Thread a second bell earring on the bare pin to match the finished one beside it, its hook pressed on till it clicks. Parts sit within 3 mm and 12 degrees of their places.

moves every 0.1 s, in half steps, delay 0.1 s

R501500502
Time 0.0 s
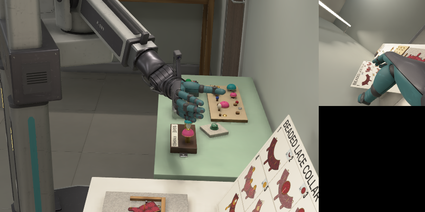C523 R537631557585493447447498415093t515490622i521603619m504605623r487605619l472601598e497630626

B497502500
B489507500
B478513500
B468519500
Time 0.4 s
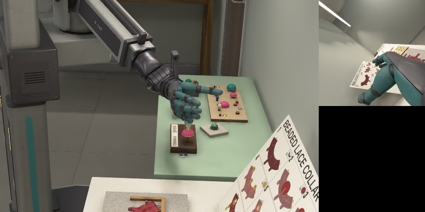C523 R534631558585493447447498415093t515490622i521603619m504605623r487605619l472601598e494630627

B461525500
B455528501
B451530501
B451531500
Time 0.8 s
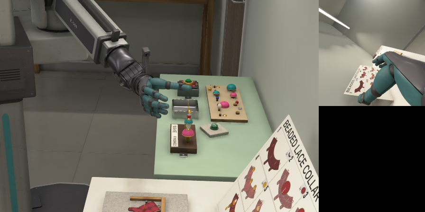C523 R512631562585493447447498415093t515490622i521603619m504605623r487605619l472601598e475630631

B453529500
B457526500
B464522500
R506500501 B473517500
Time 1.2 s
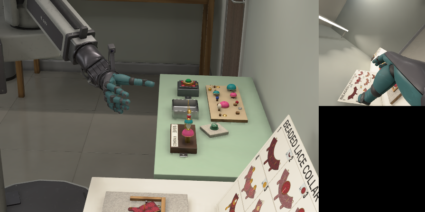C523 R487630568585492447447498415093t515490622i521603619m504605623r487605619l472602598e447630637

B484510500
hold
hold
hold
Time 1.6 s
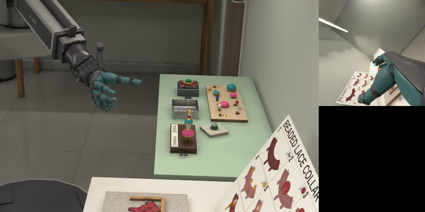C523 R483631569585493448447498415093t515490622i521603619m504605623r487605619l472602598e443630638

hold
hold
hold
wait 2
Ri499500500m500491501r500497501
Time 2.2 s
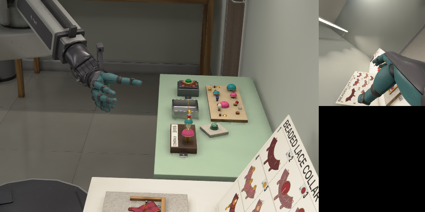C523 R483631569585493447447498415093t515490622i521603619m504605623r487605619l472602598e442630638

Ri497500500m500472498r500478503l501490505
Ri495500500m501446483r501450493l503466506
Rm502444468r503434467l507442491
Ri497500500m502461467r503451460l508445473
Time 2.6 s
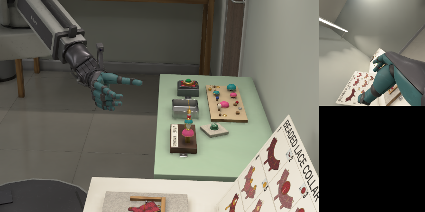C523 R483631569585493447447498415074t515490622i517603619m505554610r488556614l476569605e443630638

Rl506464467
Rm501495490r501494487
Rm500498497r501499497
R504500502r501498495l502499496
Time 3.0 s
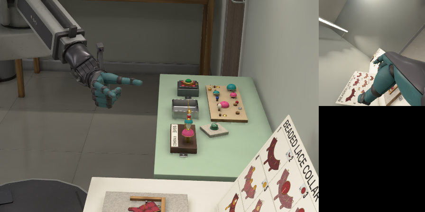C523 R483631569585493447447498415065t515490622i516603619m506537587r491533583l481533573e443630638

R521500509501494504500l501500498
R559500527503484510500
R603504551505470521500
R644508581505458531500
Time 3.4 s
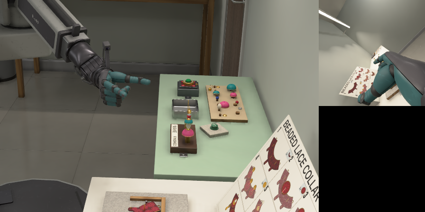C523 R496632575591501458458496409065t515490622i516603619m506536587r492532579l482532570e448628640

R670512617505446541500
R680520651503438552500
R674526681497436561500
R657526705495434568500
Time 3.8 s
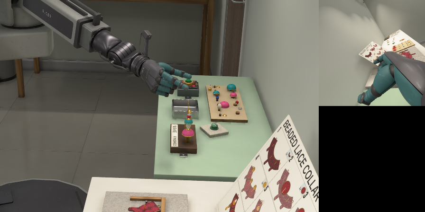C523 R533638606593537499503490401065t515490622i516603619m506536587r492532579l482532570e466620650

R629524720490436571500
R591522716482440572500
R554516695479448570500
R525506669478456565500
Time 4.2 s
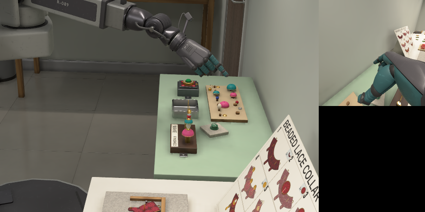C523 R553645652555580524548494412065t515490622i516603619m506536587r492532579l482532570e487606673

R504496643478464558500
R491488615478472548500
R489484587481480538500
R490486561485486528500
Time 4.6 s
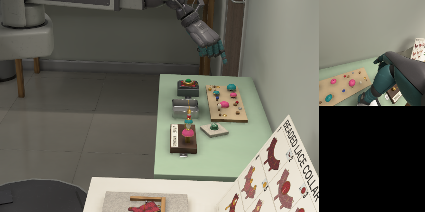C523 R551644676521596518565500424065t515490622i516603619m506536587r492532579l482532570e495598689

R493490535492492516500
R496494515496496508500
hold
hold
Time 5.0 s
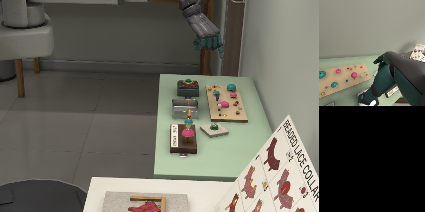C523 R549642682510599512568503427065t515490622i516603619m506536587r492532579l482532570e498593698

hold
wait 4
R518510497501498502500t500504500i500497501
R533520491500496503500t500507500i500494502
R539532489t500510500i500491503
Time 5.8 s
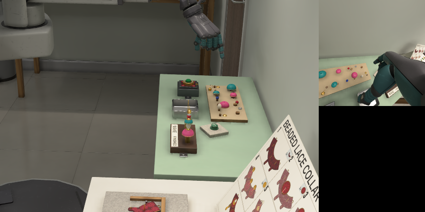C523 R552643681508599513569504428062t515492622i516602619m506536587r492532579l482532570e502595696

R537546490497496502500t500511500i500490503
R535566490497494502500t500510496i499490497
R532580489497492502500t500511489i499489491
R525588494495492503500t500510487i500489485
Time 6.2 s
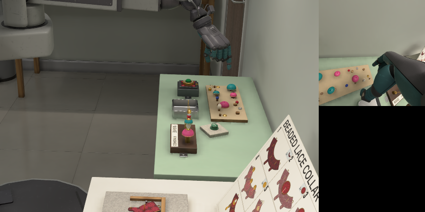C523 R559653679506599512571504430045t515503621i515591622m506536587r492532579l482532570e509602695

R519590496495494503500t501509488i502490486
R513580498497494502500t501506494i501497493
R508564497498494501500t501506497i501497497
R504552499498496501500i500498499m500500499r500500498
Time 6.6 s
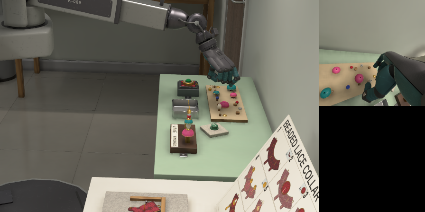C523 R563672678503600509575504434027t516516607i516579606m506536587r492532579l482532570e514618694

R504542499498498501500t500509498i501490496m500499496r500499496l501499498
R503524500t500501499i500499499m500500499r500500499l500500501
Ri500501500m500500501l500500501
hold
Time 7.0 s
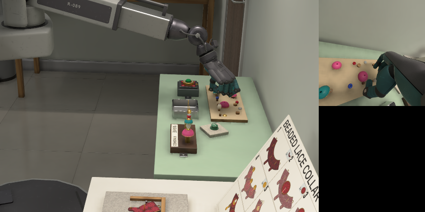C523 R564681678502600508576504435018t516522606i517574604m506536585r492531577l482532569e515625693

R500500500
hold
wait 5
R507512507
R512524513
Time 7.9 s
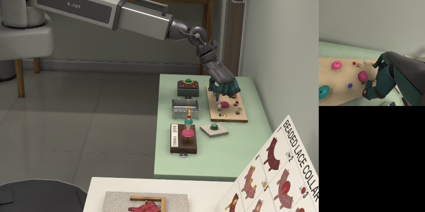C523 R564682678502600508576504435022t516520606i517577605m506536587r492532578l482532570e516626694

R510534510498500501500
R505538506
R502534503
R501528502
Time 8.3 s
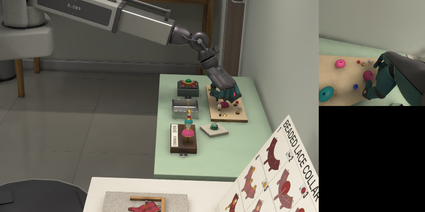C523 R565688680502600508576504435022t516519606i517577605m506536587r492532578l482532570e517631695

R501520502
R500512500
R500506500
hold
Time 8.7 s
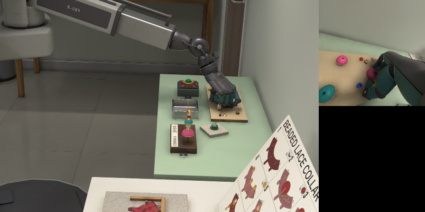C523 R565693680502600508576503435022t516519606i517576604m506536587r492532578l482532570e517635695

hold
Rt500503499i500497501
Rt500504498i500496501
hold
Rt501504499i500496500
Rt501504500i500495500
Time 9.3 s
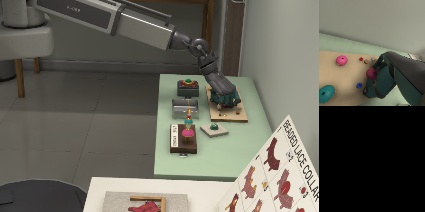C523 R565692680502600507576503435018t516523604i517576605m506536587r492532578l482532570e517635695

Rt501504500
hold
Ri500495500
hold
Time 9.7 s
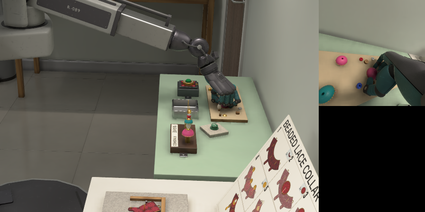C523 R565692680502600507576503435013t517527604i517574605m506536587r492532578l482532570e517635695

Rt499497500i500499500
Rt500500499i501497499m500500498r500499498l500500499
Rt500503498i501494498m500498496r500499496l501499496
Rm500498496l502499496
Rt500503499m500498496r500499496l502500496
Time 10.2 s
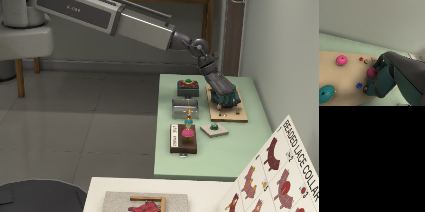C523 R565693680502600507576503435013t517527603i517573604m506536585r492531577l482532569e517635695

Rm501498496r500499496l502500496
Rm501499496r500499496l501499496
Rm500499496r500499496l501499496
R501502502m500499496r500499496l500499496
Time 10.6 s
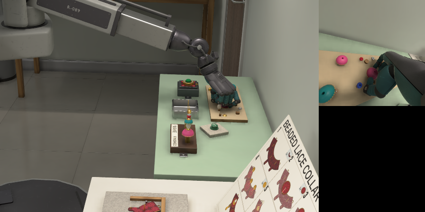C523 R565693680502600508576503435011t517527603i517572604m507533579r492530571l484530562e517635695

R501498502m500499496r500499496
R501490502t501504499m500499496r500499496l500500498
R500480500m500499496r500499496l500501498
R500468500
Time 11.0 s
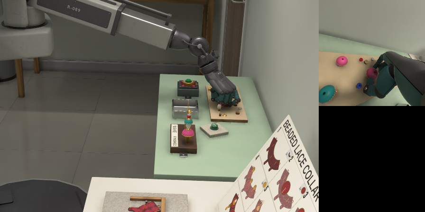C523 R565690680502600508576504435010t517526604i517571604m507532574r492528567l483530558e517633695

R500450497500502500500m500500497r500500496
R496434491500506500500
R485422479501510502500
R476420466501512502500m500501498r500501498
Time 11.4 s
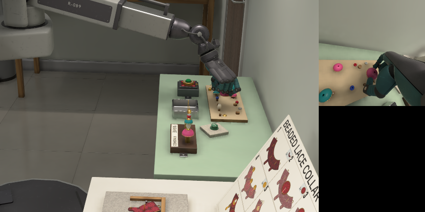C523 R564676677502600508573504432010t517526604i517571604m507532571r492528565l483531557e516621694

R465424451500512500500
R457434440500512500500
R452446433498512501500
R449458429498510501500
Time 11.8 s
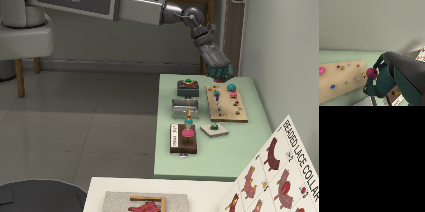C523 R554661665503600508567504426011t517526604i517571604m507532569r492529564l483531557e508608685

R446466425498510501500
R444474422500512500500
R443480420500512500500
R444486422498512501500
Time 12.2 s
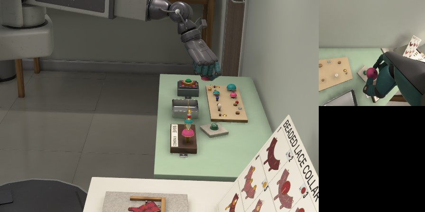C523 R541655647504600508560504420011t517526604i517571604m507532569r492529564l483531557e497603673

R446492425498512501500
R452496433498510501500
R462498446498508501500
R470500458498508501500
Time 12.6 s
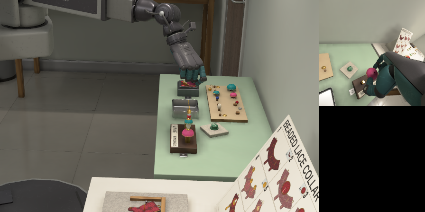C523 R530654633504600507554504416011t517526604i517571604m507532569r492529564l483531557e488602662

R476502466
R484502477498504501500
hold
hold
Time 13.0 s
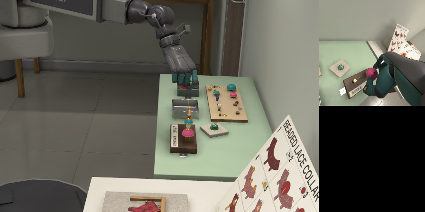C523 R526654627504600507551504414011t517526604i517571604m507532569r492529564l483531557e485602659

hold
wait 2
R502500503
hold
hold
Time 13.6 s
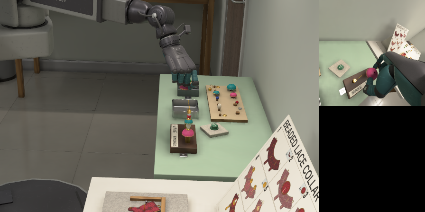C523 R526654627504600507551504414011t517526604i517571604m507532569r492529564l483531557e485602659

hold
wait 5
R508512504
R513522508
R515526511
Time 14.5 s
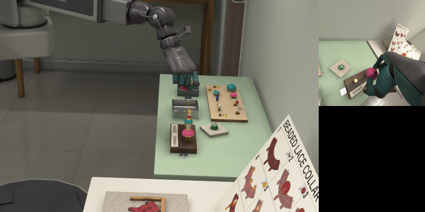C523 R527656628504600507551504414011t517526604i517571604m507532569r492529564l483531557e487604659

R514528512
R510526507
R506520505
R502518503
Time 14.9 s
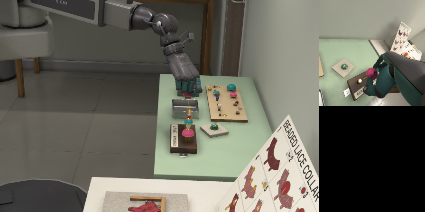C523 R529661630504600507551504414011t517526604i517571604m507532569r492529564l483531557e488608660

R501514502
R502510499
R502506499
R503504500
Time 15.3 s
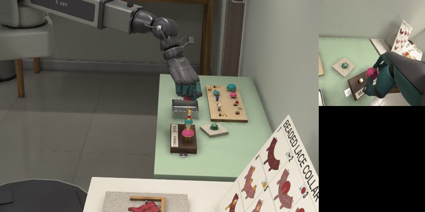C523 R529664629504600507551504414011t517526604i517571604m507532569r492529564l483531557e489610660

R503504500
R500504500
R500504500t499505498i500496500
R501504502
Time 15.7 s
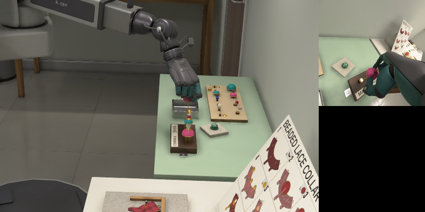C523 R529665629504600507551504414011t517526604i517571604m507532569r492529564l483531557e489611660

R501506502
hold
hold
hold
R503506500
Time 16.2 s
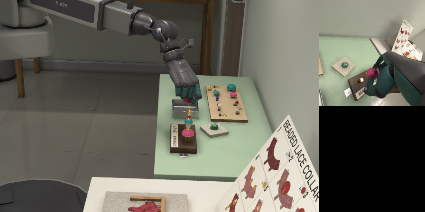C523 R529666629504600507551504414010t516527603i517572605m507532569r492529564l483531557e489612660

R504512502
R501516502
R501520502
R501530502
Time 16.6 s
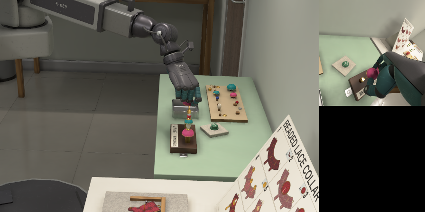C523 R529669629504600507551504414010t516527603i517572605m507532569r492529564l483531557e489615660

R501538502
R501540502
R501536502
R501528502
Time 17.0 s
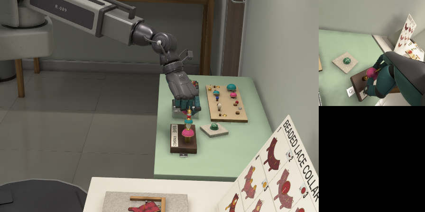C523 R529677629504600507551504414010t516527603i517572605m507532569r492529564l483531557e489620660

R503518500t502505499
R503512500
R501506502
R501502502
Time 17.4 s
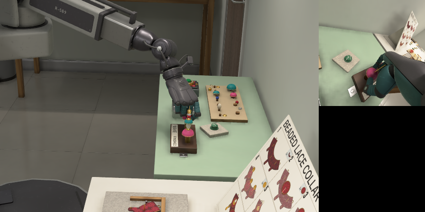C523 R529681629504600507551504414010t517527604i517572605m507532569r492529564l483531557e489624660

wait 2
Rt500502499i500498499
Rt499500500i500501500r500500501
Rt500499500r500500501
Rt500499500i500501500r500500499
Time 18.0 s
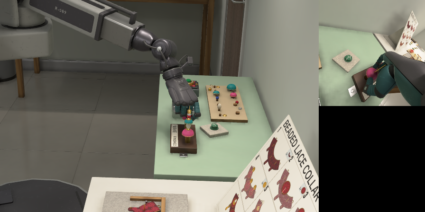C523 R529681629504600507551504414011t517526604i517572605m507532569r492529565l483531557e489624660

Rt500498500i500501500r500500499
Ri500502500
Rt499495501i499503500m500501507r500500503l499501504
Ri500502500m500502509r499500503l500500508
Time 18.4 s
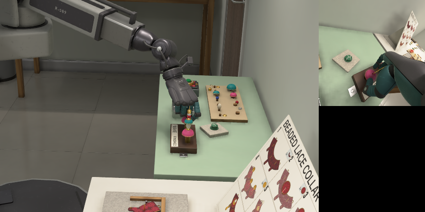C523 R529681629504600507551504414013t517525604i517574605m507532569r493529565l483531557e489624660

Ri500501500m500502509r499501509l500500506
Rm500503509l500501508
Rm499502507r499502506l500501505
Rm499502507r500501503
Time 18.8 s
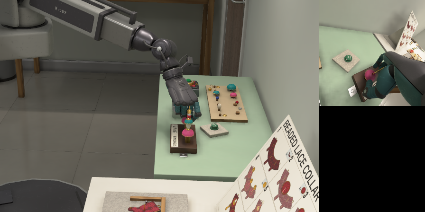C523 R529681629504600507551504414019t516521605i517576605m507535580r492529573l482531564e489624660

Rr500501503l500501502
Rl500501502
Rl500500503
R501490502t501503499i500496500
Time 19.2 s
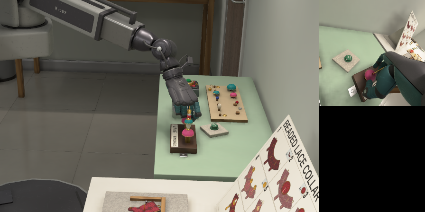C523 R529681629504600507551504414020t516521605i517576605m506536586r492531578l482533569e489624660

R501472502t501506499i500493500l500500502
R501456502t501510499i501490500
R501444502t500502499i500498499
R510438507502496499500t501507497i502492496m500499497r500499497l501500498
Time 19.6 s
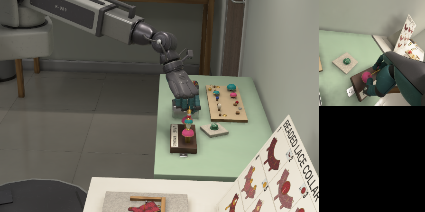C523 R529673629504600507551504414010t517528604i517568606m506536587r492531578l482532570e489620660

R525436521502492499500t500497500i500498500m501500500r500500499l500500501
R545452539503488498500t500501501i500496501m500500501l500500501
R565482557506484498500t500501501r500501501
R577506566505482497500i500499500
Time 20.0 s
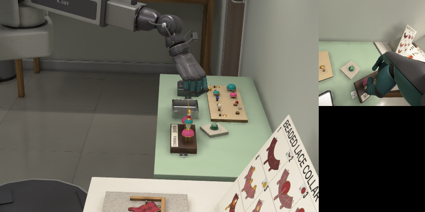C523 R536662636505599509557504418007t517528604i518565605m506536586r492531578l482532570e492609663

R578522567505482497500t501506498i502493497m500500499r500500498l501500499
R573536564506482495500t500501500i500500499m500501500r499500500l501500500
R568548560506482495500
R556552551504482495500m500500501
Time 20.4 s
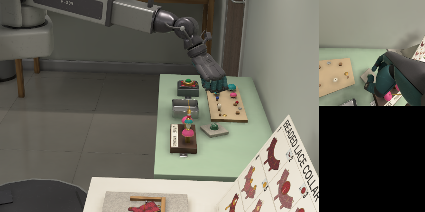C523 R555669652505599514569506428003t518532603i518563604m506537587r491532578l482532570e507615671

R541552537504486495500
R529550526505488497500i500501501
R520546518503490498500r500500499
R513532511502494499500
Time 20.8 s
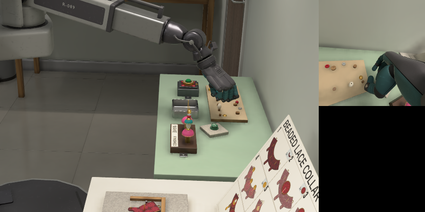C523 R561678658506598517576506435004t518531604i518564605m506536587r491532579l482532570e512622673

R505514504
hold
hold
hold
hold
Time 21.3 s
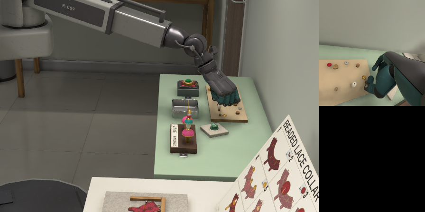C523 R562681658506598517577506436004t518531604i518565605m506536587r491532578l482532570e513626673

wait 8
R506512508
R509526513
R508536511
R505540506
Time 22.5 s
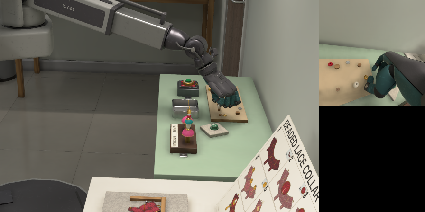C523 R563684660506598517577506436004t518531604i518565605m506536587r491532578l482532570e514628674

R502536503
R501528502
R500520500
R500512500
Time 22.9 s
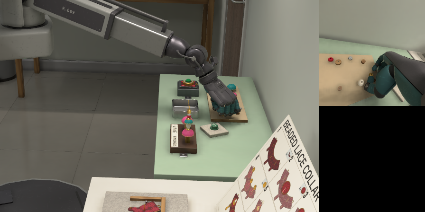C523 R564692660506598517577506436004t518531604i518565605m506536587r491532578l482532570e514635675

R498508501500500500500
hold
Ri499501501
hold
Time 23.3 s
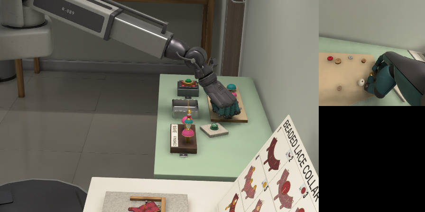C523 R564693660507598517577506436004t518531604i518564604m506536587r491532578l482532570e514636674

Rt500501500i499500501
Rt500505500i500497501
hold
Ri500496500
Rt500502500i500496500
R500506503
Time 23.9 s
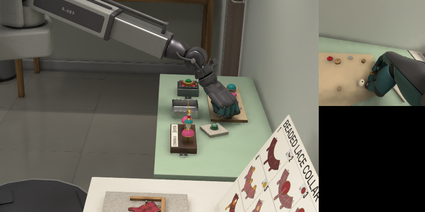C523 R564693660507598517577506436000t518536604i518562604m506536587r491532578l482532570e514636674

Rt500502500i501496500
Ri501496500
Rt500499499i500499500
Rt500501498i500497499m500499497r501499497l501500498
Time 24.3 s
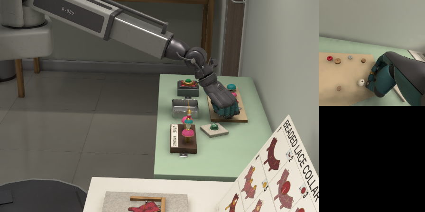C523 R564693660507598517577506436000t518537604i519560604m506536587r491532578l482532570e514636674

Rt500502498m500498496r501499496l501499496
Rt500504498i500497499m500498496r500499496l502499496
Ri501496499m500498496r500499496l502499496
R500504503500500500500m500498496r500499496l501500496
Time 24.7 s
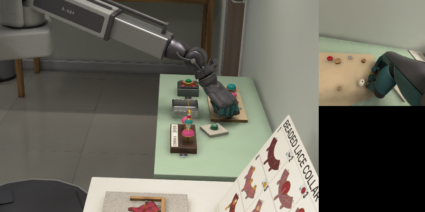C523 R564693660507598517577506436000t517536604i519559603m506535584r492531575l483531567e514636674

Rm500498496r500499496l501500496
Rm500499496r500499496
Rm501499496r500499496l501500497
R500502503
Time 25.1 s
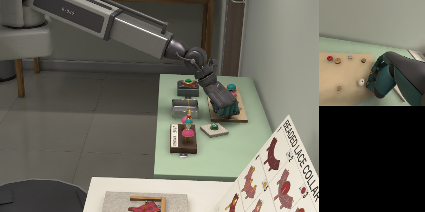C523 R564693660507598517577506436000t517536604i519559603m506532578r492530571l483531562e514636674

R500496503t501504498m500500497r500499496
R501488502
R501478502t501503498i500497498m500500498r500500497
R500464500t501502499i500498499m500501499r500501498l500500502
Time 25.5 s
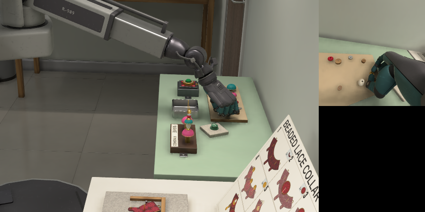C523 R564691660507598517577506436000t517536604i519559604m507532575r492529568l484531559e514634675

R499448498500502500500m500501501r500501500l500500503
R491432491500504500500m500501503r500501501
R483422483500504500500l500501503
R470422472500504500500
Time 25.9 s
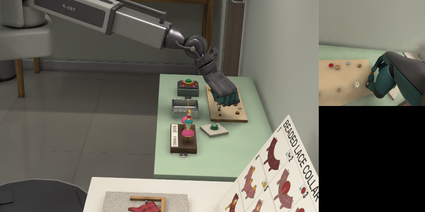C523 R563680660507598517576506435000t518536604i519559604m507533575r492530569l483530561e513625674

R460428462501504502500
R452438453501506502500t500503499i500497498r499500500
R444448446500506500500i500496498r499500499
R439460443500504500500t500504498i501496498m500500499r500500498l501500500
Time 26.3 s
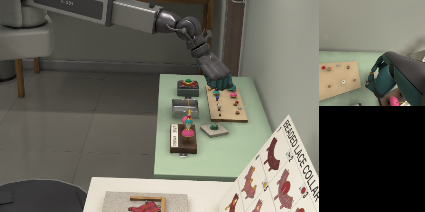C523 R554664651508598517573506432000t518536604i519559604m507533577r492530570l483531562e504611668

R436470438498504501500m500500498r500500496l501500499
R437482439498506501500i501496498m500500497l501500498
R442488443m500500497r500499496
R452494453500504500500l501500499
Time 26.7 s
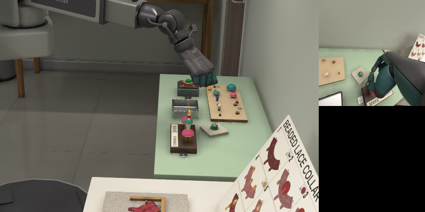C523 R539657638509598517571506429000t518536604i519559604m507533575r492530568l483531561e491605659

R462500464
R469502471500502503500
R475502476500502503500t501503499i500498499m500500501r499500500l501500502
R486502488m500500503r499500501l501500503
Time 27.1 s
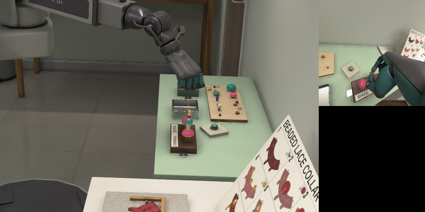C523 R529657628509598517569506428000t518536604i519559604m507533574r492529566l483531559e482605651

Rr499501502l501500504
Rm500500503
R503500500
hold
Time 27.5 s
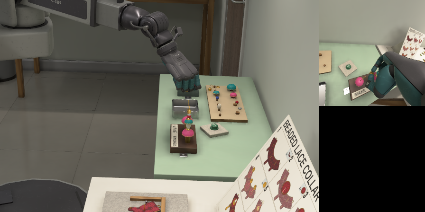C523 R528657627509598517569506428000t518536605i519559604m507533577r492530569l483531562e482605651

Rt500503498r500499500
hold
hold
hold
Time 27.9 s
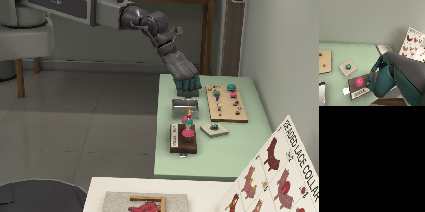C523 R528657627509598517569506428000t518536604i519559604m507533577r492529570l483531562e482605651

hold
R505512506
R508524511
R508528511
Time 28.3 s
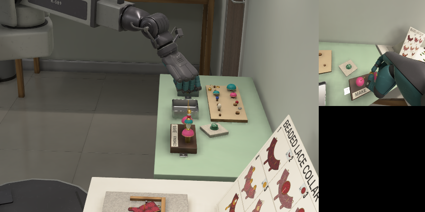C523 R528659628509598517569506428000t518536604i519559604m507533577r492529570l483531562e482607652

R506526508
R503522505
R502516503
R501510502
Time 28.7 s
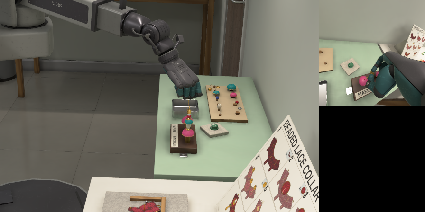C523 R529664629509598517569506428000t518536604i519559604m507533577r492529570l483531562e483611652

R503508500
R503506500
R503504500
R502502499
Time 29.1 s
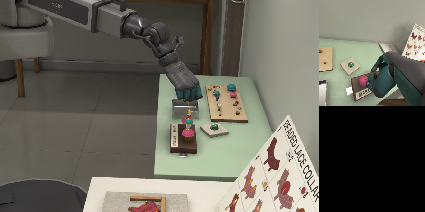C523 R529666629509598517569506428000t518536604i519559604m507533577r492529570l483531562e483612652

R502504499
R501504502
hold
hold
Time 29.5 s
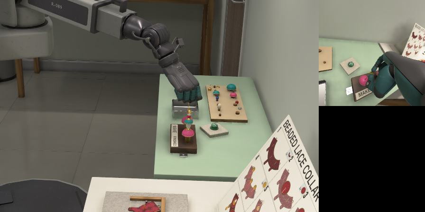C523 R529666629509598517569506428000t518536604i519559604m507533577r492529570l483531562e483613652

hold
R501506502
R501512502
R503514500
R503518500
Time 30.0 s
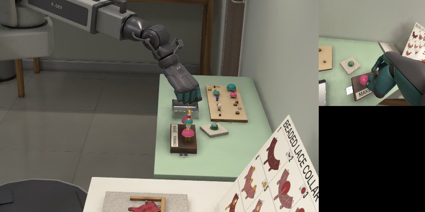C523 R529668629509598517569506428000t518536604i519559604m507533577r492529570l483531562e483614652

R501528502
R501536502
R501536502
R501532502
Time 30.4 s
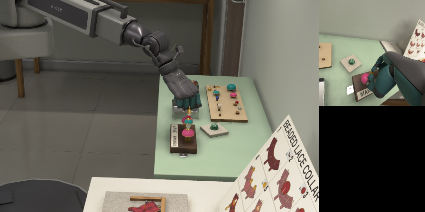C523 R529674629509598517569506428000t518536604i519559604m507533577r492529570l483531562e483620652

R501522502
R501516502
R501512502
R501506502
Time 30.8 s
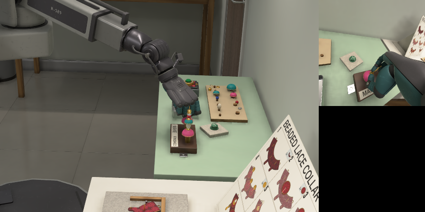C523 R529679629509598517569506428000t518536604i519559604m507533577r492529570l483531562e483624652

R501502502
hold
hold
Rt500502499m500500501r500500499l500500501
R503500500t500501500i500499500m500500501r500500499
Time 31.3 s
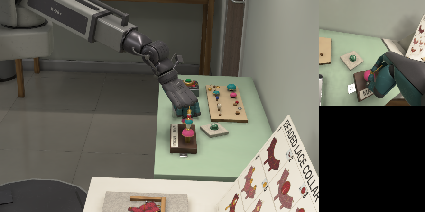C523 R529680629509598517569506428000t518536604i519559604m507533577r492529570l483531562e483624652

Rt500499500i500501500m500500499r499500500l501500500
Rm500500499r499500500l501500500
Rt500498500i500502500r501500500
Rt500496500i499504501m500501503r500501503l500500502
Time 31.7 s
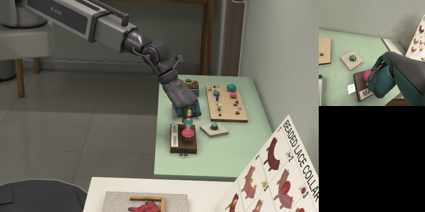C523 R529680629509598517569506428000t518535604i519560604m507533577r492529571l483530562e483624652

Rt500494501i499505501m500501505l500500504
Rm499501506r499501503l500500504
Rt500498499m499501505r500501503l500500504
Rt500499499r500501503l500501502
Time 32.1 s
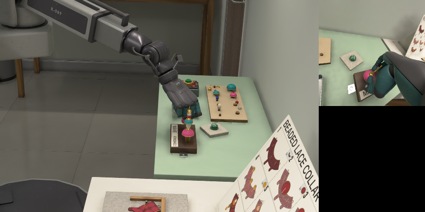C523 R529680629509598517569506428005t518530605i518565605m506534583r491530575l482530566e483624652

Rm500501503r500501503l500501502
Rm500501502l500501502
Rm500501502l500502503
Rm500501501
Rm500501501l500501502
R501496502i500501500
R501482502
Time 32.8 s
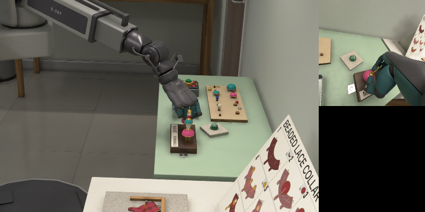C523 R529680629509598517569506428006t518530604i518565605m506536586r491531578l482532570e483624652

R501466502
R501456502
R505448504
R509440513
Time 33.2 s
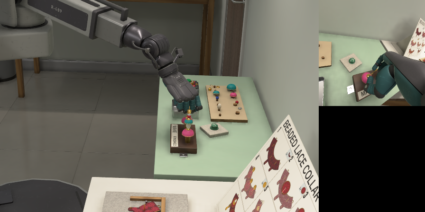C523 R529672629509598517569506428006t518530604i518566605m506536587r491531578l482532570e483616652

R520440528
R538462549497500500500
R552490569
R558506577500498500500
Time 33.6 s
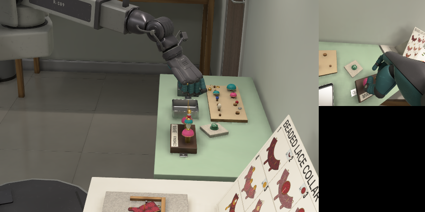C523 R535662637509598515569505428006t518530604i518566605m506536587r491531578l482532570e489609661

R556514578500498500500
R555524576499498498500
R554532575499498498500
R549540568
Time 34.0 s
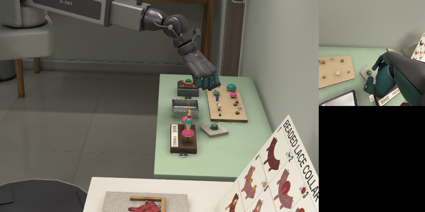C523 R546665652509599515570505428006t518530604i518566605m506536587r491531578l482532570e497612671

R543546560500498500500
R533546545499498498500
R523542532
R517538524
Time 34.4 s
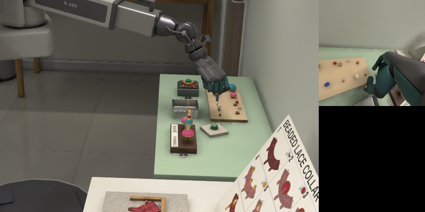C523 R555674665509599514570504429007t518530604i518566605m506536587r491531578l482532570e505620682

R513534515
R506522508498500501500
R502508503
hold
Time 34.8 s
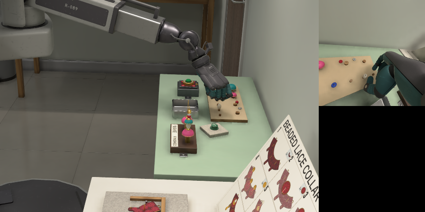C523 R558681668509599513570503429007t518530604i518566605m506536587r491531578l482532570e508626685

hold
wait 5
R506510505
R510522510
R510528510
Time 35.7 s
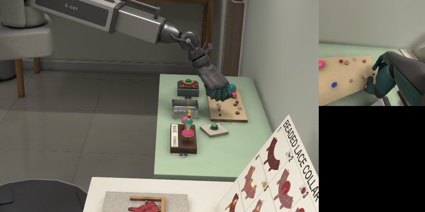C523 R558682669509599513570503429007t518530604i518566605m506536587r491531578l482532570e509627685

R506530505
R503528500
R500520500
R500514500
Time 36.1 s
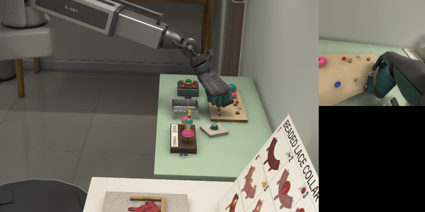C523 R560689670509599513570503429007t518530604i518566605m506536587r491531578l482532570e510633686

R501510502
R501506502
hold
hold
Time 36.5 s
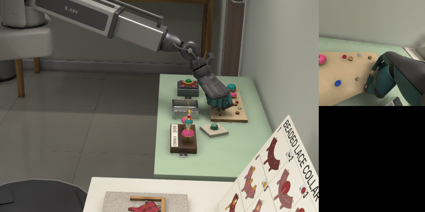C523 R560691670509599513570503429006t518530604i518566605m506536587r491531578l482532570e510634686

Rt500502500i500498500
Rt500505500i501495499
hold
Ri501495499
Ri500495499
hold
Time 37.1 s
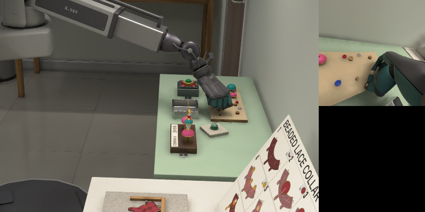C523 R560691670509599513570503429000t518534604i519561604m506536587r491531578l482532570e510634686

Rt500499499i500499499m500500499r500500499l501500499
Rm500499496r500499496l501499497
Rt500503499i501498499m500498496l501499496
Rm500498496r500499496l501499496
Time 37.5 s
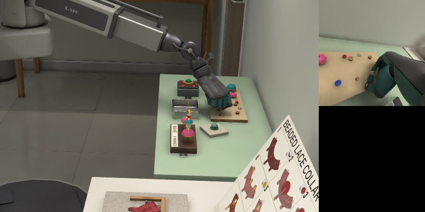C523 R560691670509599513570503429000t518533604i519560604m506536584r492531576l482532568e510634686

Rt500503499m500498496r500499496l501500497
Ri500497499m500499496r500499496l501500497
Rt500503499r500499496
Rt500502499m500500497r500499496
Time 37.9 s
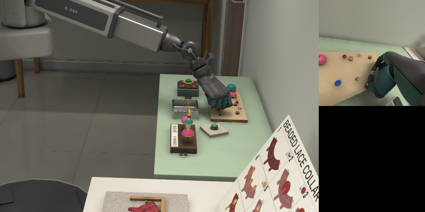C523 R560691670509599513570503429000t518535604i519560604m507534580r492530572l483531564e510634686

R502498499r500500497
R502492499
R501484502
R501478502
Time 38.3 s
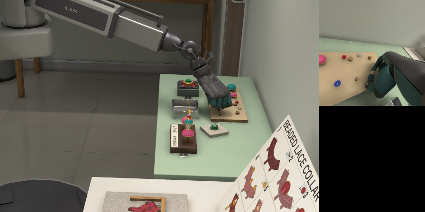C523 R560690670509599513570503429000t518535604i519560604m507534578r492530570l483531563e510633686

R500462500
R499446496
R490432485
R480424472
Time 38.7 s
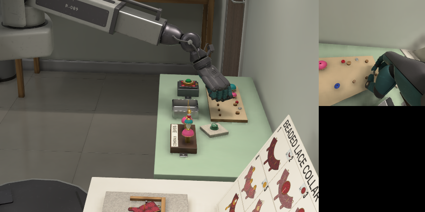C523 R559682670509599513570503429000t518535604i519560604m507534577r492530570l483531563e509626686

R470428458
R462436446500502500500
R455446437
R450458430
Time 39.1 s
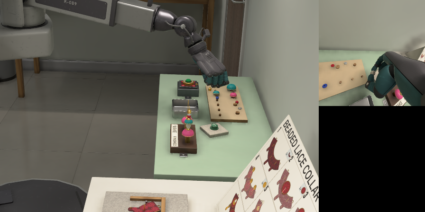C523 R551664659509599513570503428000t518535604i519560604m507534577r492530570l483531563e500610676

R449468426500502500500
R446476425
R448486427
R451492432
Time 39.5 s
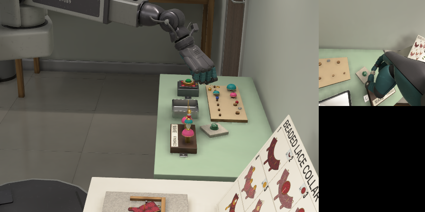C523 R541658644510599514569503428000t518535604i519560604m507534577r492530570l483531563e492606666

R459496443498502501500
R467498455
R474500464
R480502472
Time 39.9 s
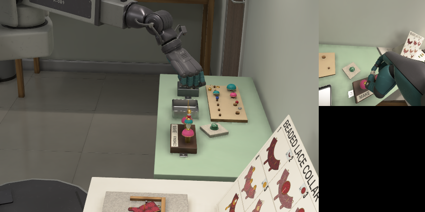C523 R530656630510599513569503427000t518535604i519560604m507534577r492530570l483531563e482605654

R491502484
hold
R501500502
hold
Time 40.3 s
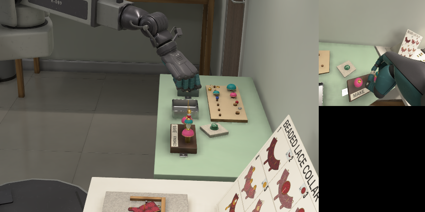C523 R528657627509599513569503427000t518535604i519560604m507534577r492530570l483531563e481605652

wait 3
R504500502
Ri501496497r500500498l501500500
R502500503
hold
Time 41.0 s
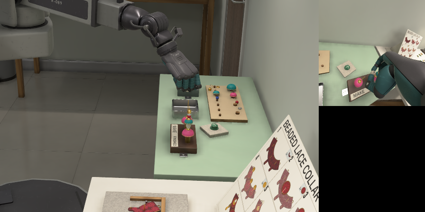C523 R528657627509599513569503427000t518535604i519559604m507534577r492530570l483531562e481605653

hold
hold
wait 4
R506512508
R509522513
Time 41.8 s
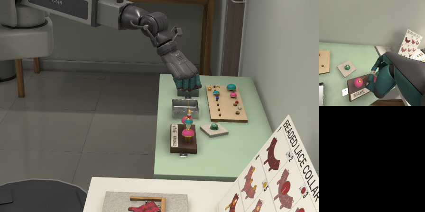C523 R528657627509599513569503427000t518535604i519559604m507534577r492530570l483531562e481605653

R510524510
R505522506
R502520503
R501516502
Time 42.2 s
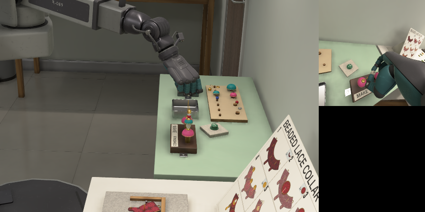C523 R529662629509599513569503427000t518535604i519559604m507534577r492530570l483531562e482610654

R503512500
R503508500
hold
R502504499
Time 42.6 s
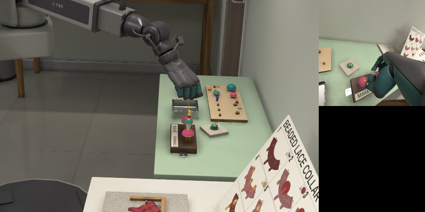C523 R529665629509599513569503427000t518535604i519559604m507534577r492530570l483531562e483612654

R502504499
R501504502
R501504502
hold
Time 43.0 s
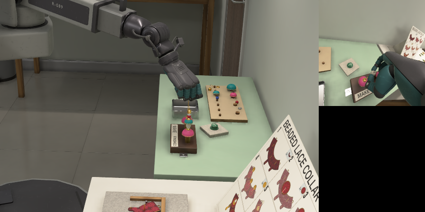C523 R529666629509599513569503427000t518535604i519559604m507534577r492530570l483531562e483612654

hold
hold
R501506502
R501512502i500497499
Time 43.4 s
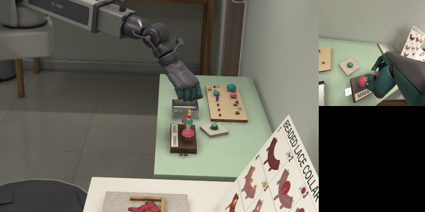C523 R529666629509599513569503427000t518535604i519559604m507534577r492530570l483531562e483613654

R503514500
R503518500
R501526502
R501532502
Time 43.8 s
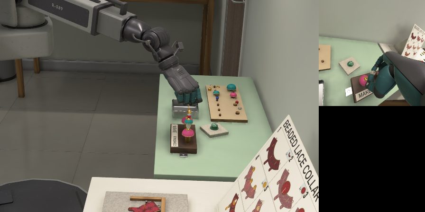C523 R529671629509599513569503427000t518536604i519560604m507534577r492530570l483531562e483617654

R501532502
R501530502
R501522502
R503514500
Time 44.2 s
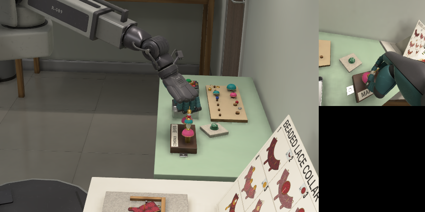C523 R529677629509599513569503427000t518536604i519560604m507534577r492530570l483531562e483622654

R501510502
R501506502
hold
hold
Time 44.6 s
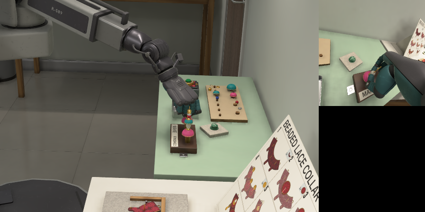C523 R529678629509599513569503427000t518536604i519560604m507534577r492530570l483531562e483623654

hold
Rt500501500i500499500r500500499
Rt500499500i500501500r500500501
Rr499500500
Rt500499500i500501500r500500499
Rt500498500i500501500r500500499
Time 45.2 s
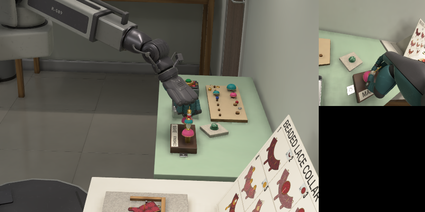C523 R529678629509599513569503427000t518535604i519561605m507534577r492530570l483531562e483623654

Rt500496500i499503500
Rt500496500i499503500
Rt500498500m500501503r500500503l500500502
Rm500501505r499501503l500500504
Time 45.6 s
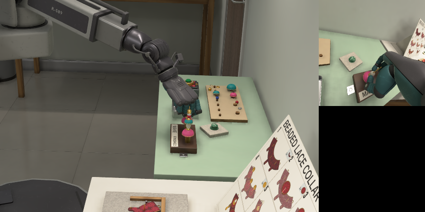C523 R529678629509599513569503427003t518531604i518564605m507534577r492530570l483531562e483623654

Rt499500500m500501506r499501506l500500505
Rm500501505r499501503l500500504
Rr500501503
Rm500501503r500501502l500501502
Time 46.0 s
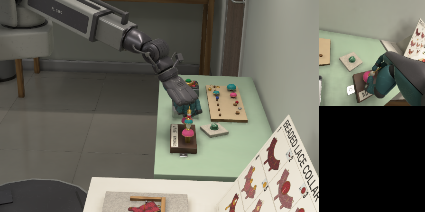C523 R529678629509599513569503427004t517530604i518565605m507535585r492531577l483531568e483623654

Rm500501503l500501502
R501498502t500498500i500502500l500501502
R501482502t500495500i499505500l500501502
R501464502t500494500i499506500
R501450502
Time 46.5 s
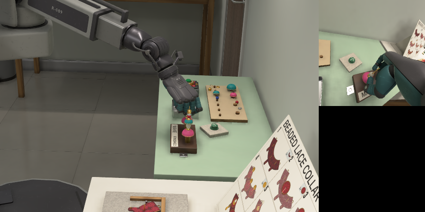C523 R529674629509599513569503427011t517526604i517569605m507536587r491532578l482532570e483620654

R505442506
R514446529498498501500
R524456554497494502500
R533472577492492503500
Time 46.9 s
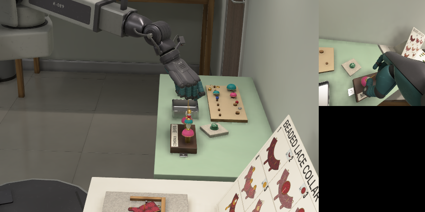C523 R532662635508599512570503429014t517524604i517571605m507536587r491532578l482532570e485610659

R539490592492490503500
R541500598492490503500
R540506597492490503500
R538510598492490503500
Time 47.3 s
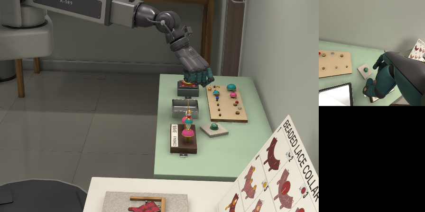C523 R539661653506600506574500433014t517524604i517571605m507536587r491532578l482532570e490609673

R539512595492490503500
R539516595492490503500
R538520594494490502500
R538524594493490500500
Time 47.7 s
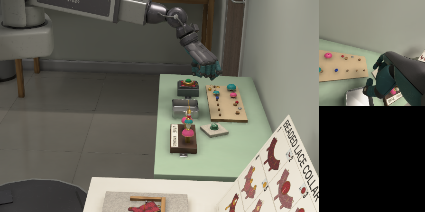C523 R549665676503600499580497440014t517524604i517571605m507536587r491532578l482532570e499612695

R538528591491490501500
R537534589492490503500
R534538582494490502500
R528538566494490502500
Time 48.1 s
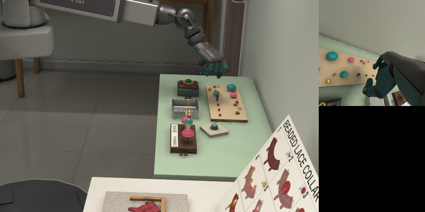C523 R557672696502600493584495446014t517524604i517571605m507536587r491532578l482532570e506619712

R522538551497492502500
R515536538497494502500
R511530526
R505518514500498500500
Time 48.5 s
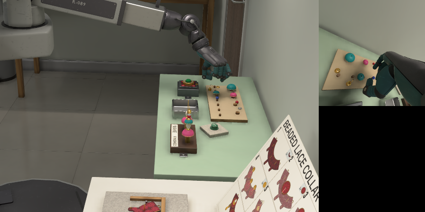C523 R560679704500599490586495450014t517524604i517571605m507536587r491532578l482532570e509624719

R503506505
hold
hold
hold
R500500500
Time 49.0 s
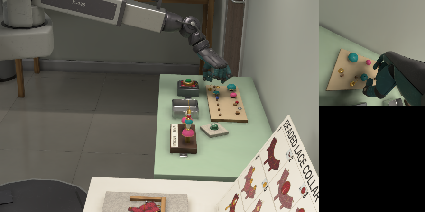C523 R560681705501599490587494450014t517524604i517571605m507536587r491532578l482532570e510626720

R499500498
hold
hold
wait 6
R503514505497500500500
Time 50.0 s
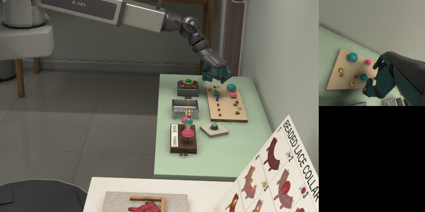C523 R560681705501599490587494450014t517524604i517571605m507536587r491532578l482532570e510626720

R506526508496500498500
R505534504496500498500
R502536496
R503532493
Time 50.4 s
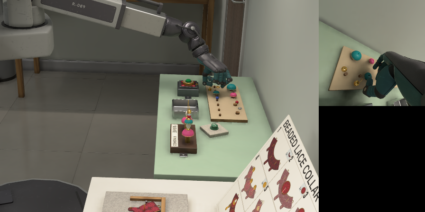C523 R561687706502599487587492450014t517524604i517571605m507536587r491532578l482532570e510631722

R500526493
R501516494
R500510497
R500506497
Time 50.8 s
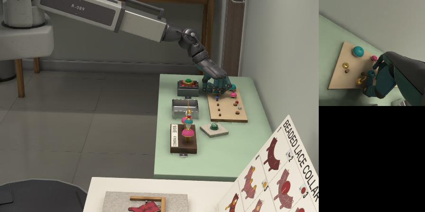C523 R561692704502599487586492450014t517524604i517571605m507536587r491532578l482532570e511636721

hold
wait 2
Rt500504500i500497500
Rt500505500i500495500
hold
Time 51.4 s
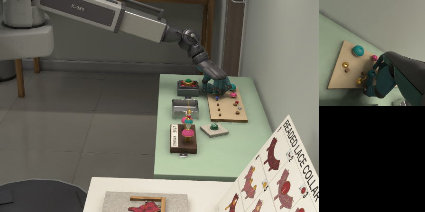C523 R561692704502599487586492450012t517526604i517570605m507536587r491532578l482532570e511636720

Rt500503500i501495500
Ri501495499
Rt500502500i501495499
Rt500499499i500499499m500500499
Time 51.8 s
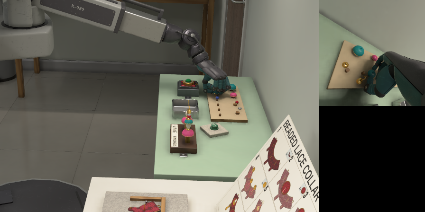C523 R561692704502599487586492450006t517529604i518564605m507536587r491532578l482532570e511636720

Rt500502498i500497498m500499497r500499496l501500498
Rt500503498m500498496l501499496
Rt501505498i501495498m500498496r500499496
Rt501505498m500498496r500499496l501499496
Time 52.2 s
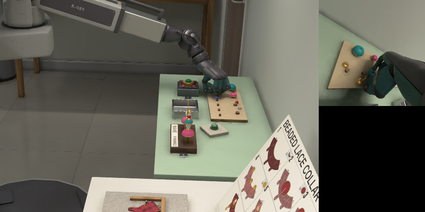C523 R561692704502599487586492450005t517530604i518564604m507534583r492531575l483531566e511636720

Rm500498496r500499496l501500496
Rm500499496r500499496
R501498502t500504498m500499496r500499496l501500496
R501496502m500499496r500499496l501500496
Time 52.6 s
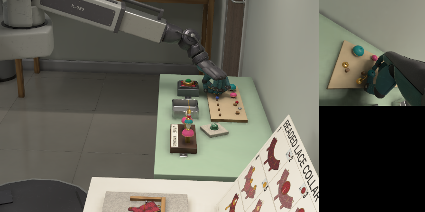C523 R561692704502599487586492450003t518530604i518564604m507533579r492530571l483531562e511636720

R500488500m500499496r500499496
R502478499m500499496r500499496l500500497
R500464497m500500496r500500496
R498448494502502499500
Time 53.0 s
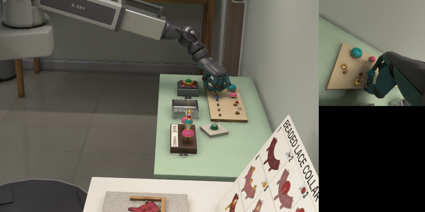C523 R561687704502599487586492450003t518530604i518564604m507532574r492529567l483531557e510632720

R493434480506506498500m500500497r500500497
R486424461509508499500
R477428440509508499500
R470438428509508499500
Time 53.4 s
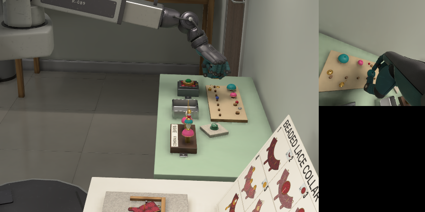C523 R558673698503600492584494446003t518530604i518564604m507532571r492529565l483531557e508622716

R466450418508510497500
R464460412508510497500
R464468408509510499500
R464474408509510499500
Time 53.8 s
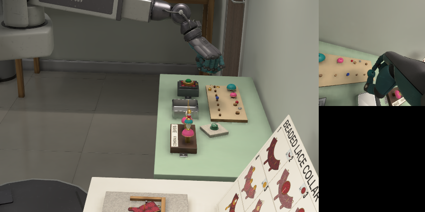C523 R549661677505600500579496439003t518530604i518564604m507532571r492529565l483531557e498610696

R464480408508508497500
R462484406506508498500
R462486406507510500500
R461490405509510499500
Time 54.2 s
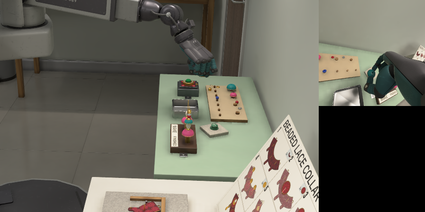C523 R541658659506600505576499435003t518530604i518564604m507532571r492529565l483531557e492607682

R462494406508510497500
R465496410506508498500
R470498421506508498500
R475500434504508499500
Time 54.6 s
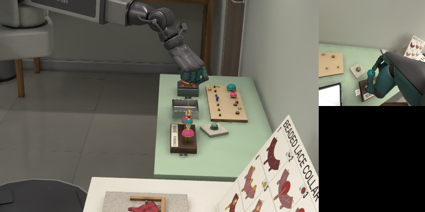C523 R533656639509599512571502430003t518530604i518564604m507532571r492529565l483531557e485605664

R478500449503506500500
R482502458503504500500
R490502473502502499500t500505497i501495499m500501499r500500498
hold
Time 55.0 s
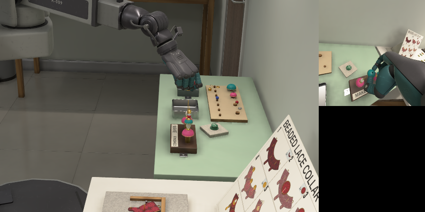C523 R528656627510598514568503427003t518530604i518564605m507532571r492528565l483531557e481605652

R500500500
R501500502
hold
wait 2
R505500504
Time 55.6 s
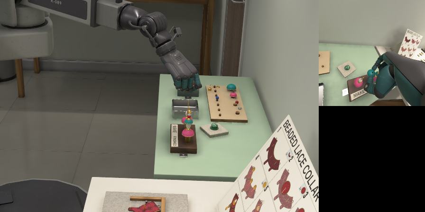C523 R528656627511598514568503427003t518530604i519564605m507533570r492528564l483531557e481605652

hold
hold
R501500502
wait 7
R505514506
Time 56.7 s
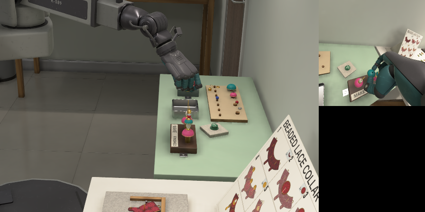C523 R528656627511598514568503427003t518530604i519564605m507533570r492528564l483531557e481605652

R505526511
R507528510
R505526506
R502520503
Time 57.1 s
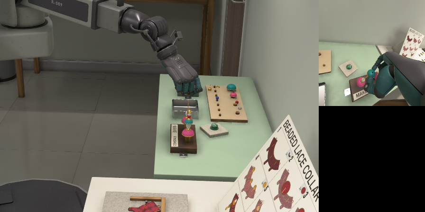C523 R529662629510598514568503427003t518530604i519564605m507533570r492528564l483531557e482610653

R501516502
R501512502
R502508499
R502504499
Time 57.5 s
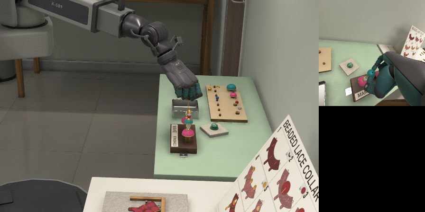C523 R529665629511598514568503427003t518530604i519564605m507533570r492528564l483531557e482612654

R503504500
R503504500
hold
R501504502
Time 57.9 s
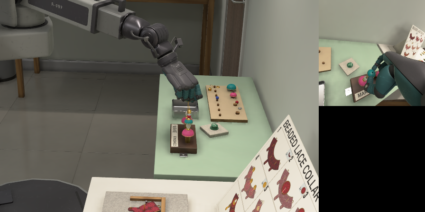C523 R529666629510598514568503427003t518530604i519564605m507533570r492528564l483531557e482613653

R501504502
hold
hold
R501506502
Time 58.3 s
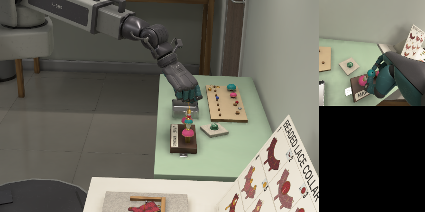C523 R529666629511598514568503427003t518530604i519564605m507533570r492528564l483531557e482613653

R501510502
R503514500
R503516500
R501520502
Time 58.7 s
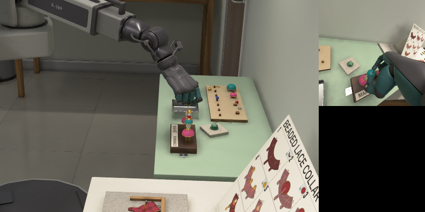C523 R529669628511598514568503427003t518530604i519564605m507533570r492528564l483531557e482616653

R501524502
R501520502
R501512502
R501508502
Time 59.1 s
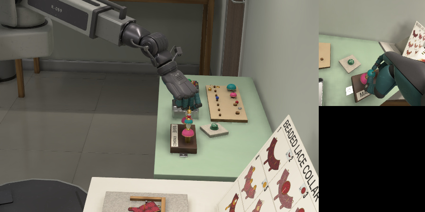C523 R529673629511598514568503427003t518530604i519564605m507533570r492528564l483531557e482619653

R501506502
hold
R503500500
R503500500
hold
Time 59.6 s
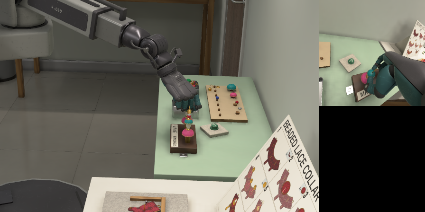C523 R529674629511598514568503427003t518530604i519564605m507533570r492528564l483531557e482620653

Rt501503498i500496498
Rt500501499i500499499r500500499
Rt500499500i500501500r500500501
Rr499500500
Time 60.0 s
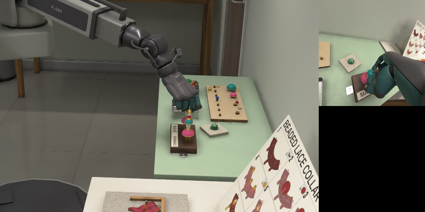C523 R529674628511598514568503427004t518530604i518565605m507533570r492528565l483531557e482620653

Rt500498500i500501500r500500499
Ri500501500r500500499
Rt500497500i500504500m500500502r500500501l500500501
Rt499496500i499504500m500501508r499501505l500500506
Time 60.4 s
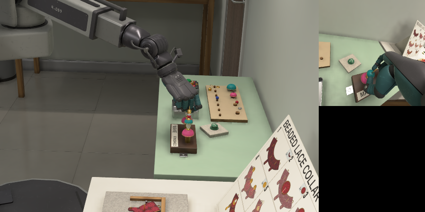C523 R529674628511598514568503427006t518529604i518566605m507533570r492528565l483531557e482620653

Rt499497500m500501511r499501506l500499507
Rm499502511l499501507
Rm499503508r500501503l500501504
Rm500503506r500501503l500501503
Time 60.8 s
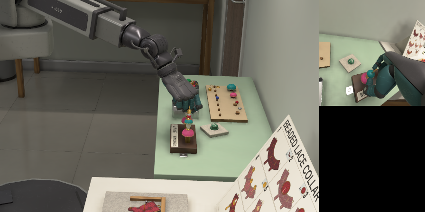C523 R529674628511598514568503427012t517525604i517570606m507533580r492529571l482530563e482620653

Rm500501503r500501503l500501502
Rm500501502r500501503l500501502
Rm500500501r500501503l500501502
R501498502t500502500i500498500m500501501r500501503l500501505
R501482502t500505500i500495500
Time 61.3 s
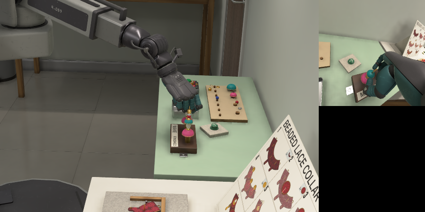C523 R529674628511598514568503427013t517525604i517570606m506536586r492531576l482532566e482620653

R501462502
R503452505501498502500i500496499
R508450511500492500500t500502499
R514464529500478500500t500498499i500498499
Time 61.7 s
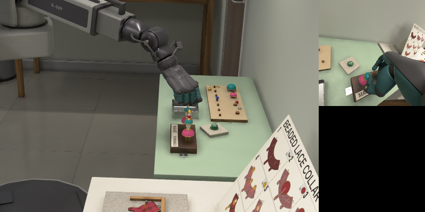C523 R529666629510598514569504428006t517530604i518565605m506537586r492532578l482532570e482611653

R519480548500468500500t500504498i501493497m500499498r500499497l501499498
R525490556500464500500t500501500i500499500m500500501r500500499l500500501
R526494557501462502500t501503500i501497499m500499500l501500500
R526498557501462502500t500499501i499503501m500500501r500500501l500501502
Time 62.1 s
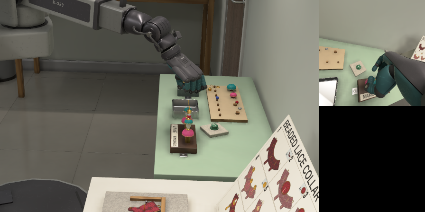C523 R533661638507599516583503444002t517532603i519561603m506536585r492531577l482532569e484609656

R525500556502462499500
R525502559502462499500i499503501l500500501
R525502559500462500500
R526502557501462502500
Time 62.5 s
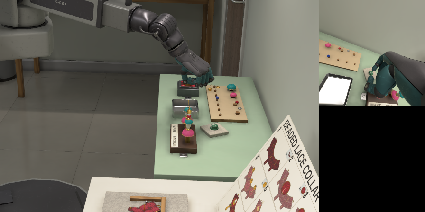C523 R538661652501599517596504473004t517531604i518564605m506536586r492531579l482532571e490609660

R526504557503462500500
R525506556502462499500
R525506559500462500500
R525506559501462502500
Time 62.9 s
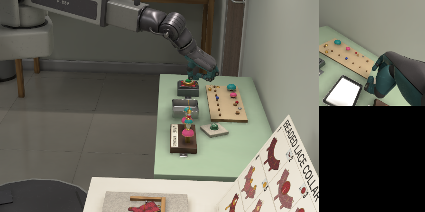C523 R544662664496599516600504502004t517531604i518564605m507536586r492531579l482532571e497609664

R526506557501462502500
R526508557502462499500
R524508557502464499500
R524508557501464502500
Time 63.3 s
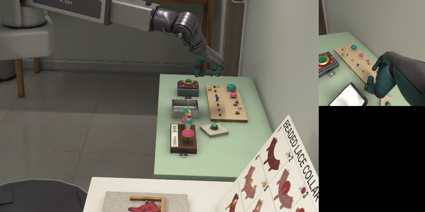C523 R549663677491599514595504531004t517531604i518564605m506536586r492531579l482532571e507611668

R525510559501462502500
R525510559500462500500
R525510556500462500500
R525512556501464502500
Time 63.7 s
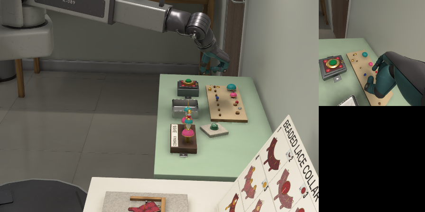C523 R554665689487599510582505557004t517531604i518564605m506536586r492531579l482532571e518612674

R524514557501464502500
R522516555503462500500
R522516555503462500500
R524518554500464500500
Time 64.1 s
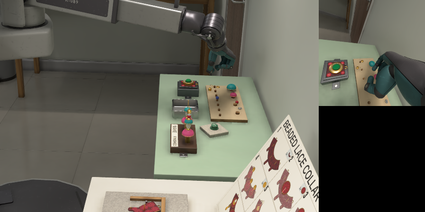C523 R558668700484598507565505576004t517531604i518564605m507536586r492531579l482532571e527615680

R522520555500464500500
R521522554500464500500
R522524551500464500500
R521528549501464502500
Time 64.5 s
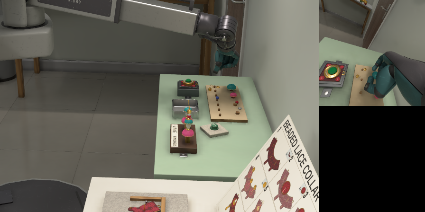C523 R563672712482598502541505591004t517531604i518564605m507536586r492531579l482532571e540619689

R518530546501466502500
R516530540500468500500
R512530531500474500500
R507518517500486500500
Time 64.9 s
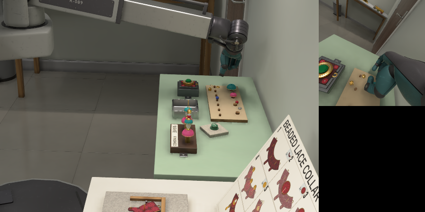C523 R567679722482598497515506599004t517531604i518564605m507536586r492531579l482532571e551625699

hold
hold
hold
hold
hold
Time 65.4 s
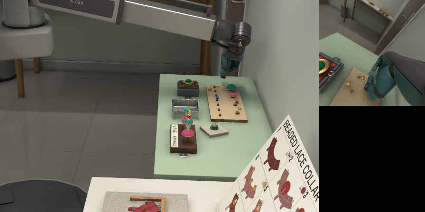C523 R568681724482598496509506599004t517531604i518564605m507536586r492531579l482532571e554627701

hold
R499500498
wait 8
R492510499500498500500
R482524498
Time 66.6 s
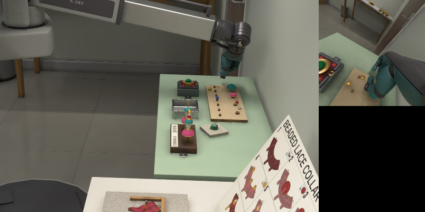C523 R568681724482598496509506599004t517531604i518564605m507536586r492531579l482532571e554627701

R484534499
R493540500
R498538501
R500530500
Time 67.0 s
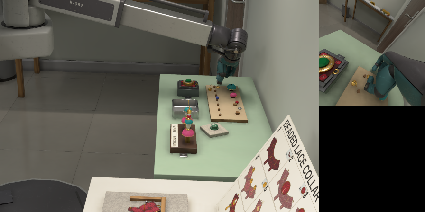C523 R565689724482598496508506600004t517531604i518564605m506536586r492531579l482532571e551634701

R500522500
R500512500
R500506500
R502504499
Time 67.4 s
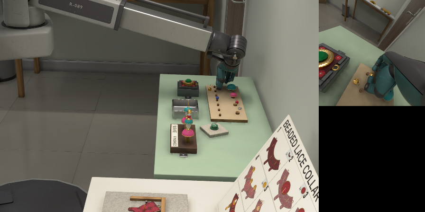C523 R565693724482598496508505600004t517531604i518564604m506536586r492531579l482532571e551637701

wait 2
Rt500503500i500498501
Rt500505500i500496500
hold
Ri500496500
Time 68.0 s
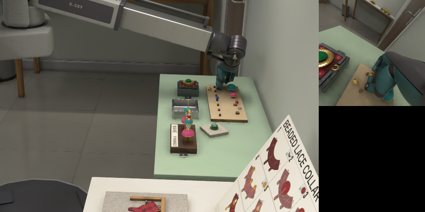C523 R565693724482598496508505600000t517534604i518562604m507536586r492531579l482532571e551637701

Rt500502500i500496500
Rt500502500
Rt500502500i500496499
Rt500499499i500499499r500500499
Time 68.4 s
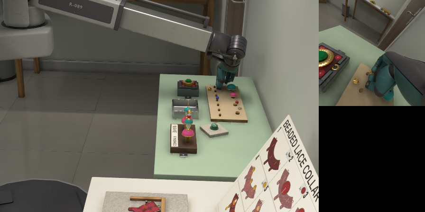C523 R565693724482598496508505600000t517536604i519559604m507536586r492531579l482532571e551637701

Rt501502498i501496498m500499497r500499496l501500497
Rm500498496l502499496
Rt500504499m500498496r500499496
Rm500498496r500499496l502499496
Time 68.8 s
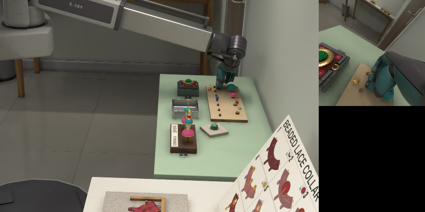C523 R565693724482598496508506600000t518536604i519559603m507535584r492531576l483531567e551637701

R500502500t500503498m500498496r500499496l501499496
Rm500499496r500499496l501499496
Rm500499496r500499496l501500497
R500500500m500499496r500499496l501500498
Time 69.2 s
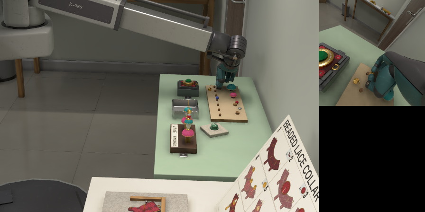C523 R565693724482598496508506600000t518536604i519559603m507533579r492530572l483530563e551637701

R500496500
R500488500m500500497r500500496l500501498
R500480500
R500468497500506500500t499501499i500497499m500501499l500501501
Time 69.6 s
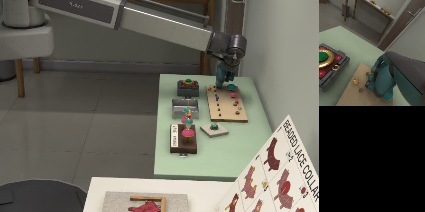C523 R565691724482598496508506600000t518536604i519559604m507532575r492529568l483531560e551635701

R499452496500516500500m500501501r500501500l500500503
R496444488501526502500m500501503
R494444477501534502500t500501499r499500501l500500503
R488448467500536500500
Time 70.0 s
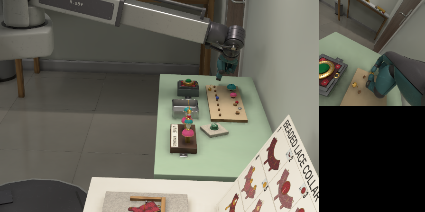C523 R564681722482598499523505597000t518536604i519559604m507533576r492530569l483531561e545625697

R485454459500536500500
R483460453500538500500i501496498
R482466451500536500500t500503499
R482468447498536501500t500503498i501495497m500500499r500500498l501500500
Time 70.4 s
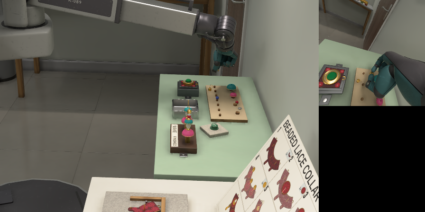C523 R561672714482598504546505588000t518536604i519559604m507533577r492529570l482531562e536618690

R482472447498536501500t500504498i501495497m500500498r500500497l501500499
R480476445500536500500m500499497r500500496l501500498
R479480444500536500500m500499497
R478482442498536501500r500500497
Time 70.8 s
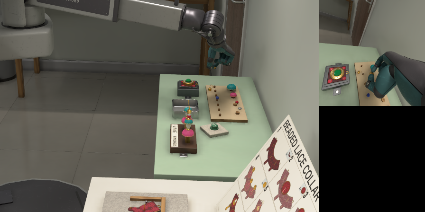C523 R556665702483598509569505572000t518536604i519558604m507533575r492529568l482531561e524613681

R479484444498536501500
R479484444499536498500
R480486441499536498500r500500498
R478488442498536501500
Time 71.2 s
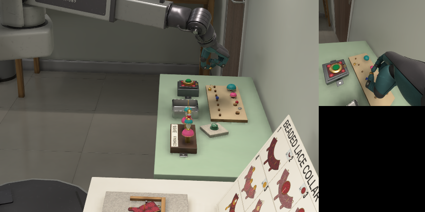C523 R551661687487598513588505546000t518536604i519558604m507532573r492529567l483531559e510608672

R479490444498536501500
R480490441498536501500
R479492444500536500500m500500499l501500500
R478492442500536500500
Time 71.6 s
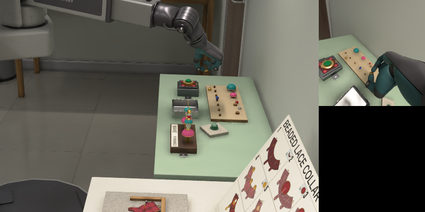C523 R547659676490598516597506523000t518536604i519558604m507532573r492529566l483531559e503607668

R478494442498536501500
R480494441498536501500
R479496444498536501500
R479496444497536500500
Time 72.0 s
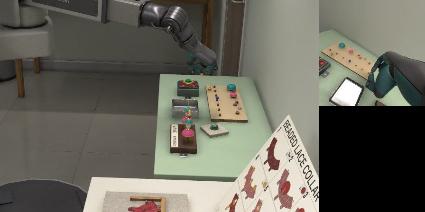C523 R541657661496598519599506492000t518536604i519558604m507532573r492529566l483530559e492605661

R479498444497536500500
R478498442498536501500
R480500441498536501500
R480500441498538501500
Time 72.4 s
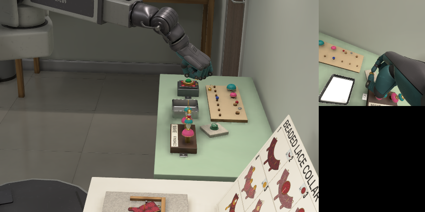C523 R536656649501598519594506468000t518536604i519558604m507532573r492529566l483530559e487604658

R479500444498538501500
R480502445498534501500
R483502448498532501500
R485502454498530501500
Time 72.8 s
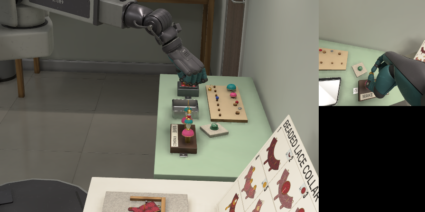C523 R532656636506598518582506443000t518536604i519558604m507532573r492529566l483530559e483604654

R485502462498526501500
R490502473498518501500
R497502490i500496498
Rm500500501l501501501
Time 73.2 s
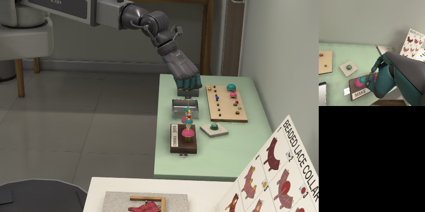C523 R528656627509598516569506428000t518536604i519558604m507532573r492529566l483530559e482604651

Rt500503498i500497499m500501503r499500501l501501503
Rm500501504r499500502l501500504
Rm500501504r499500502
Rr500500501l501500503
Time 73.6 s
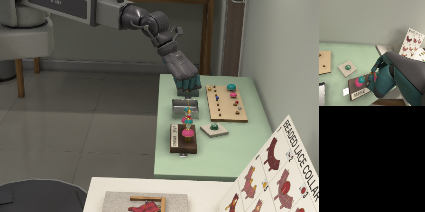C523 R528656627509598516569506428000t518536604i519558604m507533576r492529568l483531561e482605651

hold
R502500503
hold
hold
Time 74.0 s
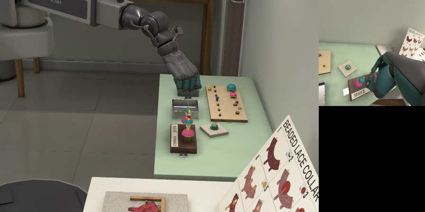C523 R528656627509598516569506428000t518536604i519558604m507533577r492529570l483531562e482605651

hold
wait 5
R505512506
R508526511
R510528510
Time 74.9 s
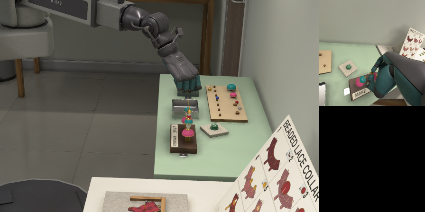C523 R529658628509598516569506428000t518536604i519558604m507533577r492529570l483531562e482606652

R506526508
R503522505
R502516503
R501510502
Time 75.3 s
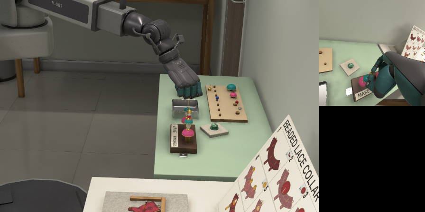C523 R530664629509598516569506428000t518536604i519558604m507533577r492529570l483531562e483610653

R502508499
R502506499
R503504500
R503504500
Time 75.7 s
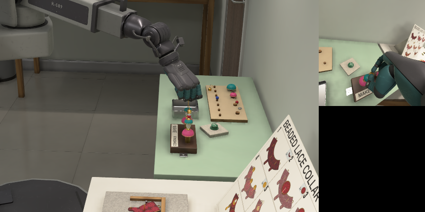C523 R530665629509598516569506428000t518536604i519558604m507533577r492529570l483531562e483612652

hold
R501502502
R501502502
hold
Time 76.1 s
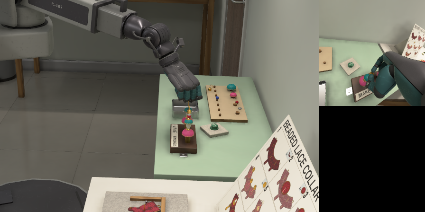C523 R530666629509598516569506428000t518536604i519558604m507533577r492529570l483531562e483613652

hold
R501504502
R501510502
R503514500
R503516500
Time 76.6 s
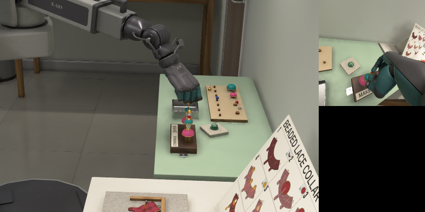C523 R529667629509598516569506428000t518536604i519558604m507533577r492529570l483531562e483613652

R501516502
R501512502
R501508502
R501506502
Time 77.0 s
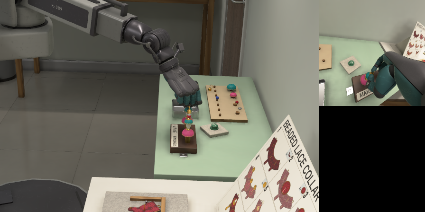C523 R530670629509598516569506428000t518536604i519558604m507533577r492529570l483531562e483616652

hold
hold
hold
Rt499501499i500498499r499500500l500500501
Rt500499500i500499500r500500501l500500501
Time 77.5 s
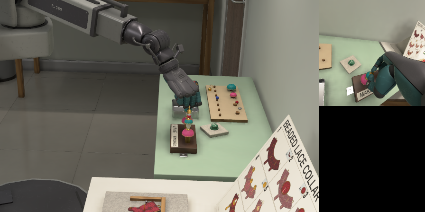C523 R530671629509598516569506428000t518536604i519558604m507533577r492529570l483531562e483617652

Ri500501500r500500499l501500500
Rr500500499l501500500
Rt500498500i499503500m500500501r500500501l500500501
Rt500495502i499505501m500501504r500501503l500500502
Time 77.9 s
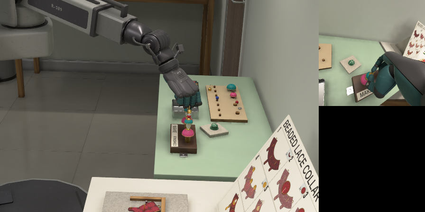C523 R530671629509598516569506428000t518535604i519559604m507533577r492529570l483530562e483617652

Rt500495500i499506501m500501505r500500504l500500504
Rm499501505r500501503l501500504
Rm499501505r499501503l500500504
Rr499501503l500501502
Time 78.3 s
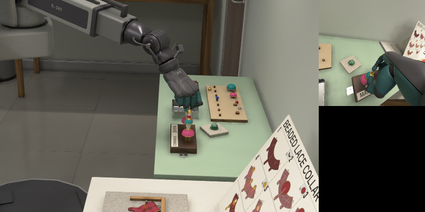C523 R530671629509598516569506428005t518530604i518565605m506534583r492530574l483530566e483617652

Rm500501503r499501503l500501502
Rm500501502l500501502
Rl500501502
Rm500501501l500501502
hold
R501492502t500501500
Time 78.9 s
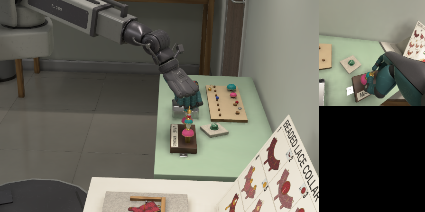C523 R530671629509598516569506428006t518530604i518566605m506536587r491531578l482532569e483617652

R501474502
R507462507
R513460515
R528466532500496500500
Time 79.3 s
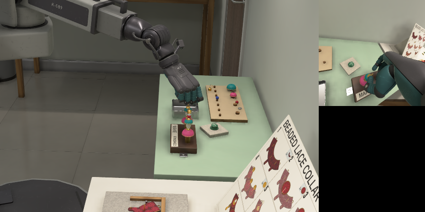C523 R530666629509598516569506428005t518531604i518566605m506536587r491532578l482532570e483613653

R546482553501494502500
R558492567500494500500
R562500573500492500500
R565506577500492500500
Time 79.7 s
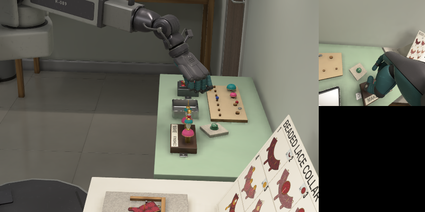C523 R541661642508598516572506431005t518531604i518566605m506536587r491532578l482532570e494609663

R566510575502492499500
R564514575502492499500
R562518573500492500500
R562522573500492500500
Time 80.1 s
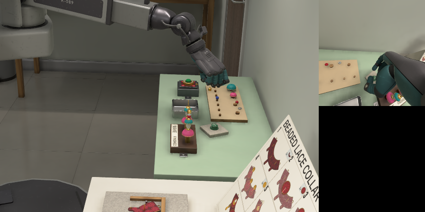C523 R553663656507598517575506434005t518531604i518566605m506536587r491532578l482532570e503610672

R562526573502494499500
R559532568502494499500
R555538564500492500500
R547540555500492500500
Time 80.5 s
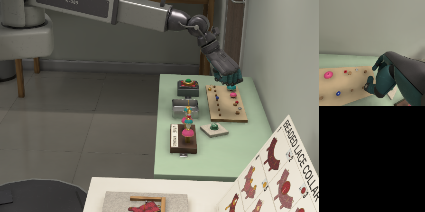C523 R568670674505598517579506439005t518531604i518566605m506536587r491532578l482532570e519617686

R536540543
R528538532500496497500
R519534523
R512526516500498500500
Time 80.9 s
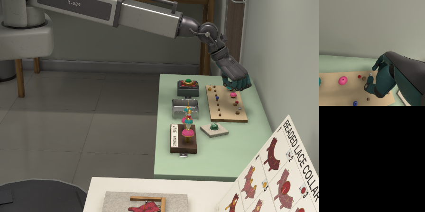C523 R576679682505598517582506442005t518531604i518566605m506536587r491532578l482532570e525625692

hold
hold
R502500499
R502500499
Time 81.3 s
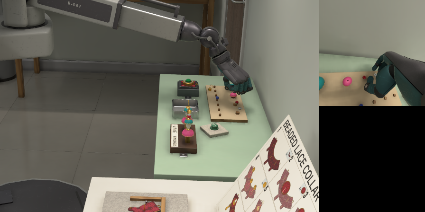C523 R577681684505598517582506443005t518531604i518566605m506536587r491532578l482532570e525626693

hold
hold
R499500498
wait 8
R506510508
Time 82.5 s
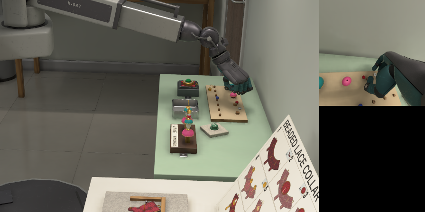C523 R576681684505598517582506443005t518531604i518566605m506536587r491532578l482532570e525626692

R509524516
R507534513
R503540508
R501536504502498499500
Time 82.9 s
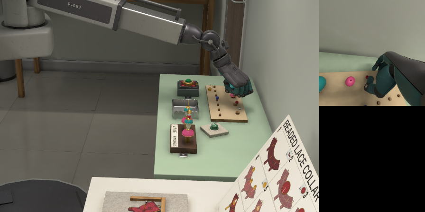C523 R578686686505598517582506443005t518531604i518566605m506536587r491532578l482532570e526630694

R501528502
R500520500500500500500
R500512500
hold
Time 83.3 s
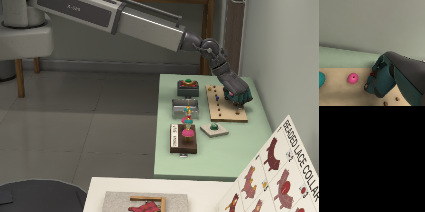C523 R578692686505598518582506443005t518531604i518566605m506536587r491532578l482532570e527636694

Ri500499500
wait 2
Rt500503500i501497500
Rt500505500i501496500
hold
Ri500496500
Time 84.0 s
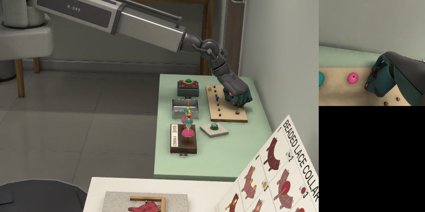C523 R578693686505598518582506443000t518534604i519563604m506536587r491532578l482532570e527636694

Ri500495499
Rt500501500
Ri500498500
Rt500500498i500499499m500500498r500499498l501501500
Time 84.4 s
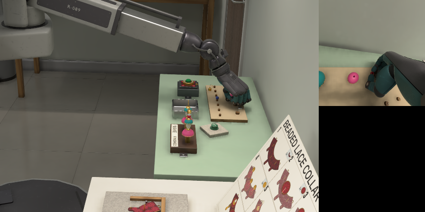C523 R578693686505598518582506443000t518536604i519559604m506536587r491532578l482532570e526636694

Rm500498496r501499496l501500498
Rt500502499i500497499m500498496l501500497
Rm500498496r500499496l501499497
Rm500499496r500499496l501500497
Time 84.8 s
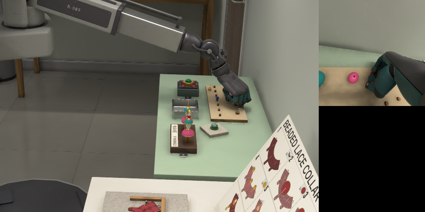C523 R578693686505598518582506443000t517536604i519558604m506534583r492531575l482531567e526636694

Rt500503499r500499496
Rm500500497r500499496
R501496502
R501488502t501502499l501500500
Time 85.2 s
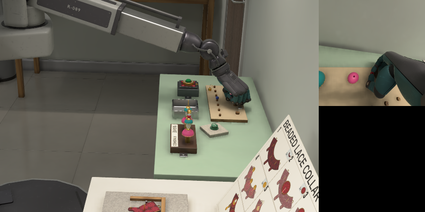C523 R578692686505598518582506443000t517537604i519558604m507534579r492530572l483531564e526636694

R500480500
R500468497
R500454497500502500500
R493440490500504500500
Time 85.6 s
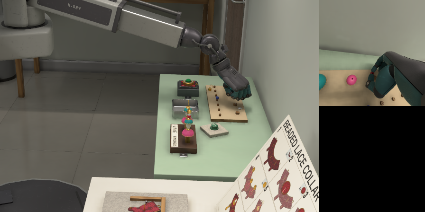C523 R577685686505598518582506443000t518537604i519558604m507534579r492529572l483531563e526630694

R481426477500506500500
R468426462500506500500
R458434449500506500500
R452444441500506500500
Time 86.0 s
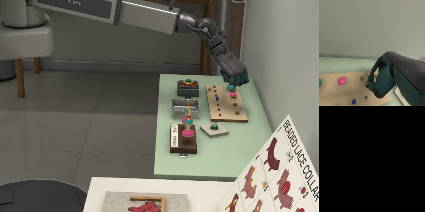C523 R571670678507598518579505439000t518537604i519558604m507534579r492529572l483531563e519616688

R448454434498506501500
R444464432500506503500
R441470429501506502500
R439476426500508500500
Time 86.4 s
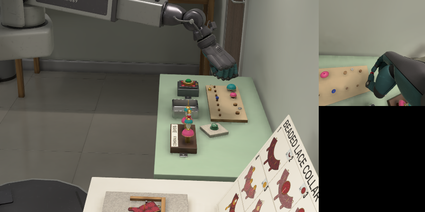C523 R558661662507598518576506435000t518537604i519558604m507534579r492529572l483531563e507608677

R439480426498508501500
R440484427498506501500t500501499i501497498r500500498
R440488427500506500500
R440494427498506501500
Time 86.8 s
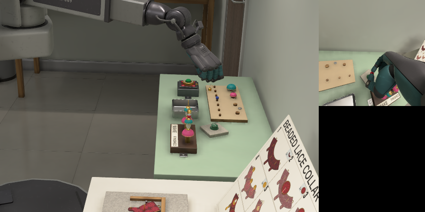C523 R546657648508598517573506432000t518537604i519558604m507534579r492530571l483531563e498606668

R443496430498506501500
R450498440498506501500
R461500452
R469502461501504502500
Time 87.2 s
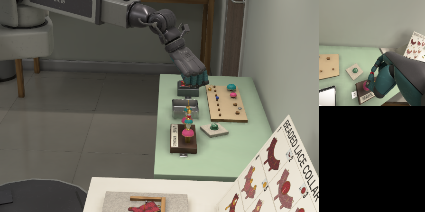C523 R532656632509598516570505429000t518537604i519558604m506534579r492530571l483531563e485605655

R475502469501504502500
R482502478498502501500
hold
hold
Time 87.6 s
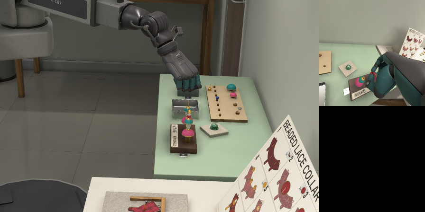C523 R528657627509598516569506428000t518537604i519558604m506534579r492530571l483531563e482605651

hold
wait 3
R502502503
hold
hold
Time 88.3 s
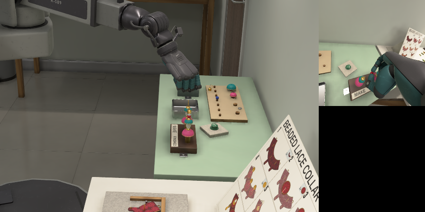C523 R528657627509598516569506428000t518537604i519558604m506534579r492530571l483531563e482605651

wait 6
R506512505
R510522510
R508526511
R505524506
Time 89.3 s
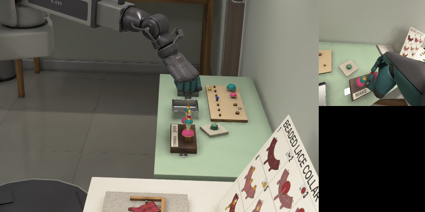C523 R529660628509598516569506428000t518537604i519558604m506534579r492530571l483531563e483608652

R502520503
R501516502
R503512500
R503508500
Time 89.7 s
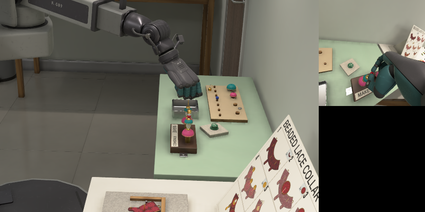C523 R529664629509598516569506428000t518537604i519558604m506534579r492530571l483531563e483611652

hold
R501504502
R503504500
R502504499
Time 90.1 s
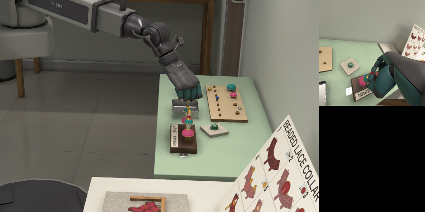C523 R529665629509598516569506428000t518537604i519558604m506534579r492530571l483531563e483612652

hold
R501504502
hold
hold
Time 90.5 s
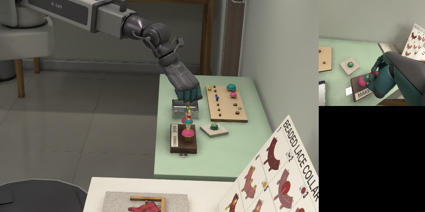C523 R529666629509598516569506428000t518537604i519558604m506534579r492530571l483531563e483613652

hold
R501504502
R502508503
R504510502
R503512500
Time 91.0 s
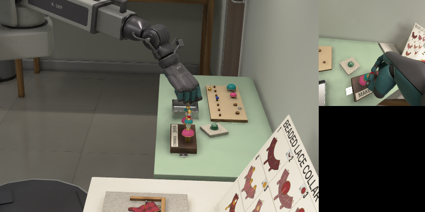C523 R529667629509598516569506428000t518537604i519558604m506534579r492530571l483531563e483614652

R501512502
R501510502
R501508502
R501506502
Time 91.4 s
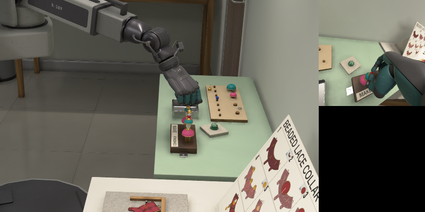C523 R530669629509598516569506428000t518537604i519558604m506534579r492530571l483531563e483615652

hold
hold
hold
Rt500501500i500499499r500500499
Rt500500499i500501500r500500499l501500500
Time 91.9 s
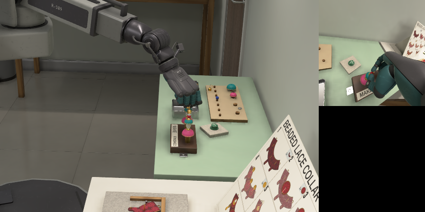C523 R529670629509598516569506428000t518537604i519558604m506534579r492530571l483531563e483616652

Rt500499500r499500500l499500500
Rr499500500l500500501
Rt500498500i500501500r500500499l500500501
Rt500498500r501500500l501500500
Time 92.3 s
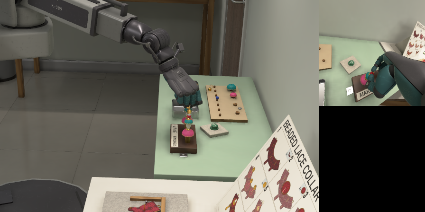C523 R529670629509598516569506428000t518536604i519559604m506534579r491530572l482531563e483616652

Rt500495501i499504501
Rt500496500i499504501m500501502r500500502l500500502
Rt500498500m500501503r499501503
Rm500501503
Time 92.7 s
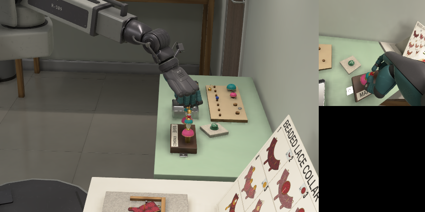C523 R529670629509598516569506428003t518531604i518563605m507535580r492530573l482531565e483616652

Rm500501503r500501503l500501502
Rm500501503r500501503l500501502
Rm500501503r500501503l500501505
Rt499500500
Rm500500502
R501490502i500501500m500500502
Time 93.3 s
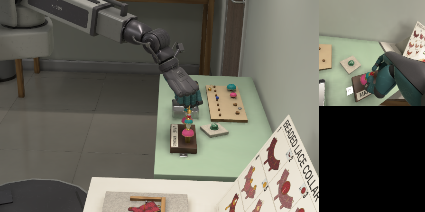C523 R529670629509598516569506428003t518531604i518564605m507536585r491532578l482532570e483616652

R501472502
R507462507
R521464519500498500500
R540474535500494500500
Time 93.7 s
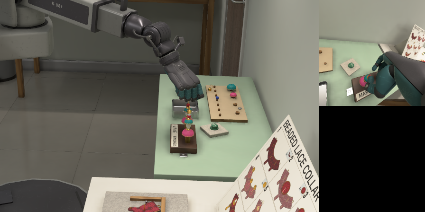C523 R531663631509598516569506428004t517531604i518565605m507536586r491532578l482532570e485610654

R559486551500490503500
R572496562500488503500
R577504566500488500500
R576510568500488500500
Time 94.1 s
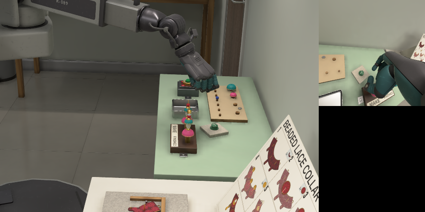C523 R546662643506598516575506434004t517531604i518565605m507536586r491532578l482532570e498609662

R575516567500488500500
R575522567500488500500
R575526567500488503500
R572532562501488502500
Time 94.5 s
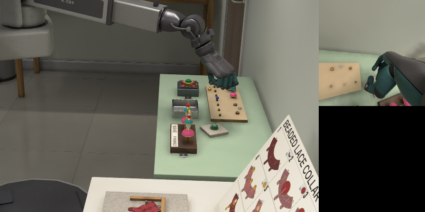C523 R562666658503599516580507441004t517531604i518565605m507536586r491532578l482532570e513612672

R566540558500488500500
R556542551500490500500
R544542540500492500500
R533540528500492500500
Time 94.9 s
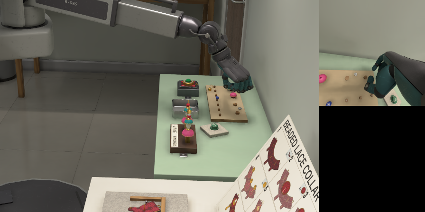C523 R575675669501599516585508448004t517531604i518565605m507536586r491532578l482532570e526620679

R524538520500494500500
R515526514500496500500
R505512506
hold
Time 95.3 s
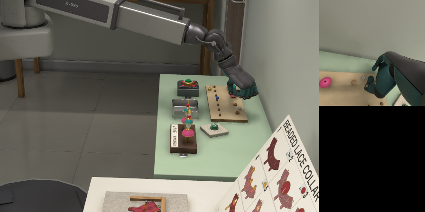C523 R578681672500599516586508450004t517531604i518565605m507536586r491532578l482532570e529625681

R500500500
hold
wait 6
R501512509
R503524515
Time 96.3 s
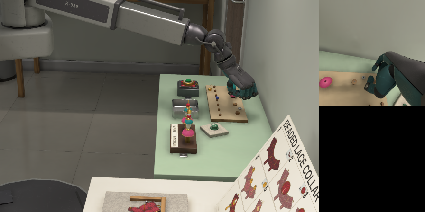C523 R578682672500599516586508450004t517531604i518565605m507536586r491532578l482532570e529626681

R504534512499500498500
R503538508
R501534504
R500526500
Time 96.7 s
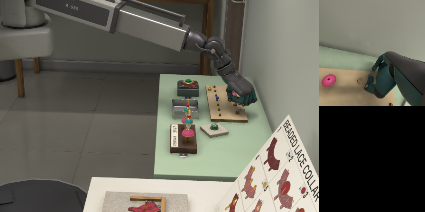C523 R579689674500599516586508450004t517531604i518565605m507536586r491532578l482532570e529631683

R500518500
R500512500
hold
hold
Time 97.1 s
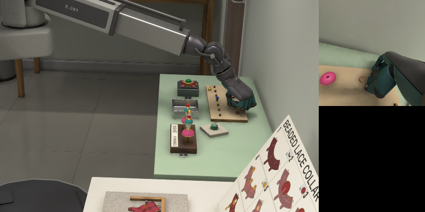C523 R579692674501599516586507450004t517531604i518564605m507536586r491532578l482532570e529635683

Ri499500500
hold
R500502500
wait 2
Rt500503500i500497500
Rt500505500i500496499
Ri500495499
Ri500495499
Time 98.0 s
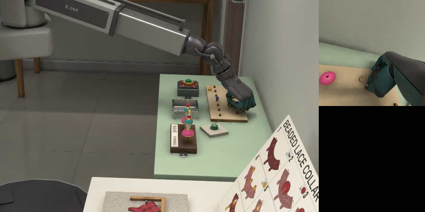C523 R578693674501599516586507450000t517535604i518562604m507536586r491532578l482532570e529635683

Ri500496499
Ri500498500
Rt500499499m500500499r500499498
Rt501500498i501499499m500498496r500499496l501500497
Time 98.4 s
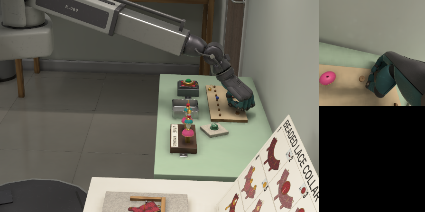C523 R579693674501599516586507450000t517536604i519558604m507536586r491532578l482532570e529635683

Rt501501498i501496498l501499496
Rt501503499m500498496r500499496
Rm500498496r500499496l501499496
Rm500499496r500499496
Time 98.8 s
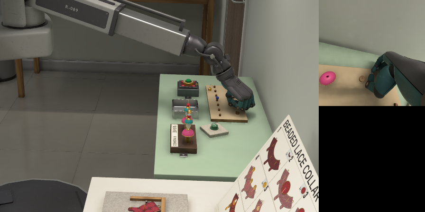C523 R578693674501599516586507450000t518536604i519557603m507534581r492530574l483531565e529635683

Rm500499496r500499496l501500497
R500500500t499502498m500500497r500499496
R500496500
R503488500m500500498r500500497l500500499
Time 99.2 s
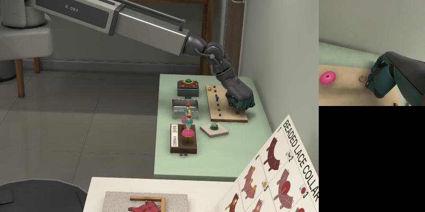C523 R578692674501599516586507450000t518536604i519557604m507533577r492529570l483531562e529635683

R501480502
R500466500
R498450497500502500500
R489434488500506500500
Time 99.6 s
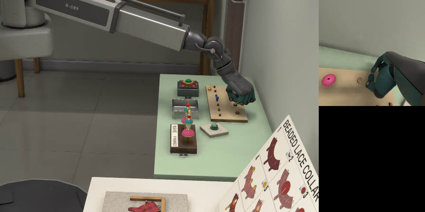C523 R578684674501599516586507450000t518536604i519557604m507533576r492529569l483531561e529628683

R475424479501508502500
R463422465500510500500
R452432453500510500500
R442444446501510502500
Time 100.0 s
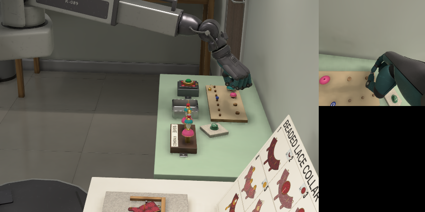C523 R570668666502599516582507444000t518536604i519557604m507533576r492529569l483531561e520614678

R435454441501510502500
R432462436500510500500
R429472432498510501500
R429478432498510501500
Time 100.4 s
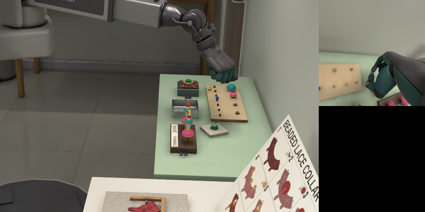C523 R557660654503599516578508438000t518537604i519557604m507533576r492529569l483531561e510608671

R429484432498512501500
R431490434498510501500
R432494436501510502500
R439498443501510502500
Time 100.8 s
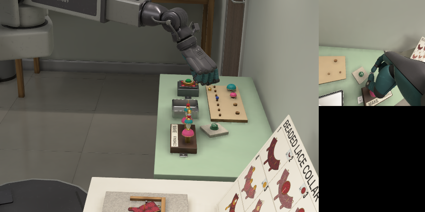C523 R538657637505599516572508431000t518537604i519557604m507533576r492529569l483531561e492604658

R452500453498508501500
R462502464
R469502471498504501500
R479502481
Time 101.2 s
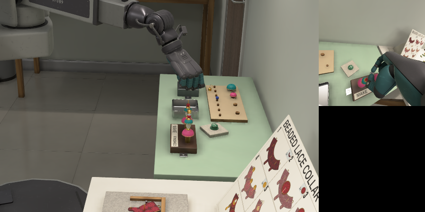C523 R530657629505599516570508429000t518537604i519557604m507533576r492529569l483531561e485604653

hold
R500500500
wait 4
R504500502
hold
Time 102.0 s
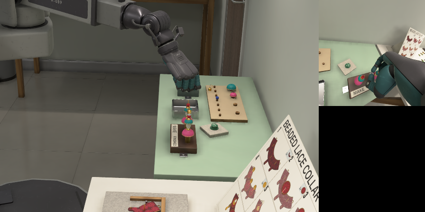C523 R527657627505599515569508428000t518537604i519557604m507533576r492529569l483531561e483604651

hold
hold
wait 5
R506512508
R510522515
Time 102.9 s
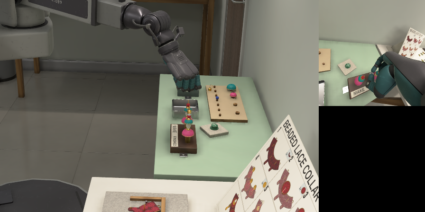C523 R528658628505599515569508428000t518537604i519557604m507533576r492529569l483531561e483605652

R509524513
R505522506
R502520503
R503516500
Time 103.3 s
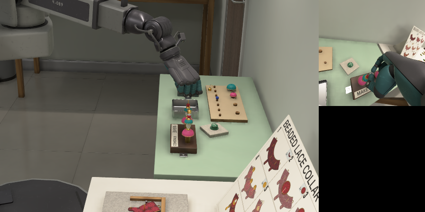C523 R529662629505599515569508428000t518537604i519557604m507533576r492529569l483531561e484608653

R503512500
R503508500
R501506502
R500504500
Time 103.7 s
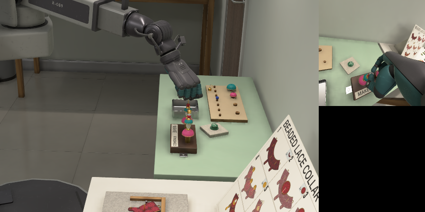C523 R529665629505599515569507428000t518537604i519557604m507533576r492529569l483531561e484611653

R502504499t499503497i500497499r500500498
hold
R501502502
R501502502
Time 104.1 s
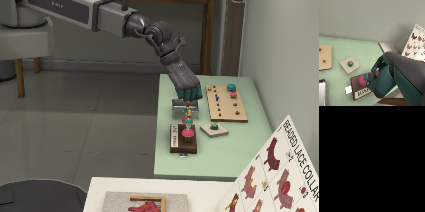C523 R529666629505599515569508428000t517537603i519558605m507533576r492529568l483531561e484611653

hold
hold
R501506502
R501510502
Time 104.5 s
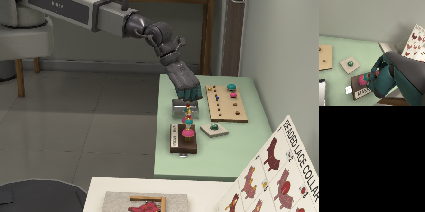C523 R529666629505599515569508428000t517537603i519558605m507533576r492529568l483531561e484612653

R503508500
R503506500t500501499i501496497
hold
hold
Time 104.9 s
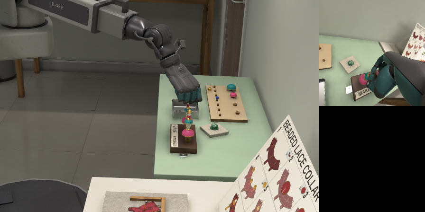C523 R529668629505599515569508428000t517537603i519558604m507533576r492529568l483531561e485613653

hold
hold
Rt500501499i500498499r500500499
Rt500500499i500500501r500499500
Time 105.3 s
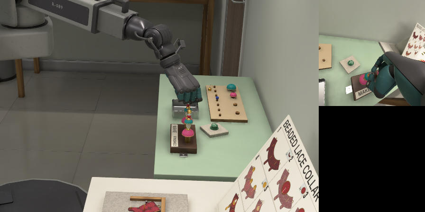C523 R529668629505599515569508428000t517537604i519558604m507533576r492529568l483531561e484613653

Rt500499500i500501500r499500500
Ri500501500r500500499
Rt500498500i500502500r500500499
Rt500497500i499503500m500500502r500500502l500500502
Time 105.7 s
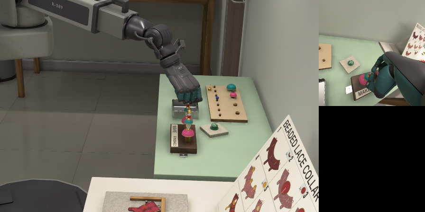C523 R529668629505599515569508428000t517536603i519559604m507533576r492529569l483531561e484613653

Rt500494502i499506501m500501503r500501503l500501504
Rt500496501m500501503r499501506l500501505
Rm500501503r499502506l500501505
Ri500501500m500501503r500501504l500501504
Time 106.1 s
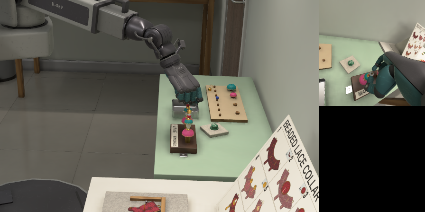C523 R529668629505599515569508428003t517531604i518565605m507534579r491530575l482531566e484613653

Rm500501503r500501503
Rm500501503l500501502
Rm499501503l500501503
Rm499501503
Rm500501503
R502490503500502500500m500501503
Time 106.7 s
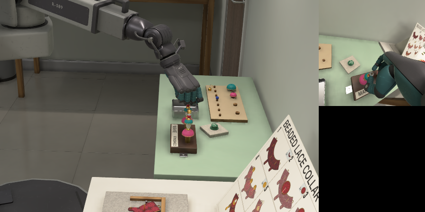C523 R529668629505599515569508428004t517531604i518565605m506535585r491531578l482533570e484613653

R502474506
R506470518498504501500
R511478539500508503500
R519486560500510503500
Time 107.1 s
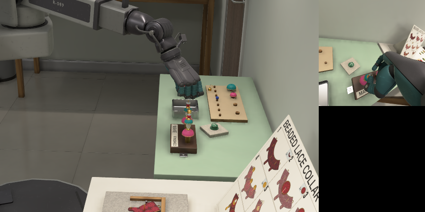C523 R530662633505599515566508425005t517531604i518565605m506536586r491531578l482533570e486609657

R524492579497514502500
R525496590497516502500
R527500596498516501500
R527506596498516501500
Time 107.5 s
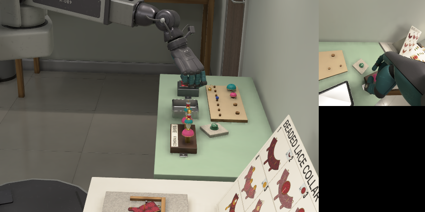C523 R536661652506599512556507418005t517531604i518565605m506536586r491531578l482533570e491608676

R528508598498518504500
R530510597498518504500
R529512595497516502500
R528516593497516502500
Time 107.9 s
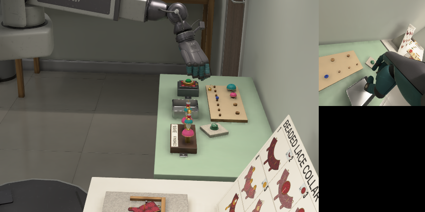C523 R542663673505599509545506411005t517531604i518565605m506536586r491531578l482533570e499609696

R527518596500518503500
R528522593500518503500
R526526592498516504500
R525530590498516504500
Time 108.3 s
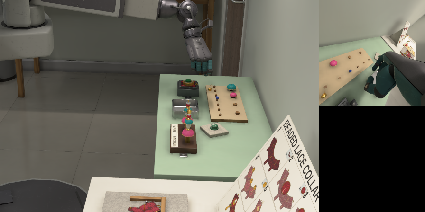C523 R547668694504600506532504405005t517531604i518565605m506536586r491531578l482533570e508614716

R525534586498516501500
R522538572498514501500
R518536556500512503500
R514532544500508503500
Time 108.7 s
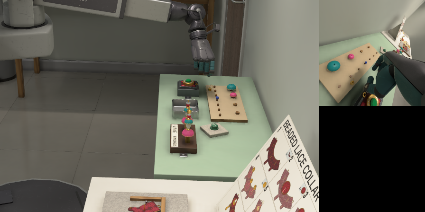C523 R552675709504600504522503402005t517531604i518565605m506536586r491531578l482533570e515619729

R509532533501508502500
R505526521501506502500
R503512508
hold
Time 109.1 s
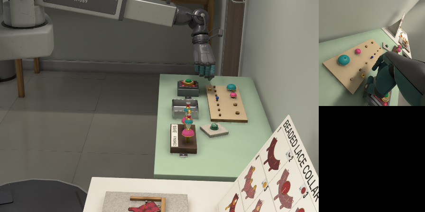C523 R553681715503600503516503401005t517531604i518565605m506536586r491531578l482533570e519625736

hold
hold
hold
R502500499
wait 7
R509510499
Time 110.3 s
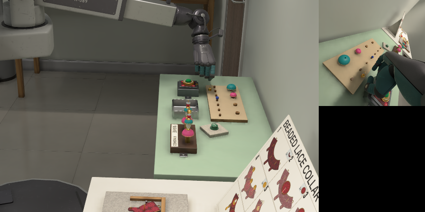C523 R553681715503600504517503401005t517531604i518565605m506536586r491531578l482533570e520625736

R517524500
R514536500
R507540500
R503534500
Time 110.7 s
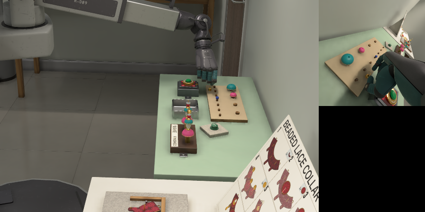C523 R556688715503600504517503401005t517531604i518565605m506536586r491531578l482533570e522631736

R500526500
R500520500
R502512499
hold
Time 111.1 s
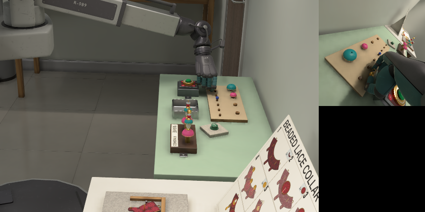C523 R556692715503600504517503401005t517531604i518565605m506536586r491531578l482533570e523635737

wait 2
Rt500504500i500497500
Rt500505499i500495499
Rt500504500
Rt500503500i501495499
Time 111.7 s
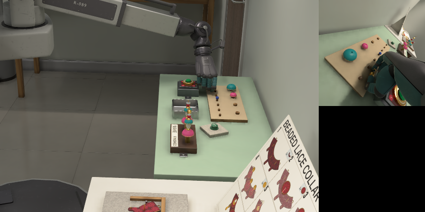C523 R556692715503600504517503401001t517534604i518563605m506536586r491531578l482533570e523635736

Ri501495499
Rt500499500i500499500
Rt501499498i500499499m500499498r500499498l501499499
Rt501500498m500498496r500499496l501499497
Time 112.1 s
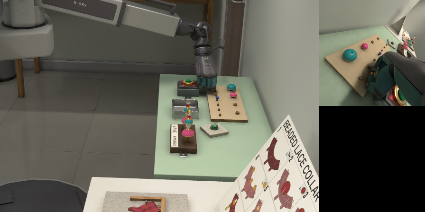C523 R556692715503600504517503401000t517535605i519559604m506536586r491531578l482533570e523635736

Rt501503498i501497498m500498496l501499496
Rt500503499m500498496r500499496
Rm500499496r500499496l501500498
Rr500499496l501500498
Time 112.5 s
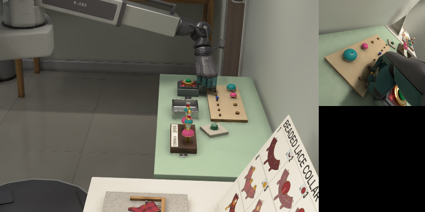C523 R556692715503600504517503401000t518536603i519558603m506534582r492530574l483531566e523635736

Ri500498499m500500497
Rr500500497
R500496500
R500488500
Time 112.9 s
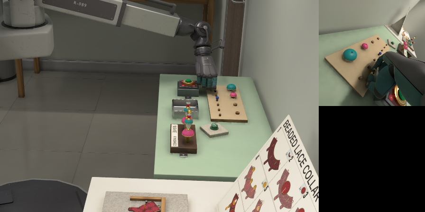C523 R556692715503600504517503401000t518536603i519559604m506534579r492530571l483531563e522635736

R502480499
R502468499500498500500
R499452496500494500500
R494438482500492500500
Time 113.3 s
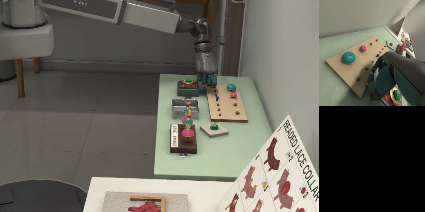C523 R556686715503600504518503402000t518536603i519559604m506534578r492530571l483531563e522628736

R489428464500488500500
R485430444500486500500
R479438429500484500500
R476448419500484500500
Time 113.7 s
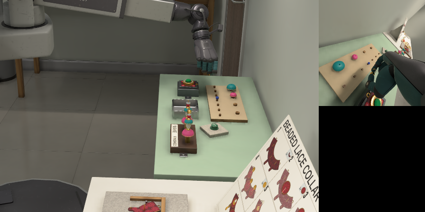C523 R553671705503600504527503404000t518536603i519559604m506534578r492530571l483531563e515615725

R474458413497484500500
R473466411497484500500
R472472409500484500500
R472476407500484500500
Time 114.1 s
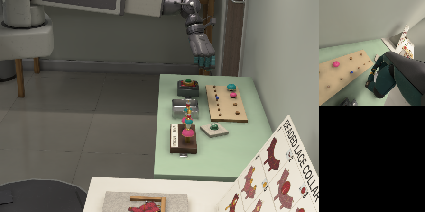C523 R547663688502600504538503408000t518536603i519559604m506534578r492530571l483531563e508609712

R471482405500484500500
R471484405499486498500
R471486405497486500500
R471490405497484500500
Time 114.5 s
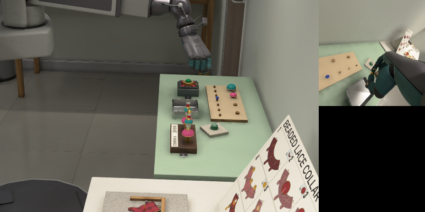C523 R540658664502600505550503414000t518536603i519559604m506534578r492530571l483531563e497605688

R471494405500484500500
R472496407500486500500
R473498411497486500500
R476500421497486500500
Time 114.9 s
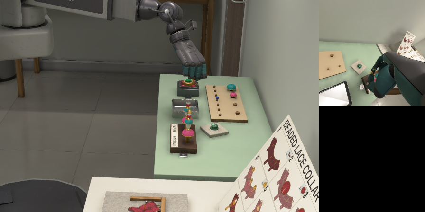C523 R534656646501600505559503420000t518536603i519559604m506534578r492530571l483531563e491604673

R481500435500490500500
R485502449500492500500
R488502459498494501500
R492502471498496501500
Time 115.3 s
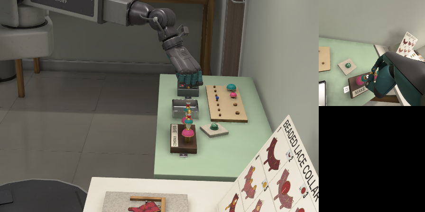C523 R528656629501600505567503426000t518536603i519559604m506534578r492530571l483531563e485604657

hold
R502500499
hold
hold
hold
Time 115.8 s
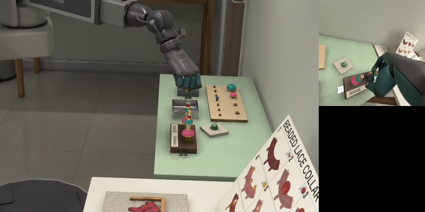C523 R527657627500600504568503426000t518536603i519559604m506534578r492530571l483531563e485604656

hold
R502500503
hold
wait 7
R506512508
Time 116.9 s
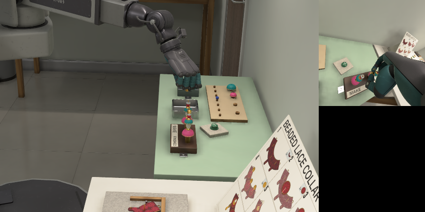C523 R528657627500600504568503426000t518536603i519559604m506534578r492530571l483531563e485604656

R510524515
R509526513
R506522508
R503520505
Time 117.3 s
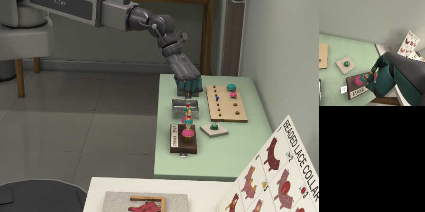C523 R529661629500600504568503426000t518536603i519559604m506534578r492530571l483531563e486608658

R504518502
R503512500
R500506500
R500504500
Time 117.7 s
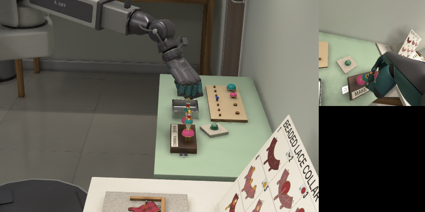C523 R529665629500600504568503426000t518536603i519559604m506534578r492530571l483531563e486611658

R503504500
R503504500
R502504499
hold
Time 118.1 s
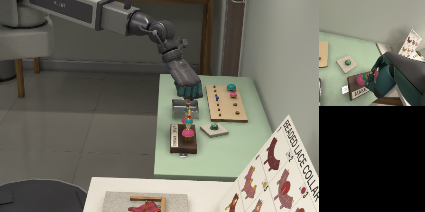C523 R529665629500600504568503426000t518536603i519559604m506534578r492530571l483531563e486611658

R501502502
hold
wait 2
Rt500501500i500499500r500500499
Rt501500500i500499500r500499500
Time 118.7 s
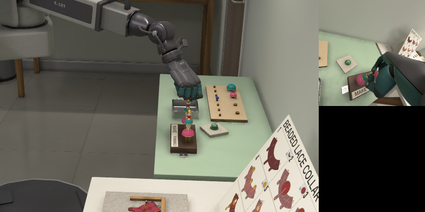C523 R529666629500600504568503426000t518536603i519559604m506534578r492530571l483531563e486612657

Rt500499500i500501500r499500500
Rr500500499
Rt500498500i500501500r500500499
Rt500498500i500501500
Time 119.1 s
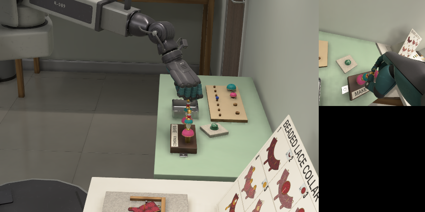C523 R529666629500600504568503426000t518535604i519560604m506534578r492530572l483531563e486612657

Rt500494500i499506501m500500501r500501500
Rt500495501i499506501m500501503r500501503l500500502
Rt499497500l500500504
Rm500501503r499501503l500500505
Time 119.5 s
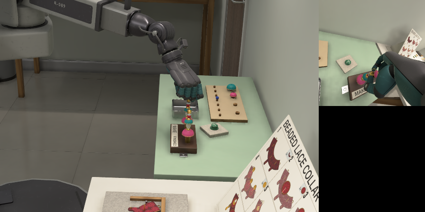C523 R529666629500600504568503426004t518530604i518564605m506534579r492530572l483531564e486612657

Rm500501503r499501503
Rm500501503r500501503
Rm500501503r500500502l500501502
Rm500501503l500501502
hold
R501500502502508499500m500501502l500501502
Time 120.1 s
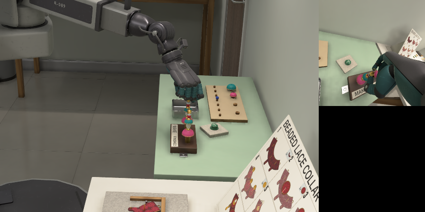C523 R529666629500600504568503426006t517529604i518566605m506536585r491531578l482532569e486612657

R501498502500520497500
R502496503500528497500
R502496503500532497500
R501498502502532499500
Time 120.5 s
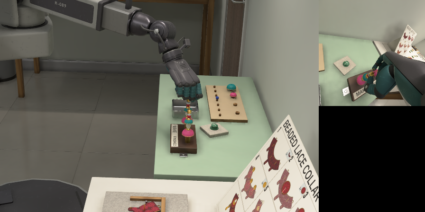C523 R529665629503600505555502416007t517529604i518566605m507537587r491531579l482532570e488611661

R501498502502530499500
R502496503500530497500
R502496503500532497500
R501496502502532499500
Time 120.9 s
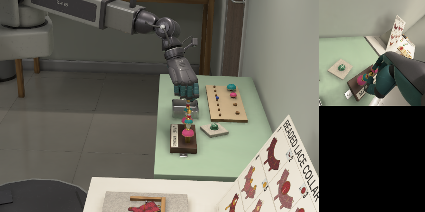C523 R529664629507600505533502406007t517529604i518566605m507537587r491531579l482532570e492611664

R501496502502532499500
R501498502500524500500
hold
hold
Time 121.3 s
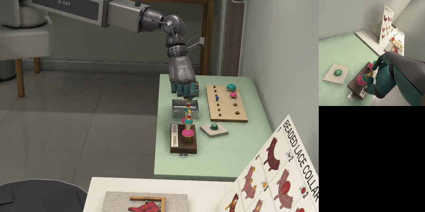C523 R529664629509600504514503401007t517529604i518566605m507537587r491531579l482532570e495611665

R501500502500500500500t500502500i500498500
Rt500505500i500495499
hold
Ri500495499
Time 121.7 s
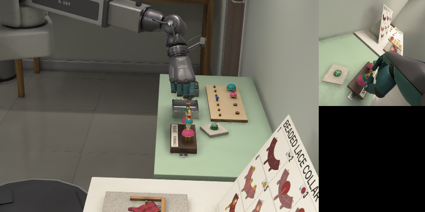C523 R529664629509600504513503401001t517533604i518562604m507537587r491531579l482532570e495611665

Rt500502500i501495499
hold
Rt500502500
Rt500503500i500499500
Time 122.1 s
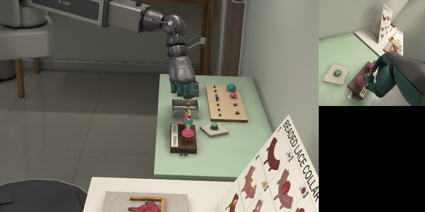C523 R529664629509600504514503401000t517535604i519558604m507537587r491531579l482532570e495611665

Rt500503500
Rt500500499i500498499r500500499
Rt501504497i501494497m500499497r500499496l501500498
Rt500501500i500499500m499500500r500500499l500500501
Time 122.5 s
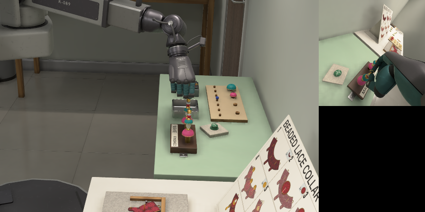C523 R529664629509600504514503401000t517538603i519555603m507536586r491531578l482532570e495611665

Rt500503499i500498499m500499499r500500498l500500499
Rt500500502i499503502m500500502r500500501l500500502
Rt500499501
hold
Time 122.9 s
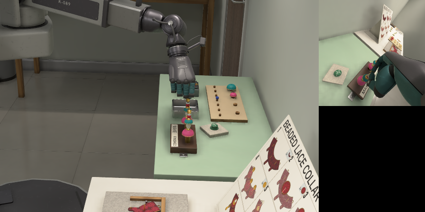C523 R529664629509600504514503401000t518540603i519556603m506536587r491531578l482532570e495611665

Ri500501500
R501504502t500499501
R501508502
R503510500
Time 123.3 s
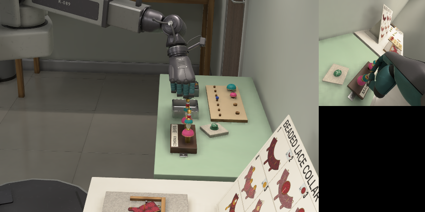C523 R529664629509600504514503401000t518540602i519557603m506536587r491531579l482532571e495611665

R503510500
R501512502t500497503
R502516503
R504518502t500496505
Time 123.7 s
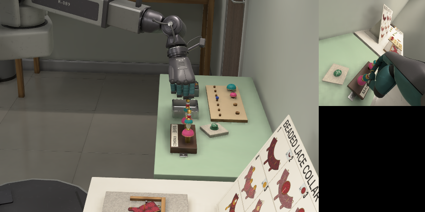C523 R529664629509600504514502401000t518541601i519557603m506536587r491531579l482532571e495611665

R503520500
Rt500496504
Rt500500502i500498500m500500498r500500498l501500499
Rt500502501i500497499m500499496r500499496l501500497
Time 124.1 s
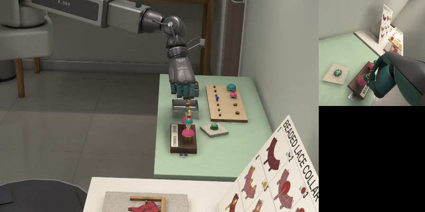C523 R529665629509600504514502401000t518540600i519556602m506536586r491531578l482532570e495612665

Ri500497500m500498496l501499497
Rm500498496r500499496l501499497
Rm500499496r500499496l501500497
R501514502t500501502i500499501m500500498r500500498l500500499
R501508502t500500501i500499500m500500501r500500501l500500501
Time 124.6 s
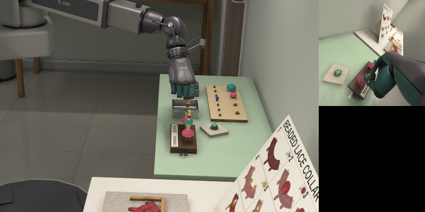C523 R529665629509600504514502401000t517541600i520556601m507534581r492530574l483531566e496612665

R501504502t500499500i500501500m500501502l500500502
R503500500t500499501m500501502
R502498499t500498501
Rt500498500i500502500m500500501
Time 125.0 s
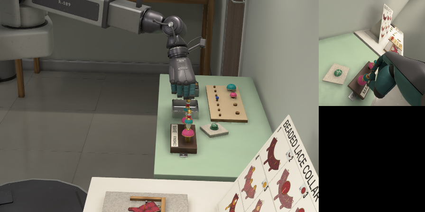C523 R529665629509600504514503401000t517540600i520557601m507535583r492530575l482531567e495612665

R500502500t500496501i499504502m500500501r500501501l500501501
R500506500t500495502i499504502m500501502r500501502l500501502
R500508500t500496503i499504503m500501503l500501502
R501510502t500497503l500501502
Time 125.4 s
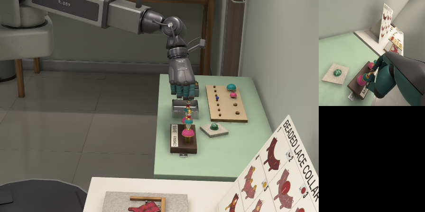C523 R529665629509600504514503401000t517536602i519560603m507536584r492531577l482532568e495612665

R501508502l500501502
R503504500
hold
hold
R501500502t500501500i500499500
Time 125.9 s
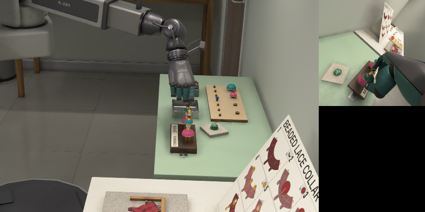C523 R529667629509600504514503401001t517533604i518562604m507536586r492531578l482533570e495613665

Rt500504500i500496499
Rt500505500i500495499
Ri501495499
Rt500500499i500499499
Rt501502498i501498498m500499496r500499496l501499498
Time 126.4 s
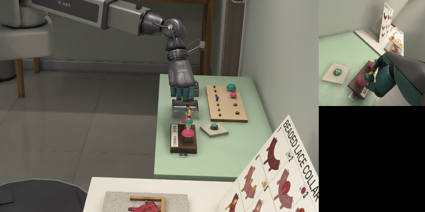C523 R529667629509600504514503401000t517536605i519559604m507536586r492531578l482533570e495613665

Rm500498496l501499496
Rt501503498i501497498m500498496r500499496
Ri500497499m500498496r500499496l501499496
Rt500503499m500498496r500499496l501500496
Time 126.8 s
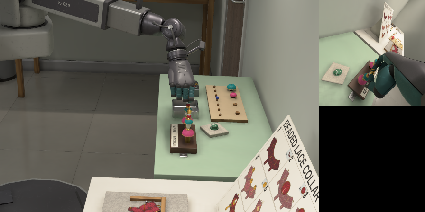C523 R529667629509600504514503401000t518536604i519559604m507535583r492530575l482532566e495613665

Rm500499496r500499496
Rm500499496r500499496l501500498
hold
hold
R501498502
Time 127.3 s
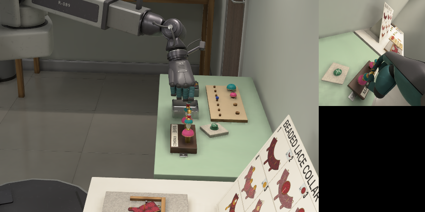C523 R529667629509600504514503401000t518536604i519559604m507533577r492529570l483531562e495613665

R501496502
R501494502
hold
hold
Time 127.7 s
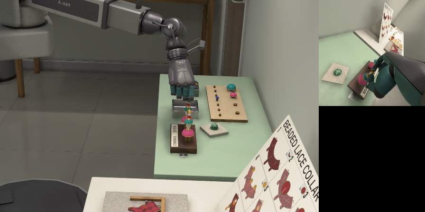C523 R529666629509600504514503401000t518536604i519559604m507533577r492529570l483531562e495612665

hold
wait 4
R503504500
R503506500
R501504502
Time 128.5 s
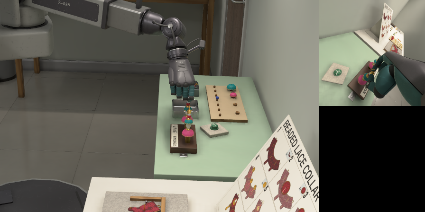C523 R529667629509600504514503401000t518536604i519559604m507533577r492529570l483531562e495613665

R501502502
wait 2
Rt500501499i500498499
Rt500500501i500501500r500499500
Rt500499500r500499500
Ri500501500r500501500
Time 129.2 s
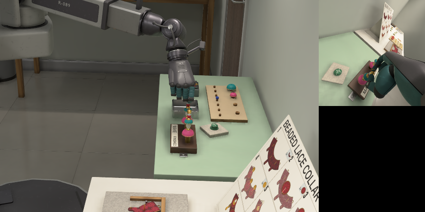C523 R529667629509600504514503401000t518535604i519561604m507533577r492529570l483531562e495613665

Rt500498500i500501500r500501500
hold
Rt500496500i499503501
Rt500498500m500501503r500500502l500500502
Rm500501505r499501503l499501505
Rm500501505r499502505l499501506
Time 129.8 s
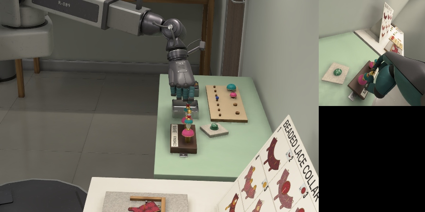C523 R529667629509600504514503401001t518532604i518563605m507533578r492529571l483531563e495613665

Rm500501505r499502504l500501506
Rr500501503
Rm500501503r500500502l500501502
Rm499501502r500500501l500501502
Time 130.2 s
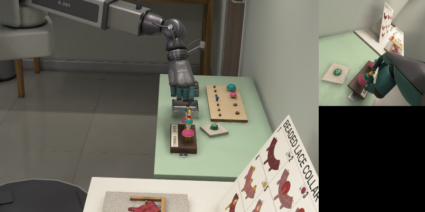C523 R529667629509600504514503401002t518532604i518564605m507534584r491531577l482532569e495613665

Rm499501502
R501494502m500501502
R501482502m500502502
R501470502
R501462502
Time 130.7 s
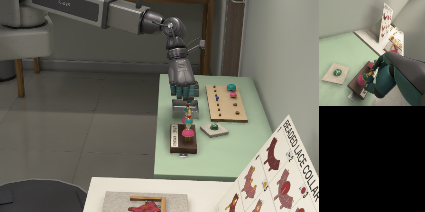C523 R529664629509600504514503401003t518532604i518564605m506536586r491531578l482532570e495610665

R500448503
R495432503
R487424509
R479430515
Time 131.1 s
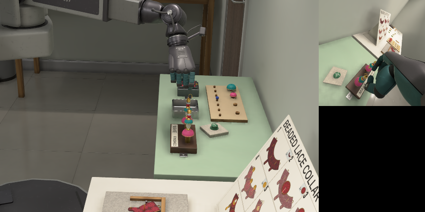C523 R528653630509600504514503401003t518532604i518564605m506536587r491531578l482533570e494602666

R474442521
R469456525
R474472519
R489488508
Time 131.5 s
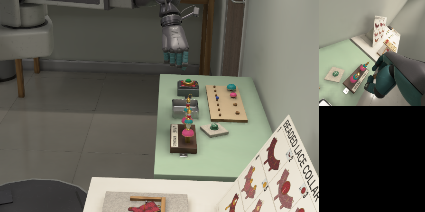C523 R521639634509600504514503401003t518532604i518564605m506536587r491531578l482533570e487590670

hold
hold
hold
hold
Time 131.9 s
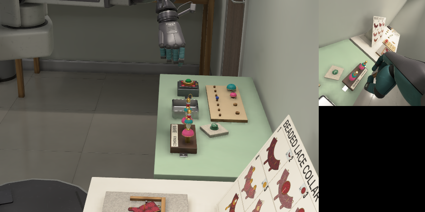C523 R521638635509600504514503401003t518532604i518564605m506536587r491531578l482533570e486590670

hold
hold
hold
hold
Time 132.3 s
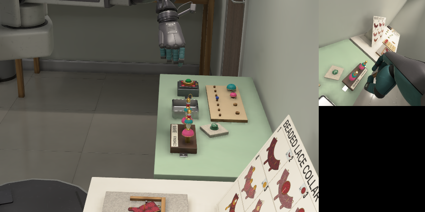C523 R521638635509600504514503401003t518532604i518564605m506536587r491531578l482533570e486590670

hold
hold
hold
hold
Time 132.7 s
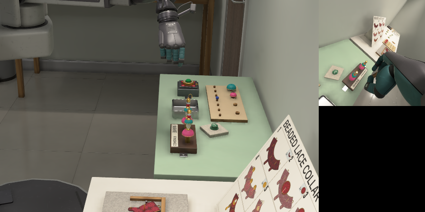C523 R521638635509600504514503401003t518532604i518564605m506536587r491531578l482533570e486590670

done
